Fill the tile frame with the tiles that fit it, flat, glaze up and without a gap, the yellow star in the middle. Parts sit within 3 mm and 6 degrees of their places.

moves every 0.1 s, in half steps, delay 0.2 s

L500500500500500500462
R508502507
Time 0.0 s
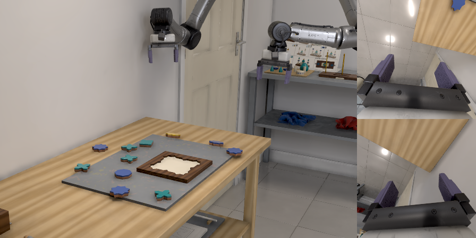C516 R485582735504599488402502482094e511564812 L589589685494600498409495542094e674546694

R523504519502500498500
R544506535506498494500
R561508548505496490500
R576512561507496488500
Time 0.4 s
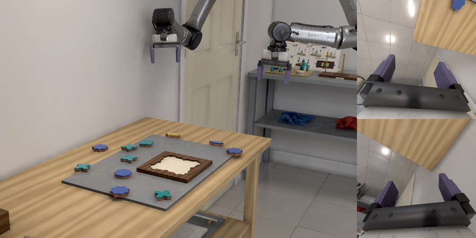C516 R489582738506599490402504482094e513564814 L589589685494600498409495542085e674546694

R589514575511496483500e538508566
R595514580515494479500e519496579
R597514582517494479500e507486582
R599514582517494477500e509484580
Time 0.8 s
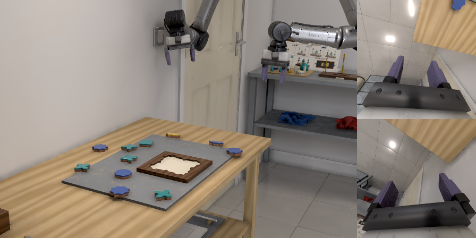C516 R506585752516599496403515479094e521567825 L590589685494600498409495542056e674546694

R498498498500500500500
hold
hold
hold
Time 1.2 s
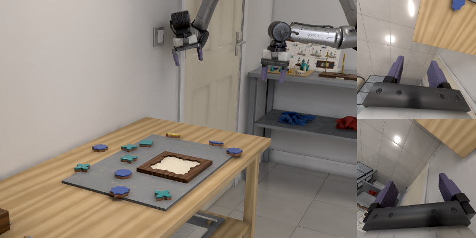C516 R513586757521598500405521478094e522566833 L589589685494600498409495542056e674546694

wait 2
R500502498498500500500
R503502488492500502500
R506500474484500505500
R511498457476500505500
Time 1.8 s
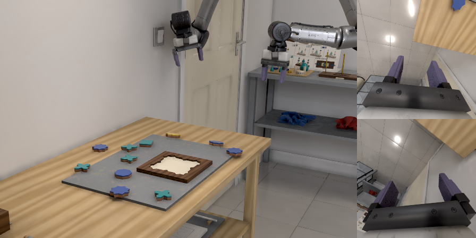C516 R513586757521598500405521478094e522566833 L589589685494600498409495542056e674546694

R515494443468500508500e514504495
R518488431461500510500e514506495
R519480421453500513500e520508495
R523468414445500515500e528510494
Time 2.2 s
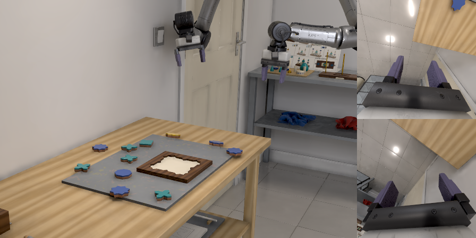C516 R515585749517597483404512475094e525567832 L590589685494600498409495542056e674545694

R525454410441498516500e530508494
R525442412439498516500e532508492
R527428416437500518500e532508492
R528418426435500518500e532508492
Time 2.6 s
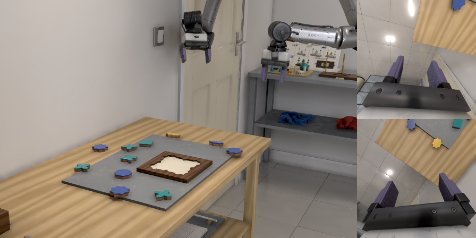C516 R520579730507585448404492473094e530569830 L590589685494600498409495542056e674546694

R528410438437498518500e532508492
R529408450441500518500e530506492
R528410462447500517500e526504492
R524418472453500513500e522502495
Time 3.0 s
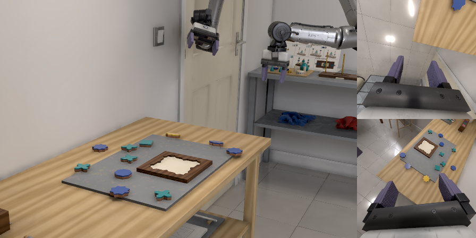C516 R526562714499553415407469482094e537571827 L589589685494600498409495542056e674546694

R519428483461500510500e520502495
R517444491469500510500e516502497
R512462495478502507500e510502499
R506480498488500503500e504500500
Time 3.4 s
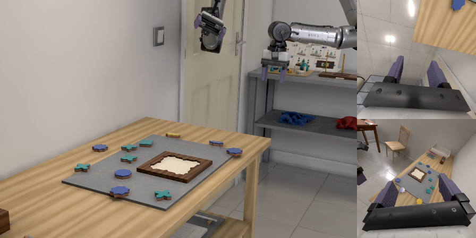C516 R531544708495520402411455496094e542571826 L589589685494600498409495542056e674545694

R502492500
hold
hold
hold
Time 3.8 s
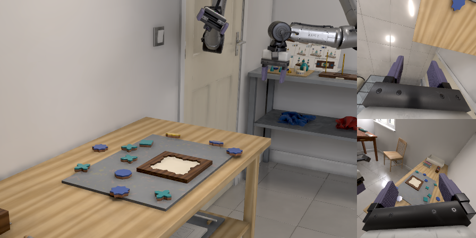C516 R533539707494510401412452501094e543571826 L589589685494600498409495542056e674545694

B502500499
B508500495
B516500490
B525500486
B532501482
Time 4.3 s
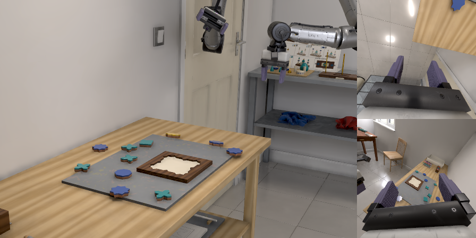C516 R532539707493510401412452501094e542571825 L589590684494600498410495543056e672545693

B539501478
B545502475
B551503472
B556504468
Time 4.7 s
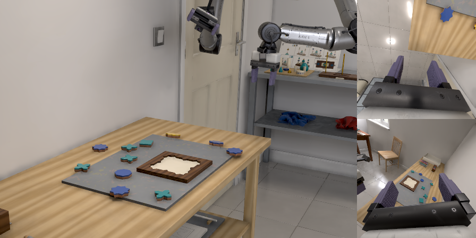C516 R521539699488510401412452506094e538571817 L576590673494600498412495547056e661545678

B560507466
B564509464
B567510462
B569512461
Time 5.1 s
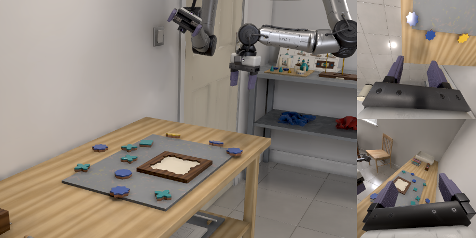C516 R502539686479510403413452514094e530571801 L555590655493600499417495555056e639546651

B569515461
B568517461
B567519461
B565520462
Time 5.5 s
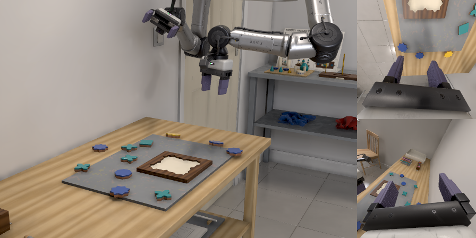C516 R479539670468510406416452524094e521571781 L528589633493600499424495565056e612545620

B561521464
L500500502 B557522466
B552521468
B546520471
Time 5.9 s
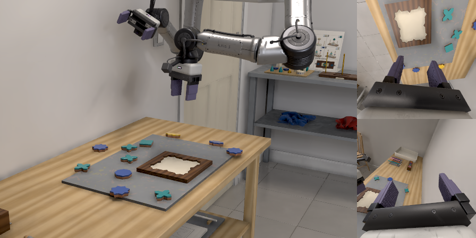C516 R458539655457510410419452534094e512571761 L502589613493600500432495573056e584545590

B540519475
B535517479
B528514482
B521511486
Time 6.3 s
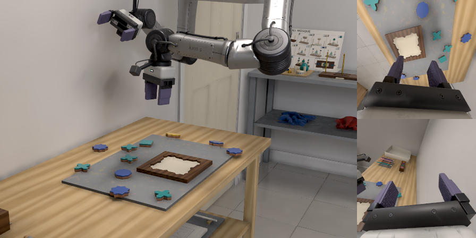C516 R443539644449510414422452541094e507571745 L484589599493600501439495579056e563545569

B514508490
B507505495
hold
hold
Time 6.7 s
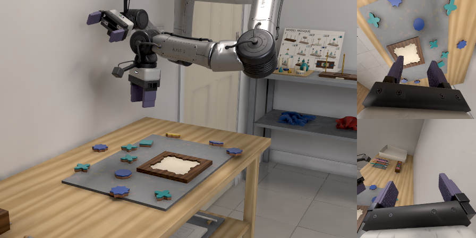C516 R436539639445510417424452544094e504571737 L474589592493600501442495582056e552545558

hold
hold
hold
L497506484498502504500
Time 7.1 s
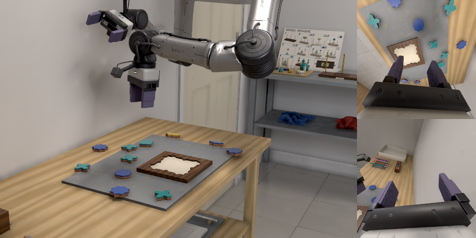C516 R436539639445510417424452544094e504571737 L474589592493600501443495582056e552545558

L494514464493504510500
L491524444487508521500
L486530431484514529500
L483532425478516535500
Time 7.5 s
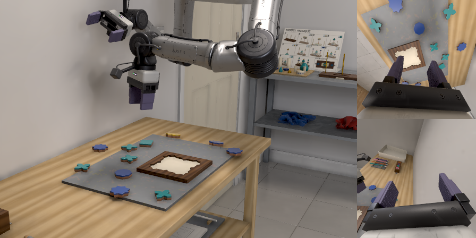C516 R436539639445510417424452544094e504571737 L473591588490599499444495583056e553545557

L481534421474518542500
L483538421475518544500
L483542421474518542500
L484546429478516537500
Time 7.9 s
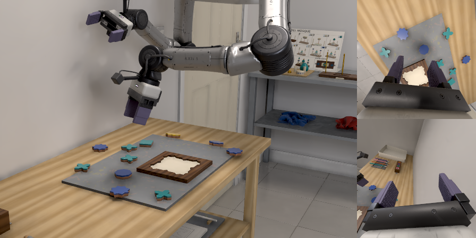C516 R436539639445510417424452544094e504571737 L470598572464592487455495589056e563542553

L486548439484512529500
L493544458491508517500
L497536478
L498520492
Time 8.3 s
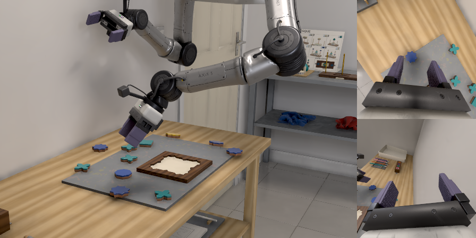C516 R436539639445510417424452544094e504571737 L466608557440577479466499594056e569543554

L500508498
hold
hold
hold
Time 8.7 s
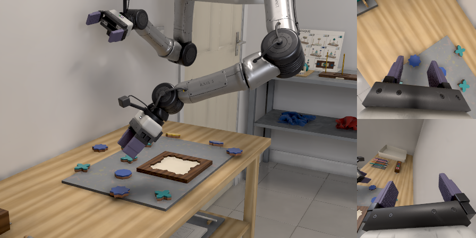C516 R436539639445510417424452544094e504571737 L466613554437575479468500595056e569544555

R500510500e500510500 L500510500e502516504
R500526500e500526500 L500526500e502532504
R500542500e500538500 L500540502e500542502
R500546500e502542502 L500546500e498544502
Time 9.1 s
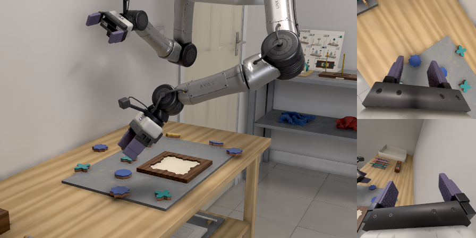C516 R436540639445510417424452544094e504572737 L466614554437575479468500595056e569545555

R500544500e502542502 L500544500e500542502
R500534500e498540498 L500534500e502538498
R500518500e498526498 L500516500e502522496
R500502500 Le500506498
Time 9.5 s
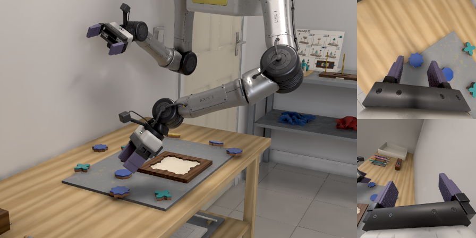C516 R436550639445510417424452544094e504581737 L466624554438575479468500595056e569555556

hold
hold
hold
L496512500
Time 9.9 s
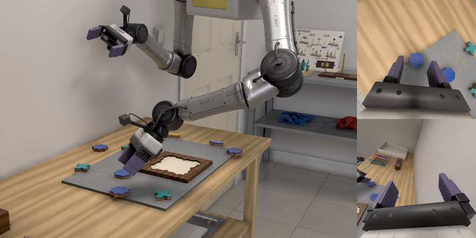C516 R436551639445510417424452544094e504584737 L466625554437575479468500595056e569557555

L490524501
L484534503
L482540503
L488542503
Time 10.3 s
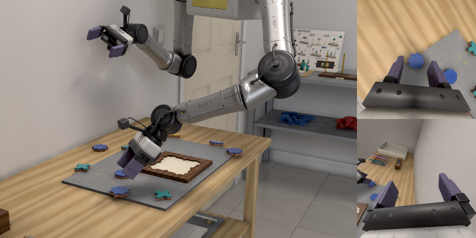C516 R436551639445510417424452544094e504584737 L464628554437575479468500595056e568559557

L492540500
L496534500
L498524500
L502512500
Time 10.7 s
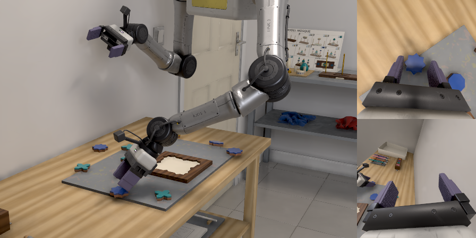C516 R436551639445510417424452544094e504584737 L462637554438575479468500595056e562562561

hold
hold
hold
L500500500498500500460
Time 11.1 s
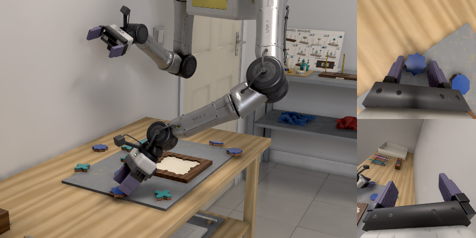C516 R436551639445510417424452544094e504584737 L462640554437575479468500595056e561563562

L500500500498500500460
L500500502500500500460
L498500500500500500460
L500500498500500500460
L500500500500500500490
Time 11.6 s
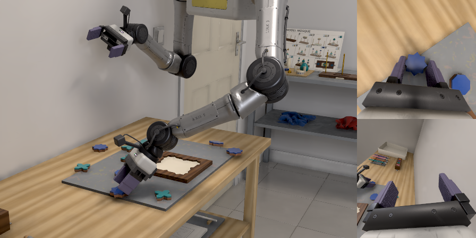C516 R436551639445510417424452544094e504584737 L462640554437575478468500595044e561564563

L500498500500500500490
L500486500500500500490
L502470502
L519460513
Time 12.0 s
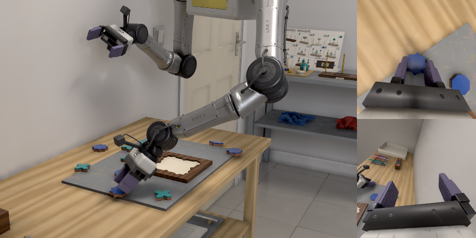C516 R436551639445510417424452544094e504584737 L462639554437575478468500595039e561564562

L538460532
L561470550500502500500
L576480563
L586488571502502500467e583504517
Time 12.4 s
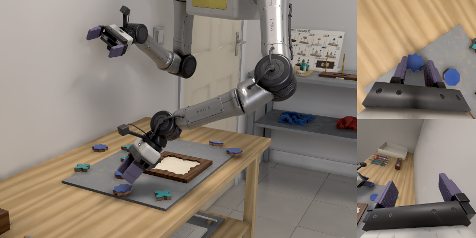C516 R436551639445510417424452544094e504584737 L466632557437575478468501595040e568561559

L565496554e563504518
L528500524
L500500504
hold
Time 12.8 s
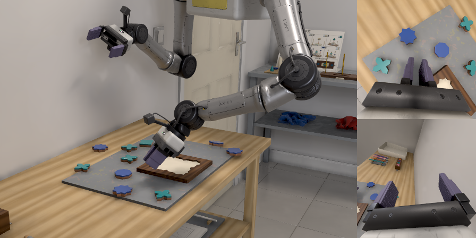C516 R436551639445510417424452544094e504584737 L482629571438575480469500595011e584561562

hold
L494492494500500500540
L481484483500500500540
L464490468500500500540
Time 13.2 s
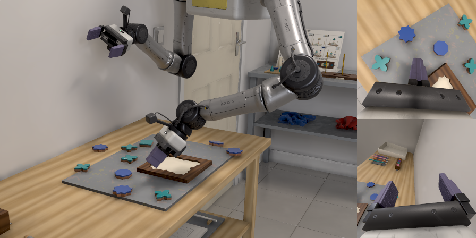C516 R436551639445510417424452544094e504584737 L482629571437575480469500595000e584561562

L451506457500500500540
L443518451500500500540
L443524453500500500540
L458528463500500500538
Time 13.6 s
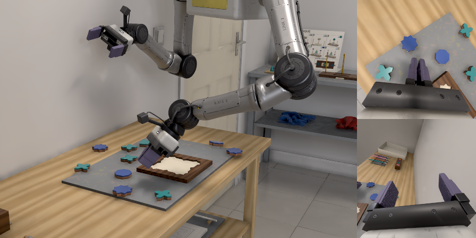C516 R436551639445510417424452544094e504584737 L475627565437575480469500595009e578560559

L472528476
L487518489
hold
hold
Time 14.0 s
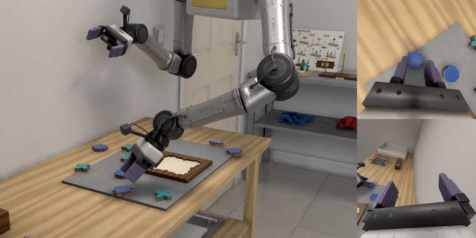C516 R436551639445510417424452544094e504584737 L466633557437575480469500595045e567561559

hold
L496512498
L492524494
L492526496
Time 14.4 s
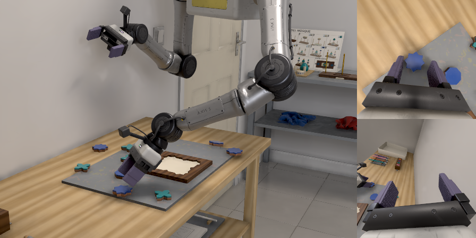C516 R436551639445510417424452544094e504584737 L465634556437575480469500595056e566561560

L496522498
L500512500
hold
hold
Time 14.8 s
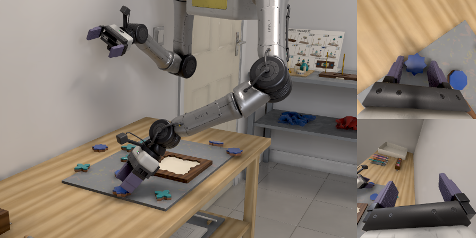C516 R436551639445510417424452544094e504584737 L464639555437575480469500595056e563563562

hold
L502500500500500500460
L500502500500502500460
L500500500500500500460
hold
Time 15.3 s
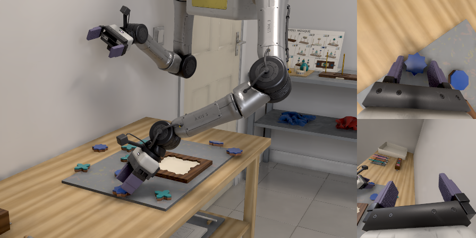C516 R436551639445510417424452544094e504584737 L464639556437575480469500595056e563563562

hold
L500502500500500500460
L500502500500500500460
hold
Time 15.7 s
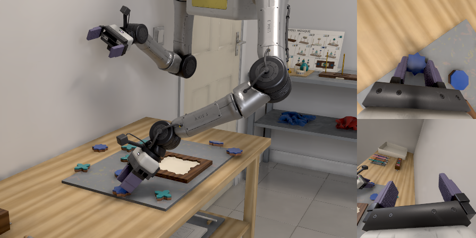C516 R436551639445510417424452544094e504584737 L464639556437575480469500595040e563563562

L500494500
L500480500
L508466506
L523458519e539492490
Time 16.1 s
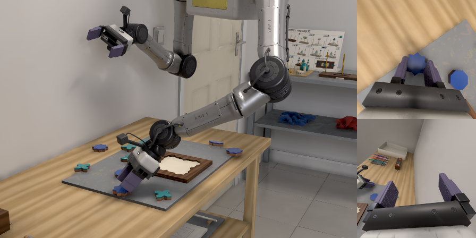C516 R436551639445510417424452544094e504584737 L464638556437575480469500595039e563563562

L546462537500502500500e558496496
L568472556
L580482567
L584492571
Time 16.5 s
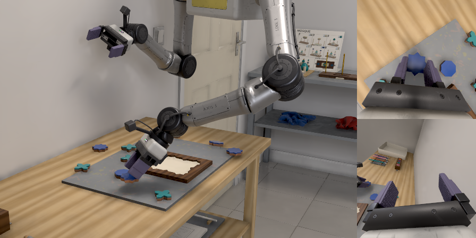C516 R436551639445510417424452544094e504584737 L471630562437575480470500595039e571561559

L584498571500502500500
L584504571
L578508565
L568514558e556504535
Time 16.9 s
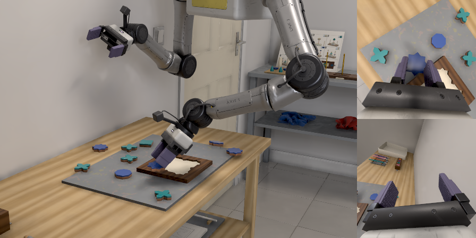C516 R436551639445510417424452544094e504584737 L489628577437575481471500596039e588561562

L553518545e546506531
L538520530e530506524
L521516517500502500500
L508508507
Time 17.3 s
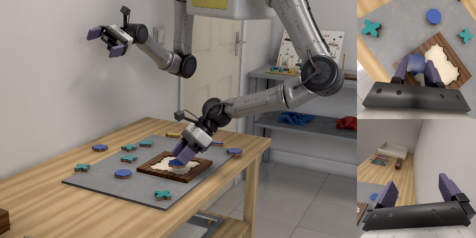C516 R436551639445510417424452544094e504584737 L503632588437575481471500596039e600561569

hold
hold
L500504500
L500510500
L500514500
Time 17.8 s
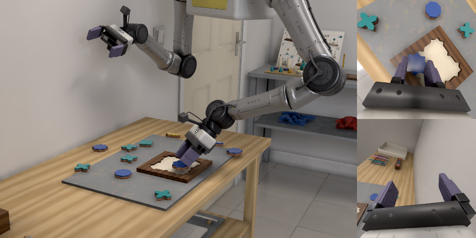C516 R436551639445510417424452544094e504584737 L505633590437575481472500596039e602562571

L500518502
L500518500
L500514500
hold
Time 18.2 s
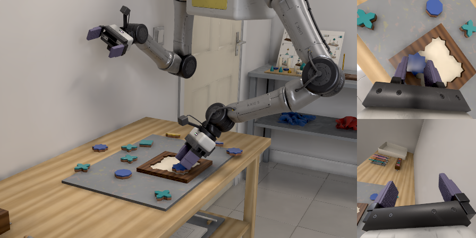C516 R436551639445510417424452544094e504584737 L505636590437575481471500596039e601563572

L500502500
hold
hold
L500502500500500500517
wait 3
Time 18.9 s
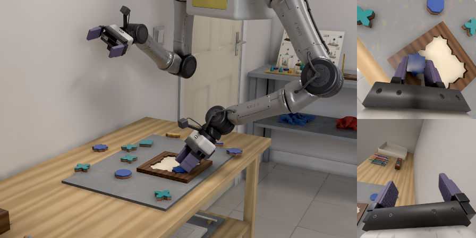C516 R436551639445510417424452544094e504584737 L505638590437575481472500596039e601564573

hold
hold
L500492500
L500476500
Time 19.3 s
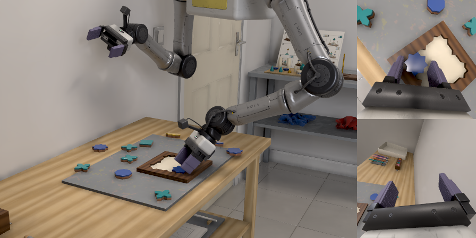C516 R436551639445510417424452544094e504584737 L505638590437575481471500596056e601564573

L495466484500492500500
L487462459500480500500
L478468435500468500500
L473480416500458500500
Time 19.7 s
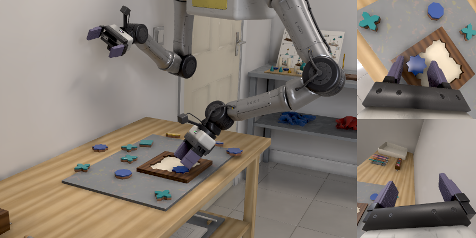C516 R436551639445510417424452544094e504584737 L504633587438575479467500594056e602562571

L470492408500450500500
L472500410500448498500
L475506413500450498500
L475512415500454500500
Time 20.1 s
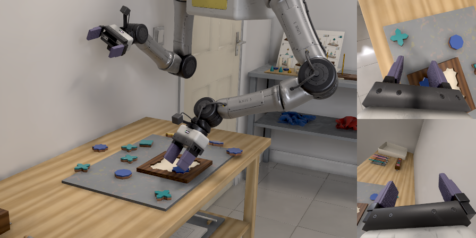C516 R436551639445510417424452544094e504584737 L498629569448575460439500579056e598564571

L480518431500464500500e459524519
L485524453500478500500
L492522474500488500500
hold
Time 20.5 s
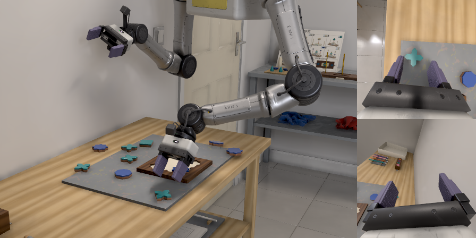C516 R436551639445510417424452544094e504584737 L493632553463576447418500557056e588569574

hold
L502500500
hold
L498506498
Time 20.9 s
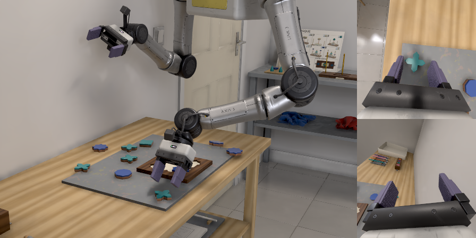C516 R436551639445510417424452544094e504584737 L493634551465576445416500554056e586570575

L496518494
L496524494
L498524496
L498518498
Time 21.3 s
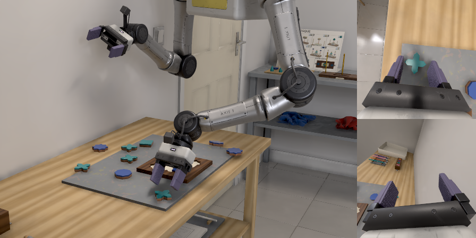C516 R436551639445510417424452544094e504584737 L492637550465576445416500554056e585571575

hold
hold
hold
hold
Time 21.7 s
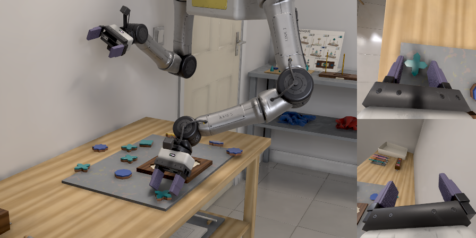C516 R436551639445510417424452544094e504584737 L492640549464576445416500554056e583572576

L500500500500500498460
L500500500500500498460
L500500500500500500460
hold
L500500500500500500460
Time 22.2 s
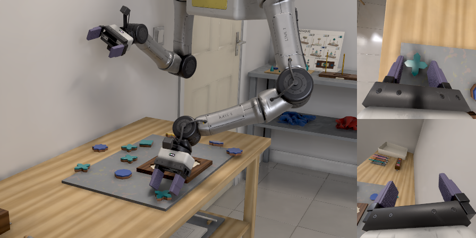C516 R436551639445510417424452544094e504584737 L492640549465576445416500554054e583572576

L500500500500500500460
hold
hold
hold
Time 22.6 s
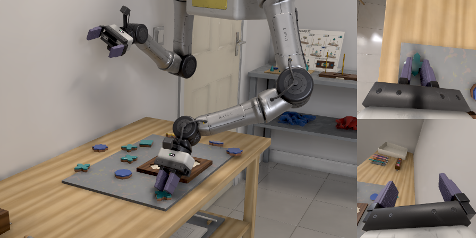C516 R436551639445510417424452544094e504584737 L492640549465576445416500554018e583572576

hold
L500492500
L500478500
L505466510500504500500
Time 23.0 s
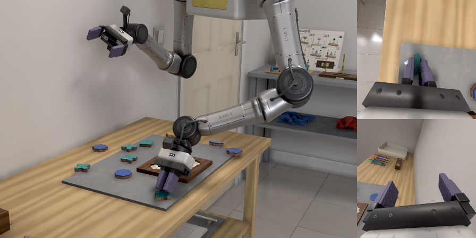C516 R436551639445510417424452544094e504584737 L492640549465576445416500554015e583572576

L510460527500510500500
L519464553500520500500
L527474579500532500500
L532482594500540500500
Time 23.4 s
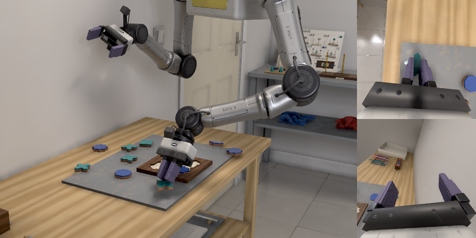C516 R436551639445510417424452544094e504584737 L494632554462576447419500559015e587569574

L534490602500546500500
L534498602500548502500
L536504602502548502500e538484502
L536510596502542500500
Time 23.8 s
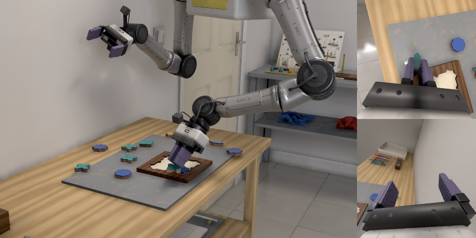C516 R436551639445510417424452544094e504584737 L501628574448576461441500581015e597565572

L531514584500534500500
L522516565500524500500
L517520545500516500500
L510518525500510500500
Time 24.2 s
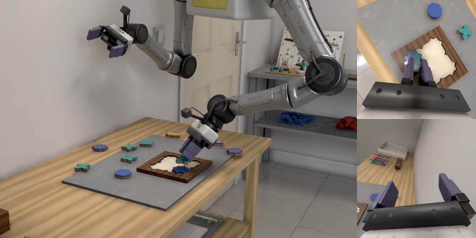C516 R436551639445510417424452544094e504584737 L508631594438576478466500594015e604562573

L503508512
L500502502
hold
hold
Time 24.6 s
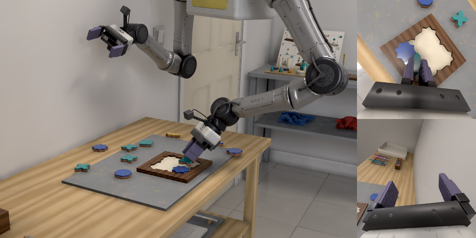C516 R436551639445510417424452544094e504584737 L509633599437576482472500596015e605563575

L500504500
L500508500
L500512500
L500516500
L500516500
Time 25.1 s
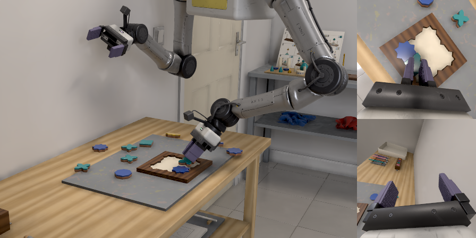C516 R436551639445510417424452544094e504584737 L510634599437576482472500596015e605564575

L500514500
L500508500
hold
hold
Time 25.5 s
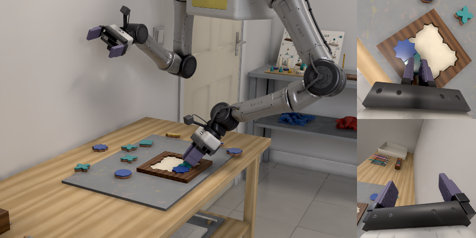C516 R436551639445510417424452544094e504584737 L510638599437576482472500596015e604565577

L500502500500500500540
L500502500500500500540
L500502500500500500540
L500502500500500500540
L500502500500500500540
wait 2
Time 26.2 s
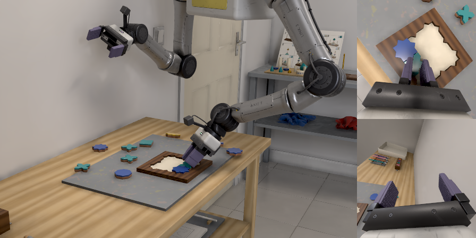C516 R436551639445510417424452544094e504584737 L510638599437576482472500596025e604565577

hold
hold
hold
L500490500
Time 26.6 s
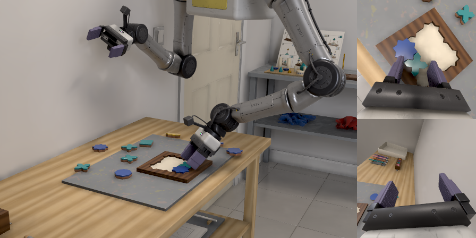C516 R436551639445510417424452544094e504584737 L510638599437576482472500596055e604565577

L498476502
L495468518500506500500
L491468547498512500500
L485474579496520500500
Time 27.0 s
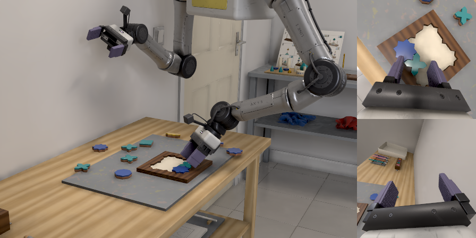C516 R436551639445510417424452544094e504584737 L509636599437576482472500596055e604564576

L480482605494530500500
L477488618492538498500
L477492622490542499500e458534537
L478496624490546499500e454534537
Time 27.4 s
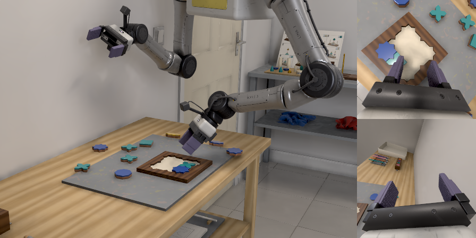C516 R436551639445510417424452544094e504584737 L507630615435575489487503599055e601567579

L478500628490548499500
L478502626490550499500
L478502624490550501500
L479504623492548500500
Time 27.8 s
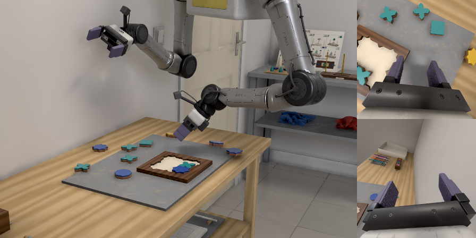C516 R436551639445510417424452544094e504584737 L502629642435576505521511597055e591575586

L481508623492544498500e404522536
L481512615492538498500e390516531
L482514599494530498500e398510534
L487516577496522498500e424504535
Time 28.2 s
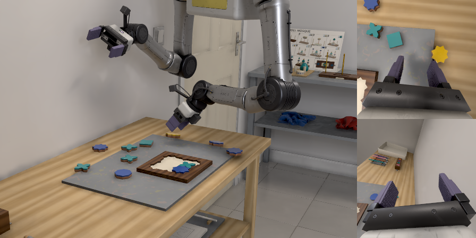C516 R436551639445510417424452544094e504584737 L497630669440577522553518583055e573581594

L493518555498514498500e440500528
L496516532500508498500e457498515
L497508512e478498505
L500502502500500500500
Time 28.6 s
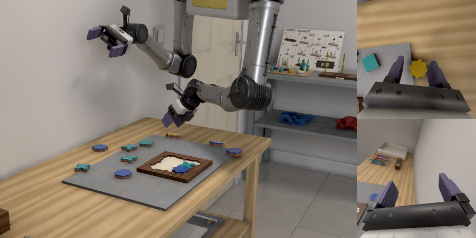C516 R436551639445510417424452544094e504584737 L494634687445578529567521571055e555582601

L502500500
hold
L496506502
L494520506
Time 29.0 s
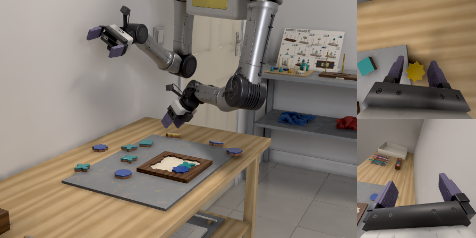C516 R436551639445510417424452544094e504584737 L494635688445578530568521570055e552582602

L493528508500500498500
L494528506
L498520502
hold
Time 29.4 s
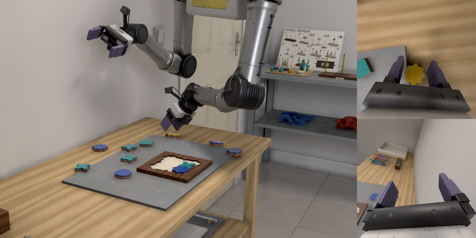C516 R436551639445510417424452544094e504584737 L493638690446579529568520570055e552582604

hold
hold
L498500498500500500460
L500500498500500500460
L500500500500500500460
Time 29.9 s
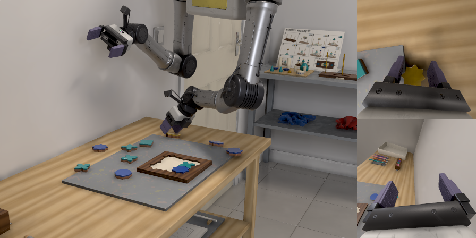C516 R436551639445510417424452544094e504584737 L492641690446579530568520570055e551582605

L500500500500500500460
L500500500500500500460
L500500500500500500490
L500498500500500500490
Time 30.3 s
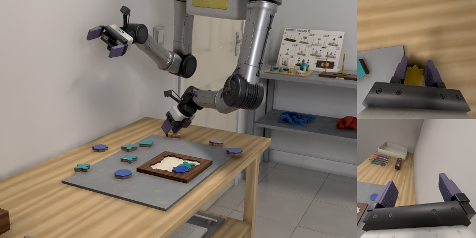C516 R436551639445510417424452544094e504584737 L492641690446579530568520570040e551582605

L500486500500500500490
L500470496
L500462474502498500500
L501462448504496498500
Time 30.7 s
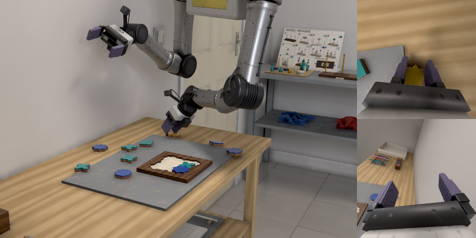C516 R436551639445510417424452544094e504584737 L492640690446579530568520570039e551582605

L501468418504494498500
L500476400506492498500
L501484388508490498500e537470410
L501488384508488498500
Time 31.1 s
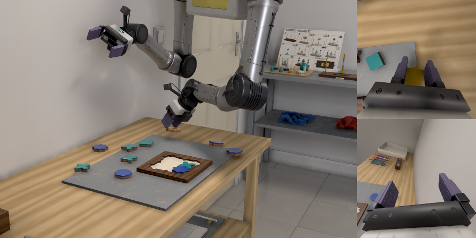C516 R436551639445510417424452544094e504584737 L493632679446579530566518573039e553579593

L503492384510488497500
L501496382510486497500
L501500382510486497500
L503502384510488497500
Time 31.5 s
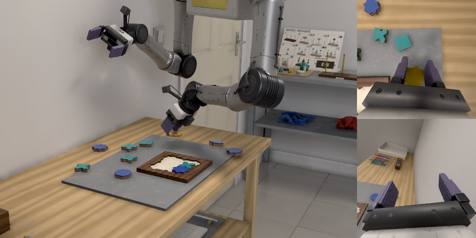C516 R436551639445510417424452544094e504584737 L493629654445578530560511579039e561571574

L501504384508488498500
L501508386508490498500
L502510398506492498500
L501512414504494498500
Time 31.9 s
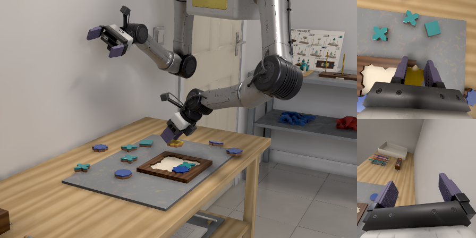C516 R436551639445510417424452544094e504584737 L493629629444577530552505585039e568560558

L500516438504496498500
L501518456502496498500
L501512478
hold
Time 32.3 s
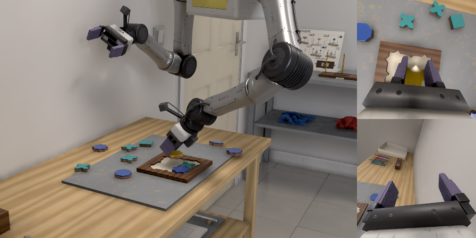C516 R436551639445510417424452544094e504584737 L494632610444577531548500588039e571551550

hold
hold
L502504500500498502500
L502508502
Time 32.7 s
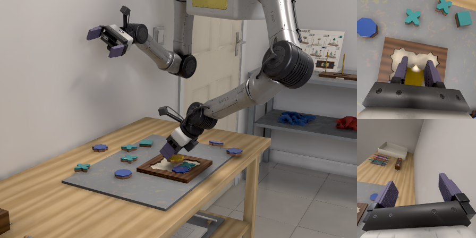C516 R436551639445510417424452544094e504584737 L494633607444577530547500588039e571551550

L502514502500498500500
L498516500
L498516500
L500512500
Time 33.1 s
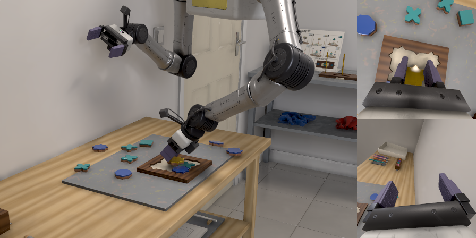C516 R436551639445510417424452544094e504584737 L494636607443577530546500589039e572552551

L500506500
L500502500
hold
hold
L500502500500500500517
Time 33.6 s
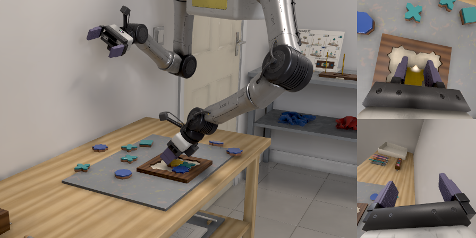C516 R436551639445510417424452544094e504584737 L494638607443577529546500589039e571554552

hold
hold
hold
hold
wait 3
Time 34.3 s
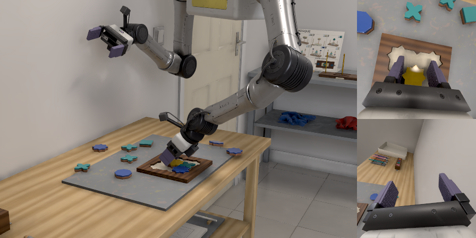C516 R436551639445510417424452544094e504584737 L494638607443577529546500589056e571554552

L500490500e508498500
L500476500
L484466503500490500500
L456462509500476500500
L435470518500464502500
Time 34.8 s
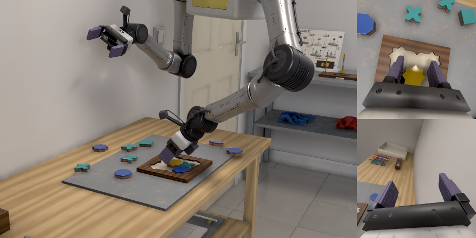C516 R436551639445510417424452544094e504584737 L494635607443577530546500589056e572553552

L421480521500454502500
L417492519500448500500
L415500517500446500500
L419506517500448502500
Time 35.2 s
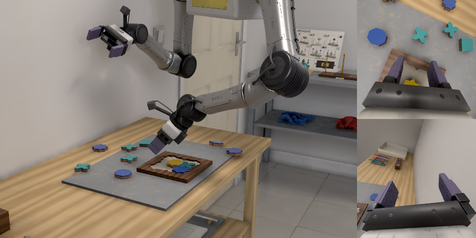C516 R436551639445510417424452544094e504584737 L481629610437576514523500597056e570560558

L421512519500450502500
L433520516498460500500
L451524513498472500500
L474520508500484500500
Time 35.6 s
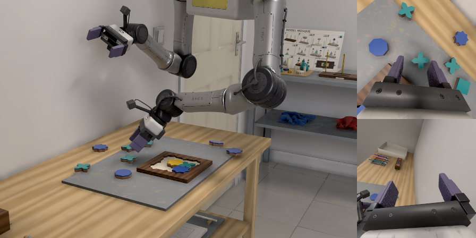C516 R436551639445510417424452544094e504584737 L463630613436576490484499599056e560573576

L492510502500494500500
L498502500
hold
hold
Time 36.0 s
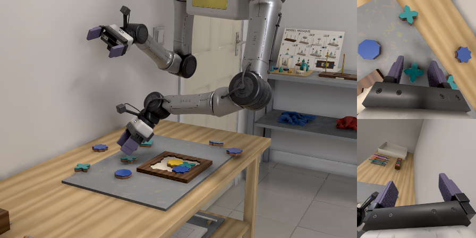C516 R436551639445510417424452544094e504584737 L456634615438576481470500595056e554577586

L494512498
L490524497
L490526499
L496522500
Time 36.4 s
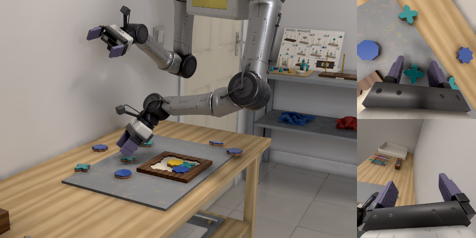C516 R436551639445510417424452544094e504584737 L456636615438576481470500596056e553577586

L500514500
hold
hold
hold
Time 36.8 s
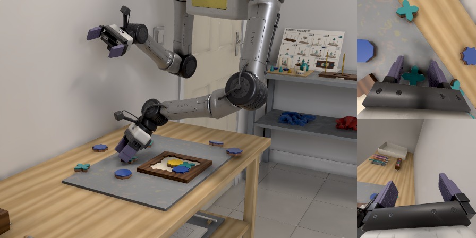C516 R436551639445510417424452544094e504584737 L455640615438576481470500596056e551577588

L500500500500500500460
L500500500500500500460
L500500500500500500460
hold
L500500500500500500460
L500500500500500500463
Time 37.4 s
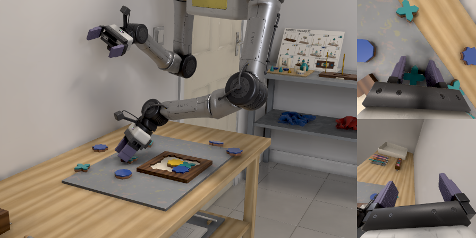C516 R436551639445510417424452544094e504584737 L455640615438576481470500596042e551577588

hold
hold
hold
hold
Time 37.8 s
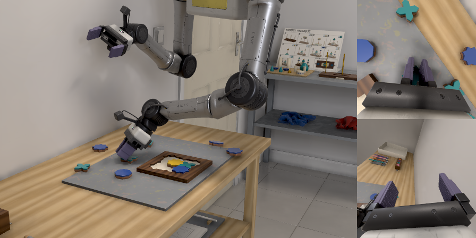C516 R436551639445510417424452544094e504584737 L455640615438576481470500596015e551577588

L500492500
L500478500
L509464491
L525456482
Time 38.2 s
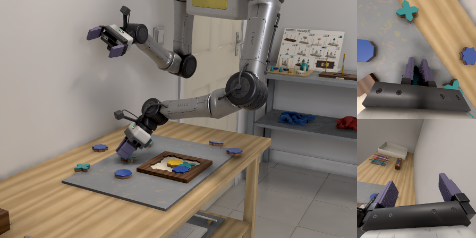C516 R436551639445510417424452544094e504584737 L455638615438576481470500596015e552577588

L548462467e552490461
L569472454500502500500
L585484445
L590496438
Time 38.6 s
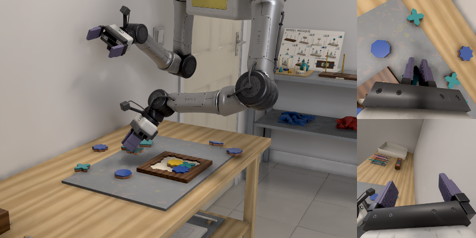C516 R436551639445510417424452544094e504584737 L462630610438576481471500596015e558575581

L585506443
L573512451
L558518462
L540522473
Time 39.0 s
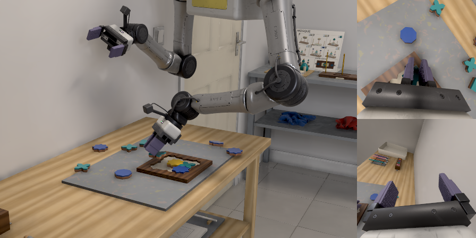C516 R436551639445510417424452544094e504584737 L481630598438576481471500596015e575569570

L521520485
L508510494
hold
hold
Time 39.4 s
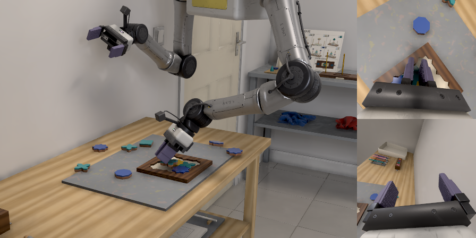C516 R436551639445510417424452544094e504584737 L488633593438576481471500596015e583565567

L500504500
L500508500
L500514500
L500518500
L500516502
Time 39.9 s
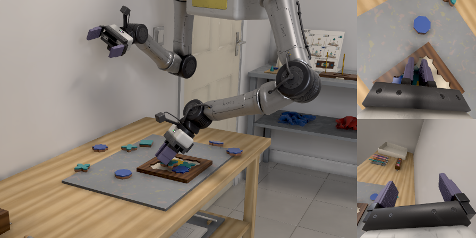C516 R436551639445510417424452544094e504584737 L488634592438576481471500596015e583565567

L500512500
L500506500
L500502500
hold
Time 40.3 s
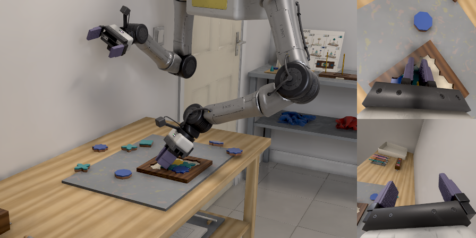C516 R436551639445510417424452544094e504584737 L488638593438576481471500596015e583567568

hold
L500500500500500500540
L500500500500500500540
L500500500500500500540
L500500500500500500535
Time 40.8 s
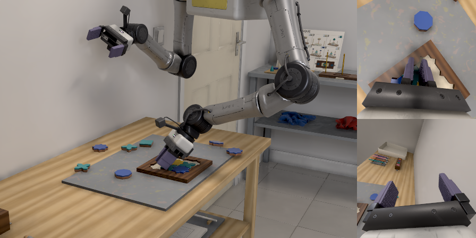C516 R436551639445510417424452544094e504584737 L488638593438576481471500596016e583567568

hold
hold
hold
hold
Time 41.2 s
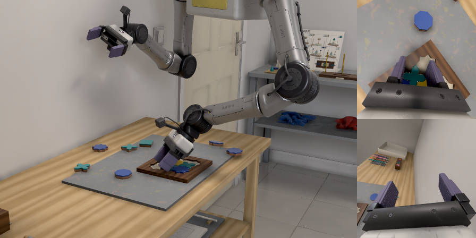C516 R436551639445510417424452544094e504584737 L488638593438576481471500596053e583567568

L500492500
L498478500
L491468515500502500500
L480466537500504500500
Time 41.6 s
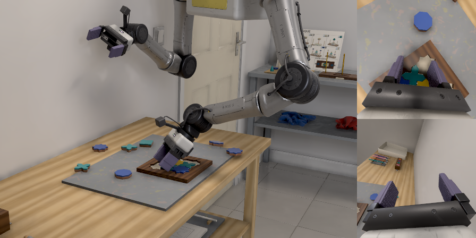C516 R436551639445510417424452544094e504584737 L488637593438576481471500596056e583566568

L466470564500508500500
L453478585500512500500
L446488595500514500500e449536547
L444494604500516500500
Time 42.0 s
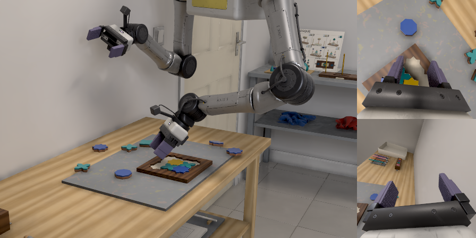C516 R436551639445510417424452544094e504584737 L483630602437576484476500597056e579568569

L446500605500516502500
L444504604500516502500
L450510595500514500500
L455512585500512500500
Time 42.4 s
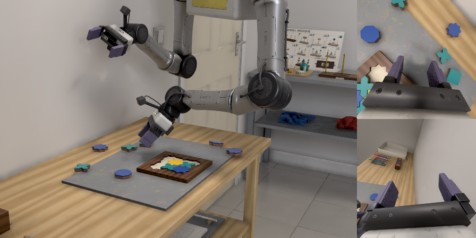C516 R436551639445510417424452544094e504584737 L471629625435576491487500599056e567575580

L466516564500508500500
L477520546500506500500
L488518527
L495508510
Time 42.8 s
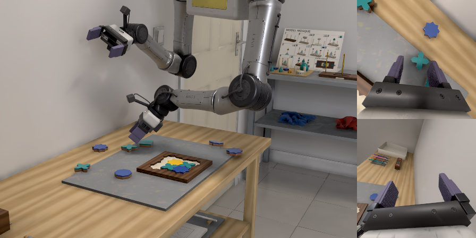C516 R436551639445510417424452544094e504584737 L462632641435576496495500600056e555579592

hold
hold
hold
hold
L496512500
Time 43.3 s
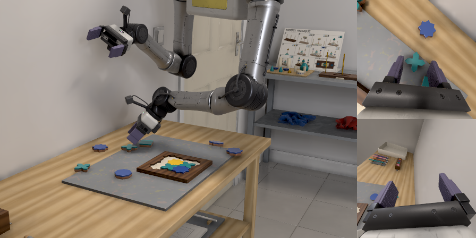C516 R436551639445510417424452544094e504584737 L461634644435576497496500600056e552580595

L490524501
L490526501
L496522498
L500512500
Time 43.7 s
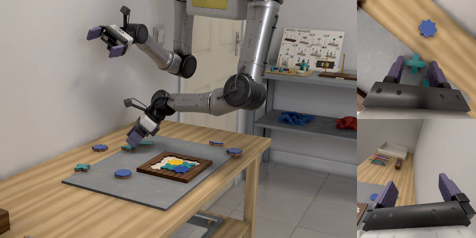C516 R436551639445510417424452544094e504584737 L459637644434575497496500600056e551580596

hold
hold
hold
L500500500502500500460
L500500500502500500460
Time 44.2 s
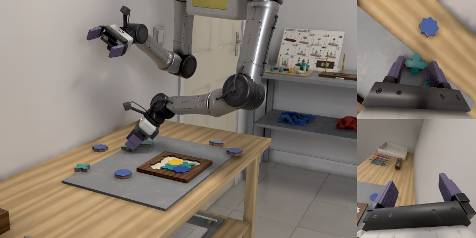C516 R436551639445510417424452544094e504584737 L459640644434575497496500600056e551580597

L500500498500500500460
hold
L500500500500500500460
L500500500500500500460
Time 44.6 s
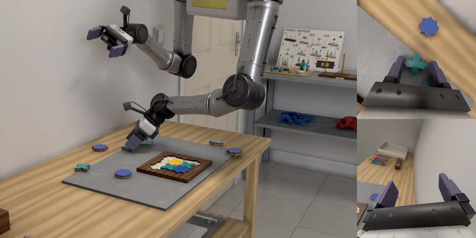C516 R436551639445510417424452544094e504584737 L459640644435576498496500600054e551580597

L500500500500500500464
hold
hold
hold
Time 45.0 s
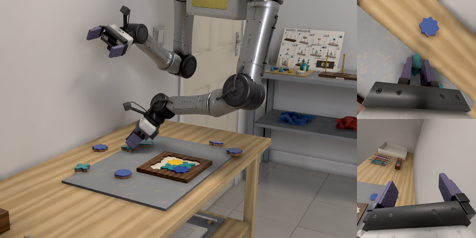C516 R436551639445510417424452544094e504584737 L459640644435576497496500600018e551580597

L500498500
L500486500
L504470498
L519462487500498500500
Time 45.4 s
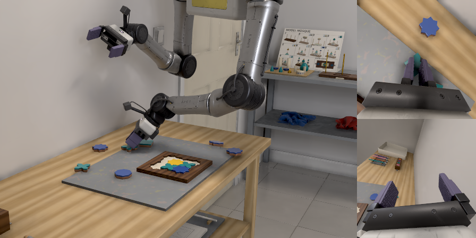C516 R436551639445510417424452544094e504584737 L459639644435576497496500600015e551580597

L540460471500494500500
L563468456500490500500e568494464
L581478445500488500500e584492461
L592488438498486500500
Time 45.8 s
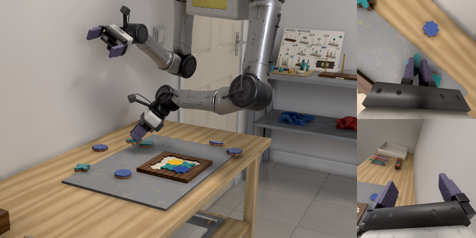C516 R436551639445510417424452544094e504584737 L465631640435576496493499600015e555579591

L596496434498484500500
L596502434500484500500
L592506438500484500500
L583510445500486500500
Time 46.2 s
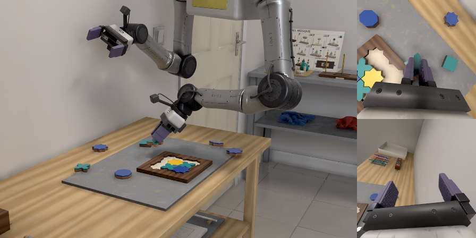C516 R436551639445510417424452544094e504584737 L485628626436576488482500598015e574576582

L569514452500490500500
L548518465498494500500
L533522478498496500500
L517516491
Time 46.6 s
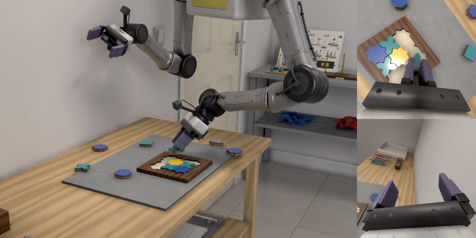C516 R436551639445510417424452544094e504584737 L502631615437576483473500596015e591569575

hold
hold
hold
L500504500
L500508500500498500500
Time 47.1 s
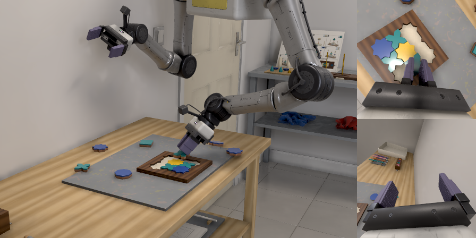C516 R436551639445510417424452544094e504584737 L505633613437576481472500596015e594568575

L498514500
L500516502
L500516500
L500514500
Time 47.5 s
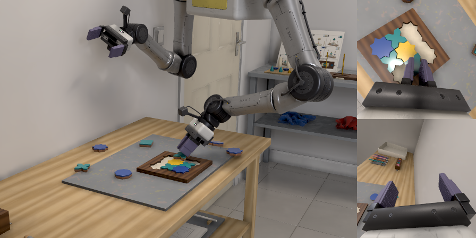C516 R436551639445510417424452544094e504584737 L505635613437576481471500596015e594568576

L500508500
hold
hold
L500502500500500500540
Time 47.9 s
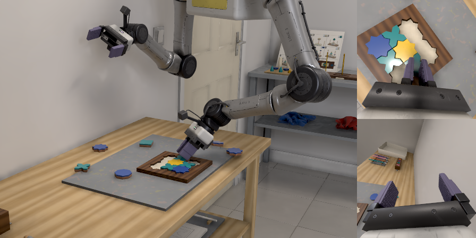C516 R436551639445510417424452544094e504584737 L505638613437575481471500596015e594569577

L500502500500500500540
L500502500500500500540
L500500500500500500538
hold
hold
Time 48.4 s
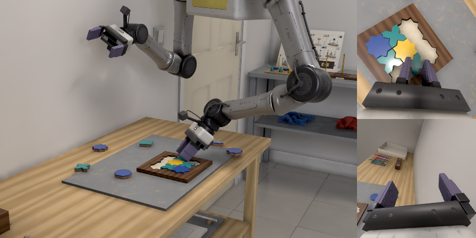C516 R436551639445510417424452544094e504584737 L505638613437575481471500596032e594569577

hold
hold
L502492500500502500500
L502476502
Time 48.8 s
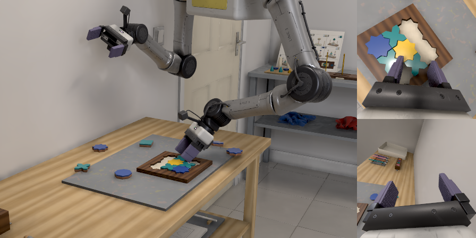C516 R436551639445510417424452544094e504584737 L505638613437575481471500596056e594569577

L515464511500512500500
L538462528500526498500
L561472542500540496500
L571484550500548496500
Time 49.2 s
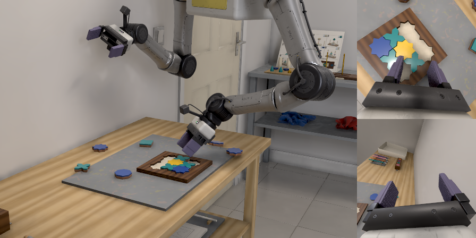C516 R436551639445510417424452544094e504584737 L507632615436576485478500598056e595567574

L571492554500554498500
L567496552500556498500
L567500548500556496500
L569504548500556496500
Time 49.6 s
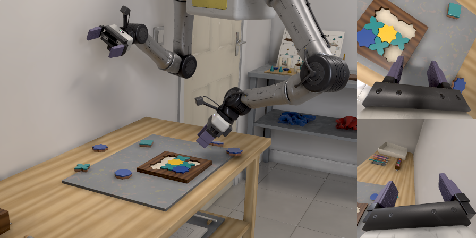C516 R436551639445510417424452544094e504584737 L523629626437577509515501599056e600559567

L571510550500554496500
L573514552500552496500
L565518544500544496500
L548524531500530498500
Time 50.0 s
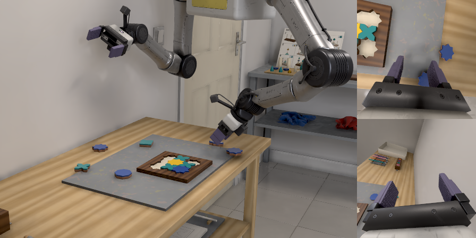C516 R436551639445510417424452544094e504584737 L538630636448579532553501585056e600554561

L529522520500516498500
hold
hold
L500500498
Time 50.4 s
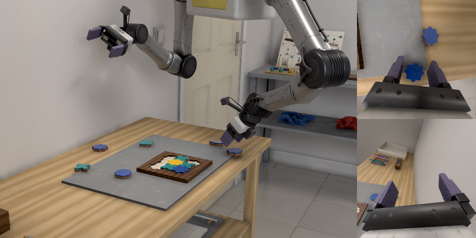C516 R436551639445510417424452544094e504584737 L547634643456580541569500573056e598555560

hold
L498506502
L494518506
L492526506
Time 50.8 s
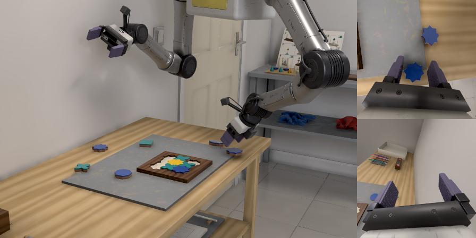C516 R436551639445510417424452544094e504584737 L547634642456580541569500573056e598555560

L496524506500502500500
L500516502
L500508500
hold
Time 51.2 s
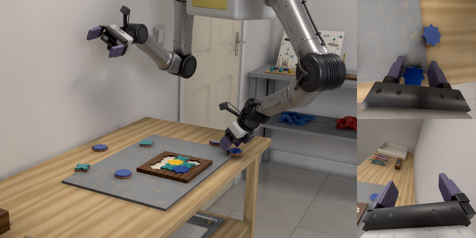C516 R436551639445510417424452544094e504584737 L546639644457580542569500572056e596558562

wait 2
L500500498500500500460
L500500500500500500460
L500500500500500500460
L500500500500500500460
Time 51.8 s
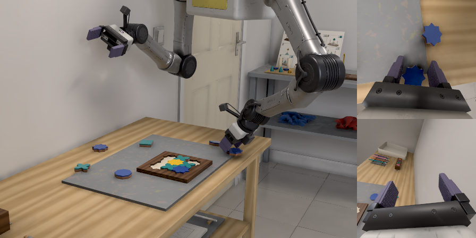C516 R436551639445510417424452544094e504584737 L546640644457580542569500572056e596558563

L500500500500500500460
L500500500500500500490
L500492500500500500490
L500476500500500500490
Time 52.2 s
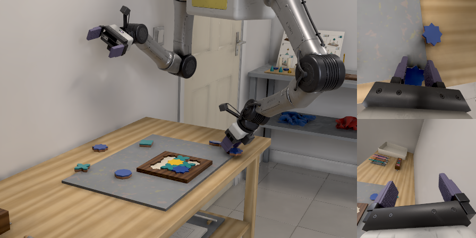C516 R436551639445510417424452544094e504584737 L546640644457580542569500572039e596558563

L486464493500498500500
L461460482500496500500
L430464472500492500500
L406474464500488500500
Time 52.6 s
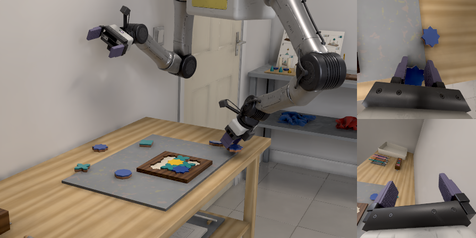C516 R436551639445510417424452544094e504584737 L545635643456580541569500573039e596556561

L391484459500486500500
L385490455500484500500e441502488
L385496453500482500500
L387502455500484502500
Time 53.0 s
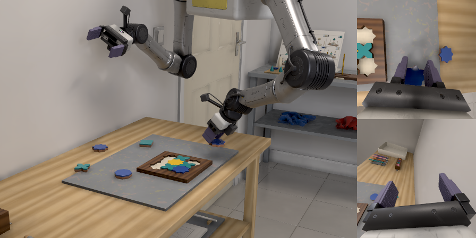C516 R436551639445510417424452544094e504584737 L526629636453580538563500578039e585555556

L393506458500486502500
L405510462500488500500
L426516468500490500500
L449520479500494500500
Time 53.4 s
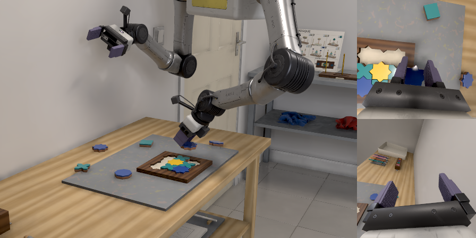C516 R436551639445510417424452544094e504584737 L502630626449580532553500585039e571556554

L471516488
L488508495
hold
hold
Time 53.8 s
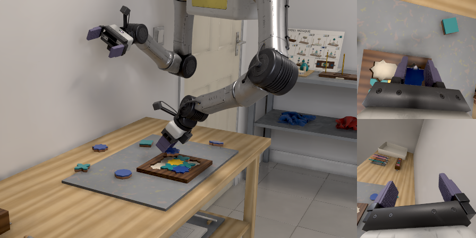C516 R436551639445510417424452544094e504584737 L490633621447580530549499587039e563557555

hold
L500504500500498500500
L502508500
L502514502498498500500
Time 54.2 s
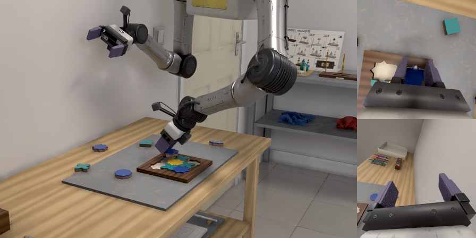C516 R436551639445510417424452544094e504584737 L489634621447580530549500587039e562557555

L500518500
L500516500
L500512500
hold
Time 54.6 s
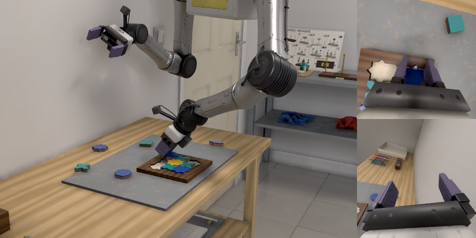C516 R436551639445510417424452544094e504584737 L489637621447580528547500588039e563558557

L500502500
hold
hold
L500502500500500500517
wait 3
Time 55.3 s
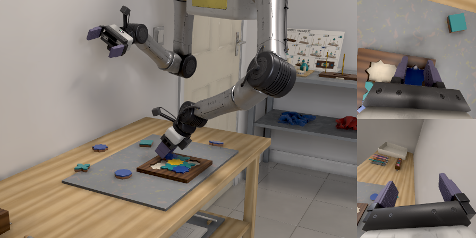C516 R436551639445510417424452544094e504584737 L489638621447580528547500588039e562559557

L500500500
hold
L500490500
L498476502
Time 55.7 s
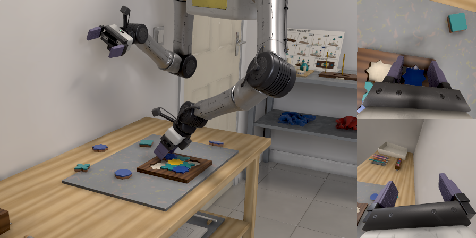C516 R436551639445510417424452544094e504584737 L489638621447580528547500588056e562559557

L482466507500496500500
L457466521500490502500e483512513
L430472536502484504500
L411480550502476504500
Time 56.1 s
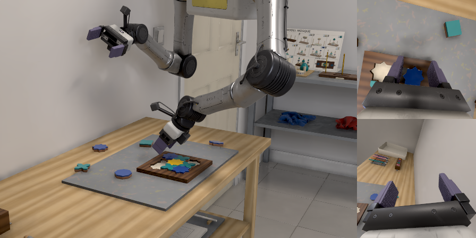C516 R436551639445510417424452544094e504584737 L487633622446580527546501589056e562558556

L397486552500470504500
L391494555500466506500
L391500555500466506500
L393504555502466506500
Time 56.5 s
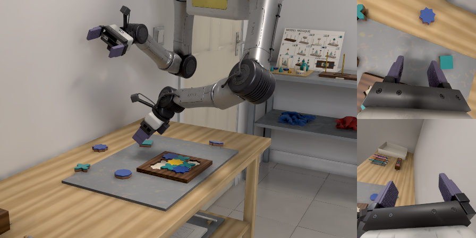C516 R436551639445510417424452544094e504584737 L467629632440578517528501596056e551566567

L401508550500468506500
L413512545500474504500e446520599
L432516536500482504500e455510583
L453522525500490502500
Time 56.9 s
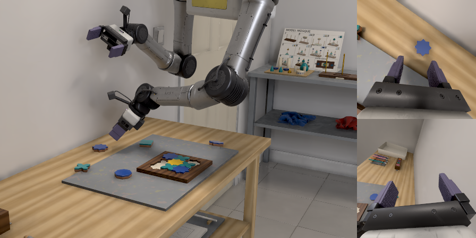C516 R436551639445510417424452544094e504584737 L444630644434575503504500600056e537574589

L473518514500494502500
L488508505
hold
hold
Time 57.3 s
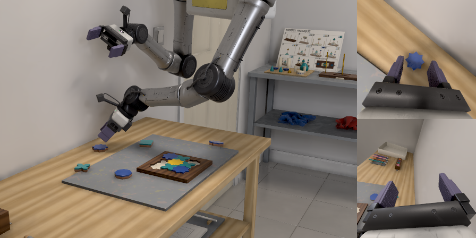C516 R436551639445510417424452544094e504584737 L435634649433574498497500600056e529575603

hold
L496510500
L492520500
L490526501
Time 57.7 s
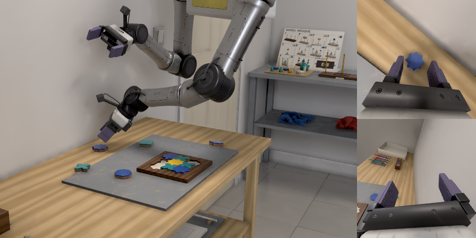C516 R436551639445510417424452544094e504584737 L435634649433574498497500600056e528575603

L490528499
L494526498
L498518500
L500510500
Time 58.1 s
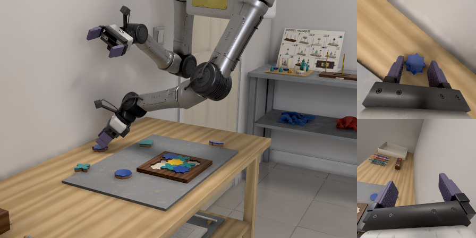C516 R436551639445510417424452544094e504584737 L433640648433574498497500600056e526574606

hold
hold
L500500500
L500500500500500500460
L500500500500500500460
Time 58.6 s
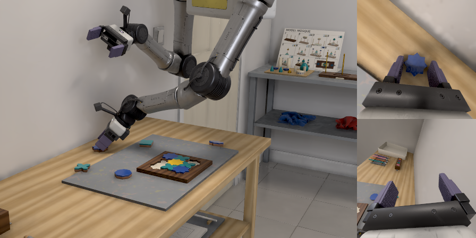C516 R436551639445510417424452544094e504584737 L433642649433574498497500600056e526574608

L500500500500500500460
hold
L500500500500500500460
L500500500500500500460
L500498500
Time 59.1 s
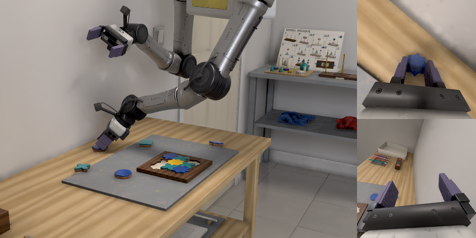C516 R436551639445510417424452544094e504584737 L433642649433574498497500600040e526574608

L500484500
L506468498
L527458484
L554458471500496500500
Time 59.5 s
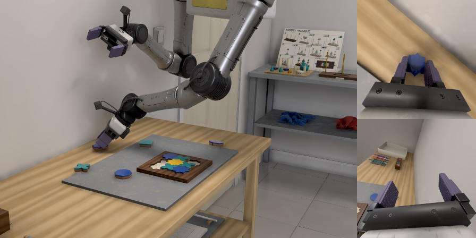C516 R436551639445510417424452544094e504584737 L433639649433574498497500600039e526574607

L584468459500494500500
L601476452500492500500
L609484445500490500500
L613490441500488500500e609504447
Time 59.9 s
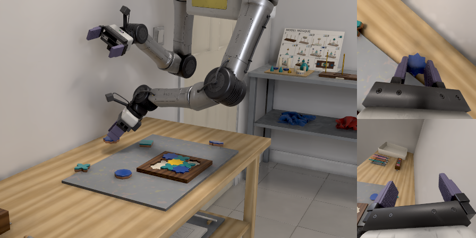C516 R436551639445510417424452544094e504584737 L446631642433574496494500600039e536576596

L613494443500488500500
L615496443500488500500
L615498441500488500500
L615502441500488500500
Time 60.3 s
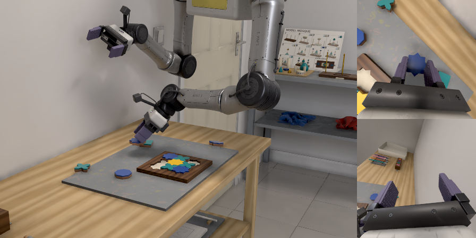C516 R436551639445510417424452544094e504584737 L471629630434574491485499599039e559576583

L615506443498488500500
L611508445498488500500
L599510450500490500500
L586514457500494502500
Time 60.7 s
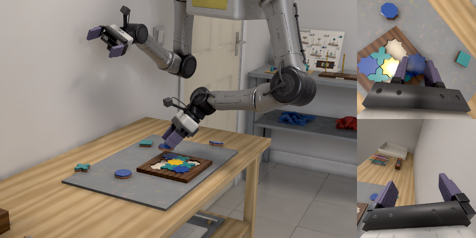C516 R436551639445510417424452544094e504584737 L496629617435574484477500597039e582570574

L564518468500496500500
L545518479
L521512491500498500500
hold
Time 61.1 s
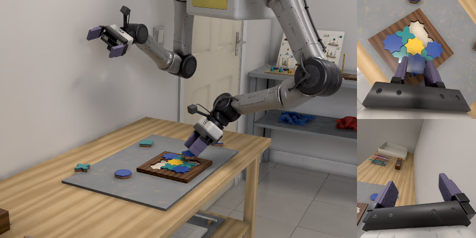C516 R436551639445510417424452544094e504584737 L513632608436574482472500596039e597563569

hold
hold
L500504500
L500508500
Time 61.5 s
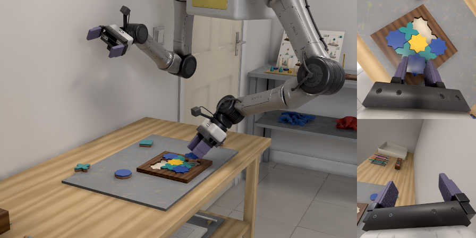C516 R436551639445510417424452544094e504584737 L514633608436574481472500596039e599562568

L500514500
L500516500
L500516500
L498512500
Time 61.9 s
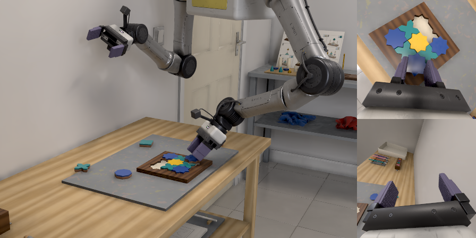C516 R436551639445510417424452544094e504584737 L514636608436574481472500596039e598562569

L498506500
L500502500
hold
hold
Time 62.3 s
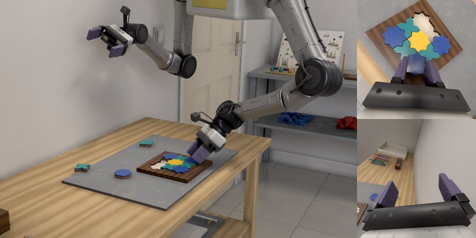C516 R436551639445510417424452544094e504584737 L514638608436574481472500596039e598563570

L500500500500500500517
hold
hold
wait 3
L500492500
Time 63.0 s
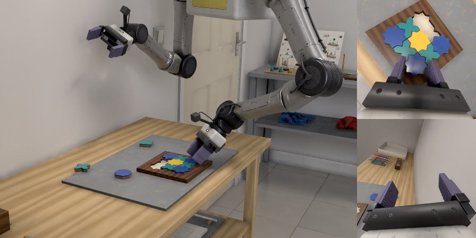C516 R436551639445510417424452544094e504584737 L514638608436574481472500596053e598563570

L498476500
L478466495500498500500
L445468491500496500500
L413476487500490500500
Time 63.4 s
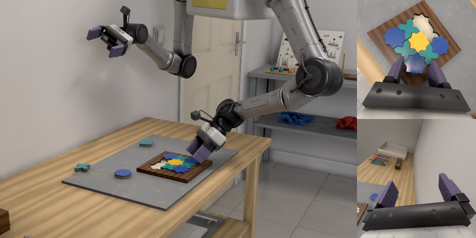C516 R436551639445510417424452544094e504584737 L514636608436574481472500596056e598562569

L391482485500486500500
L381486481500484500500
L377492479500484500500
L377496479500482500500
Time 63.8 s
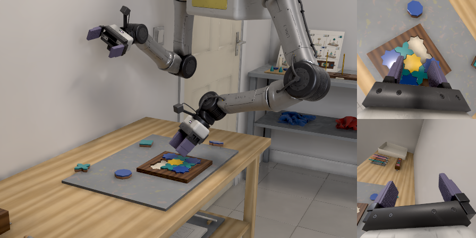C516 R436551639445510417424452544094e504584737 L497630605437574477465500594056e587567570

L377498479500480500500
L377498479500480500500
L377500479500480500500
L377504479498480500500
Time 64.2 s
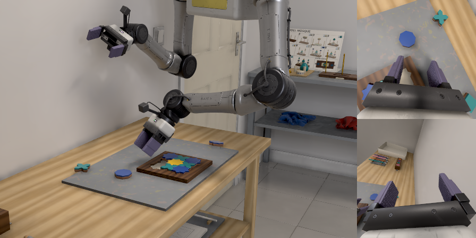C516 R436551639445510417424452544094e504584737 L470629600441574468453500588056e566573576

L377506481498482500500
L385508483500484500500
L399512484500488500500
L421516487500492500500
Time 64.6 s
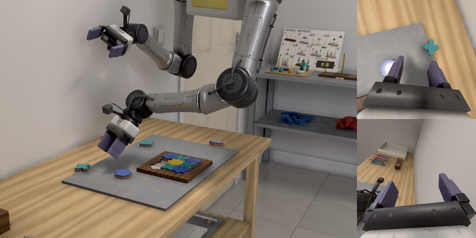C516 R436551639445510417424452544094e504584737 L443630596446574460440500580056e541574585

L443518491500494502500
L466516494
hold
L500502498
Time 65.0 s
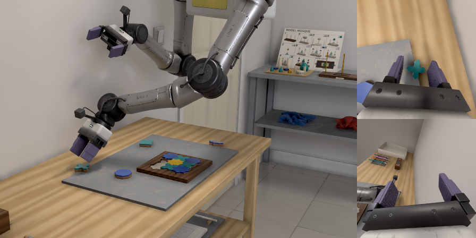C516 R436551639445510417424452544094e504584737 L424633593449574456435500576056e522569595

hold
hold
L496514498
L494524494
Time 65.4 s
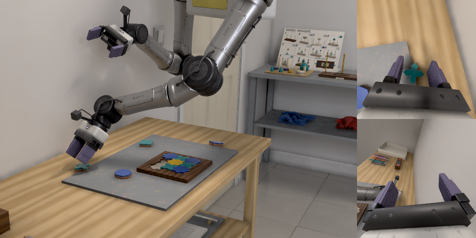C516 R436551639445510417424452544094e504584737 L423634593449574456434500575056e520568596

L494526496
L496522496
L500512498
hold
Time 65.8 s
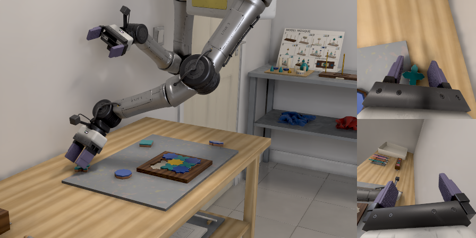C516 R436551639445510417424452544094e504584737 L422638592449574456434500575056e517567599

hold
hold
L500500500500500498460
L500500500500500498460
L498500500500500500460
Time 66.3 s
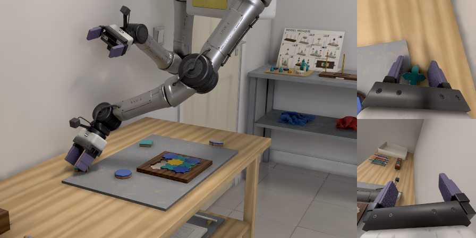C516 R436551639445510417424452544094e504584737 L422640592449574456434500575056e516567600

hold
L500500500500500500460
L500500500500500500460
L500500500500500500463
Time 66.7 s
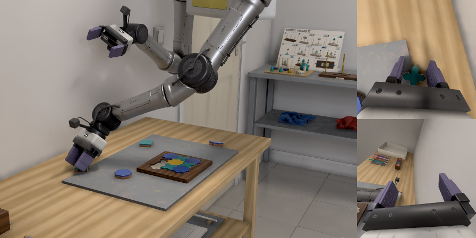C516 R436551639445510417424452544094e504584737 L421640592449574456434500575046e516567600

hold
hold
hold
L500496500
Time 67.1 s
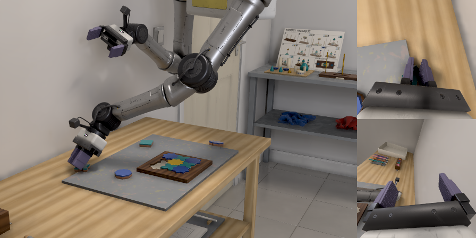C516 R436551639445510417424452544094e504584737 L421640592449574456434500575016e516567600

L500486500
L504474500
L520464503500504500500
L545462509500508500500
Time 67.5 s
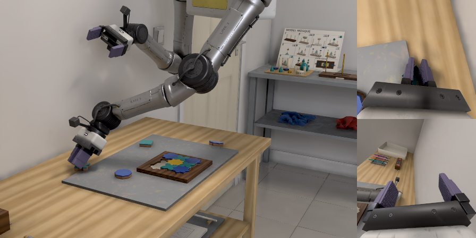C516 R436551639445510417424452544094e504584737 L421638592449574456434500575015e517567599

L573470516500512500500
L589480521500516500500
L602488524500520500500
L606492524500524500500
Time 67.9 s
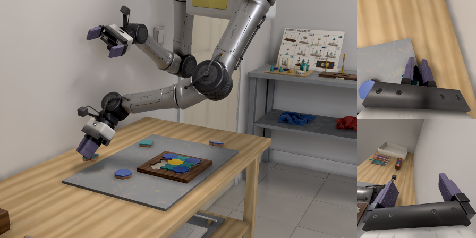C516 R436551639445510417424452544094e504584737 L430631594447574459439500579015e529571590

L610498525500526500500
L610502525500526500500
L608506525500524500500
L604510526502522500500e593490474
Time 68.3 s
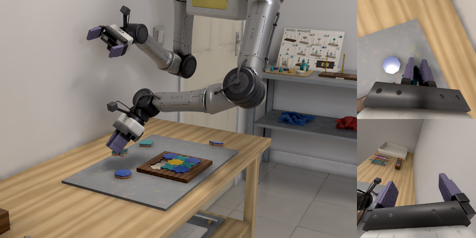C516 R436551639445510417424452544094e504584737 L453628599441574468453500588015e551573579

L592512522502518500500e579490483
L579514517500512500500
L557518513500508500500
L537520508500506500500
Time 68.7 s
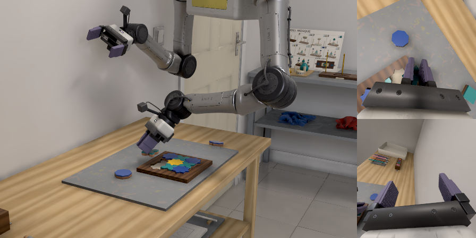C516 R436551639445510417424452544094e504584737 L475630605436574479468500595015e570571573

L518512505
L506504502
hold
hold
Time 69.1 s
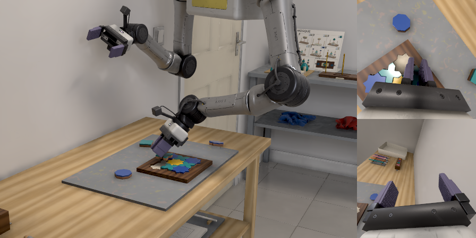C516 R436551639445510417424452544094e504584737 L484633606435574481472500596015e577570572

hold
L500504500
L500508498
L500514500
L500518500
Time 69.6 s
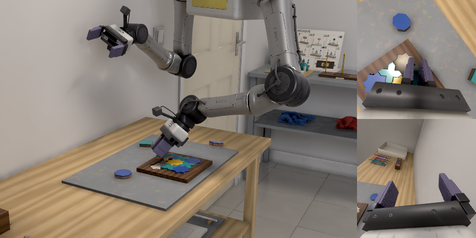C516 R436551639445510417424452544094e504584737 L484634606436574481472500596015e577570572

L500516500
L500514500
hold
L500502500500498500500
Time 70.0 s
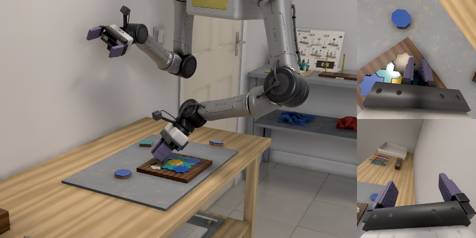C516 R436551639445510417424452544094e504584737 L484637606436574481472500596015e577571573

hold
hold
L500500500500500500540
L500500500500500500540
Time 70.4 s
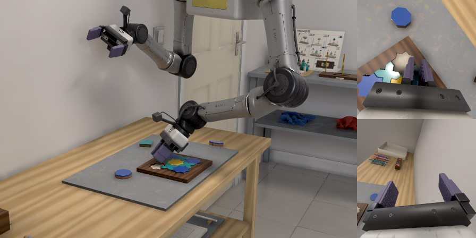C516 R436551639445510417424452544094e504584737 L484638606436574481471500596015e577571574

L500500500500500500540
L500500500500500500538
hold
hold
hold
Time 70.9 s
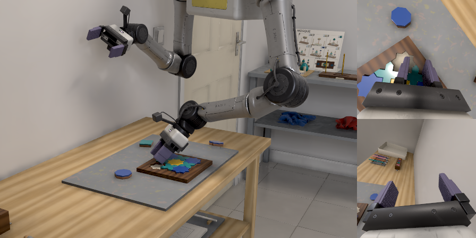C516 R436551639445510417424452544094e504584737 L484638606436574481471500596036e577571574

hold
L500492500
L502476502500502500500
L513466515498506500500
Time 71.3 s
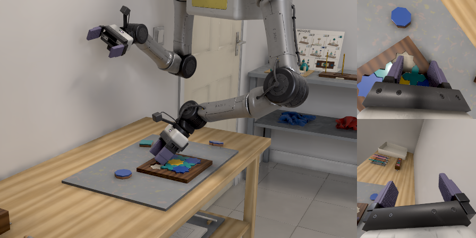C516 R436551639445510417424452544094e504584737 L484638606436574481471500596056e577571574

L530468536496510500500
L550476561494518498500
L565482582494526498500
L572488592492532498500
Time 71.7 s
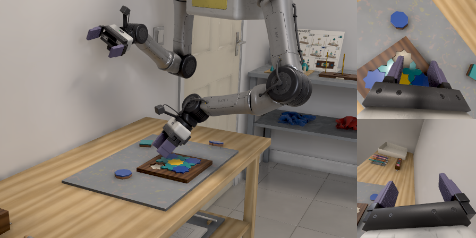C516 R436551639445510417424452544094e504584737 L487632610435574482475501597056e579570572

L578494595488538499500
L578498597488542497500
L578502597488542497500
L576504598490540499500
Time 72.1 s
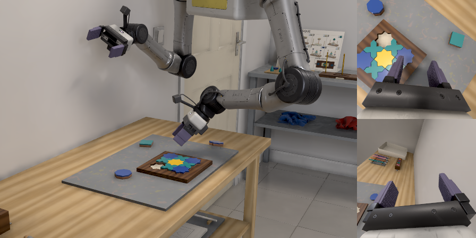C516 R436551639445510417424452544094e504584737 L503629629433574493498508600056e586570575

L578508597490538497500
L574512590490534497500
L565514578492528498500
L552516561496520498500
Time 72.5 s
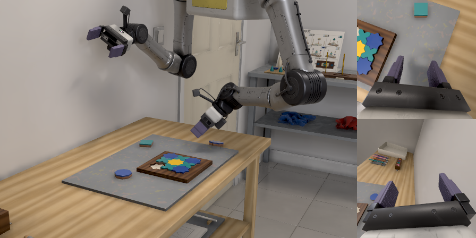C516 R436551639445510417424452544094e504584737 L520630650435575507529517594056e590572580

L537520546498512498500
L522518527498506500500
hold
hold
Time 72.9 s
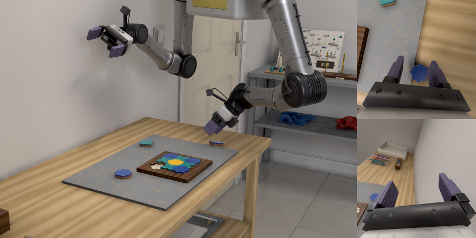C516 R436551639445510417424452544094e504584737 L532633664437577513543520588056e593574587

hold
hold
L494514504
L490526507
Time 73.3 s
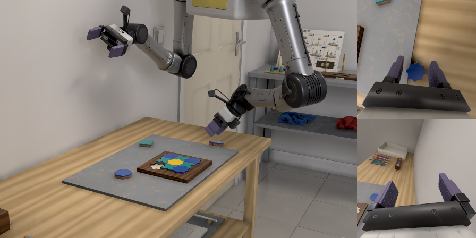C516 R436551639445510417424452544094e504584737 L533634666437576514544521587056e593575588

L490530505502502500500
L496526502
L500516500
hold
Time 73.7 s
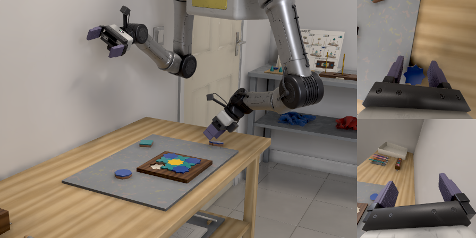C516 R436551639445510417424452544094e504584737 L531639667437576514545520587056e591576589

hold
hold
L500500500500500498460
L500500500500500498460
L498500500500500500460
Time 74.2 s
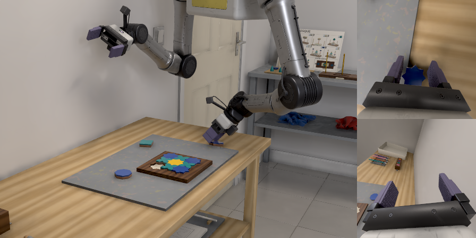C516 R436551639445510417424452544094e504584737 L531641667437576515545520587056e591576590

L500500500500500500460
L500500500500500500460
L500500500500500500490
L500496500500500500490
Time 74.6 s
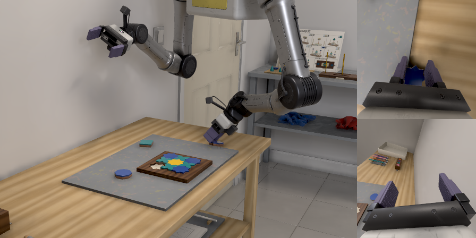C516 R436551639445510417424452544094e504584737 L531641667438577515545520587040e591576590

L500484500500498500490
L498470496
L485462477502494500500
L465462454502490500500
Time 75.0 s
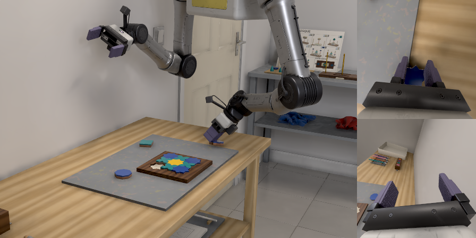C516 R436551639445510417424452544094e504584737 L531639667438577515545520587039e591576590

L446468431504482500500
L435476416506476502500
L428484406508470502500
L426488402508468500500
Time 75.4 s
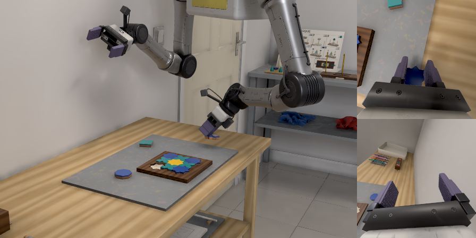C516 R436551639445510417424452544094e504584737 L524632658437577511538518591039e590574583

L426492402510466499500
L426496402510464499500
L428500400508464500500
L428502402508464500500
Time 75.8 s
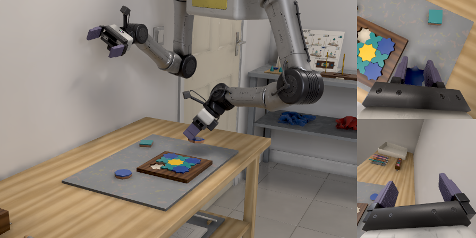C516 R436551639445510417424452544094e504584737 L508629637436576501515511598039e586570575

L428504404508466500500
L430506406508470500500
L439508416508476500500
L448512429506482500500
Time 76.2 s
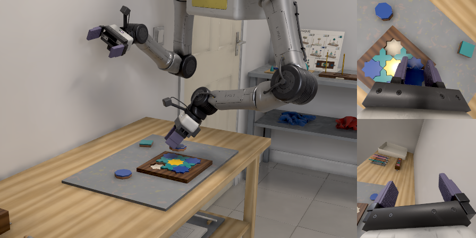C516 R436551639445510417424452544094e504584737 L492630615437577489488504599039e580568570

L461516448502488500500
L474516466502492500500
L489512483
L496504492
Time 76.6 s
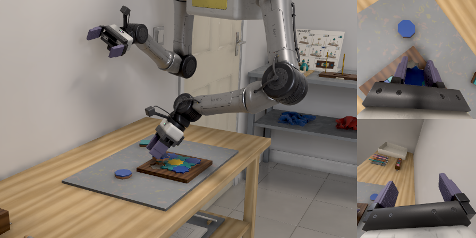C516 R436551639445510417424452544094e504584737 L481632600439578484474500597039e574567567

hold
hold
L500504502500498498500
L502508500500496498500
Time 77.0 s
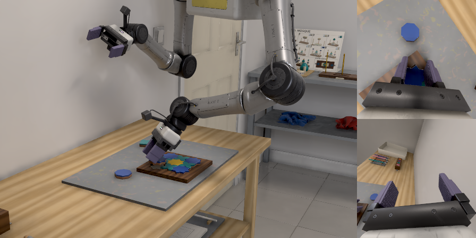C516 R436551639445510417424452544094e504584737 L479634597440578483472499596039e572567567

L500512500
L500516500
L500516500
L500514500
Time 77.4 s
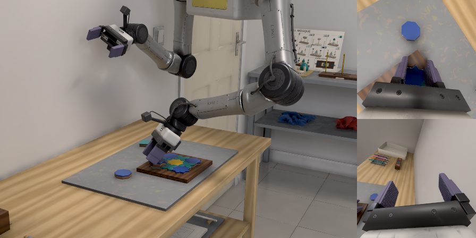C516 R436551639445510417424452544094e504584737 L479635597441579482471500596039e572568568

hold
hold
L500500500
hold
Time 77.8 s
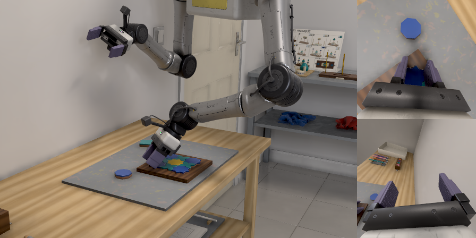C516 R436551639445510417424452544094e504584737 L479638597441579482471500596039e571568569

L500500500500500500517
hold
hold
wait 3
L500498500
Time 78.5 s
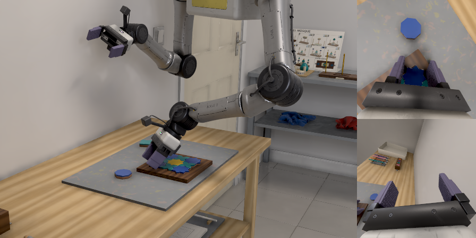C516 R436551639445510417424452544094e504584737 L479638597441579482471500596056e571568569

L500484500
L502468500
L512448503
L522432507
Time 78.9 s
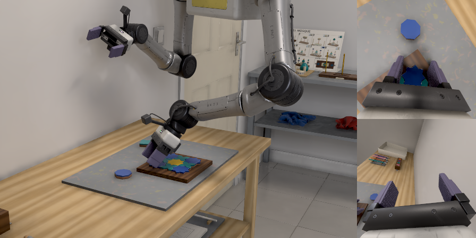C516 R436551639445510417424452544094e504584737 L479636597441579482471500596056e572568568

L539424512
L549420515
L551426515
L547436515
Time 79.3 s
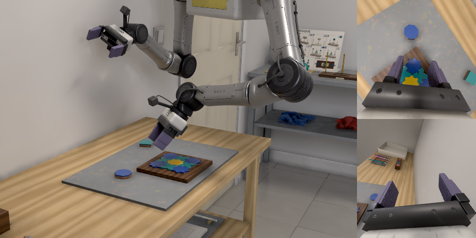C516 R436551639445510417424452544094e504584737 L485621599441579482471500596056e577564563

L537454512
L527468508
L514484505
hold
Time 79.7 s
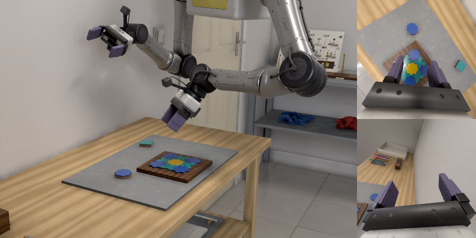C516 R436551639445510417424452544094e504584737 L495608602441578482471500596056e584559559

hold
hold
hold
hold
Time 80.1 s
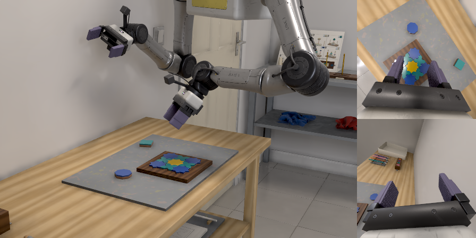C516 R436551639445510417424452544094e504584737 L496607602441579482471500596056e585558559

hold
hold
hold
hold
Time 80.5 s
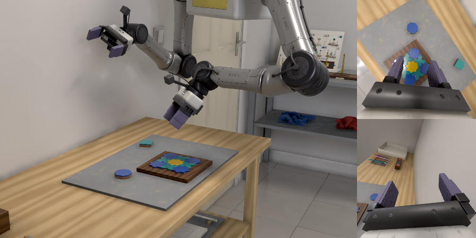C516 R436551639445510417424452544094e504584737 L496607602441579482471500596056e585558559

done
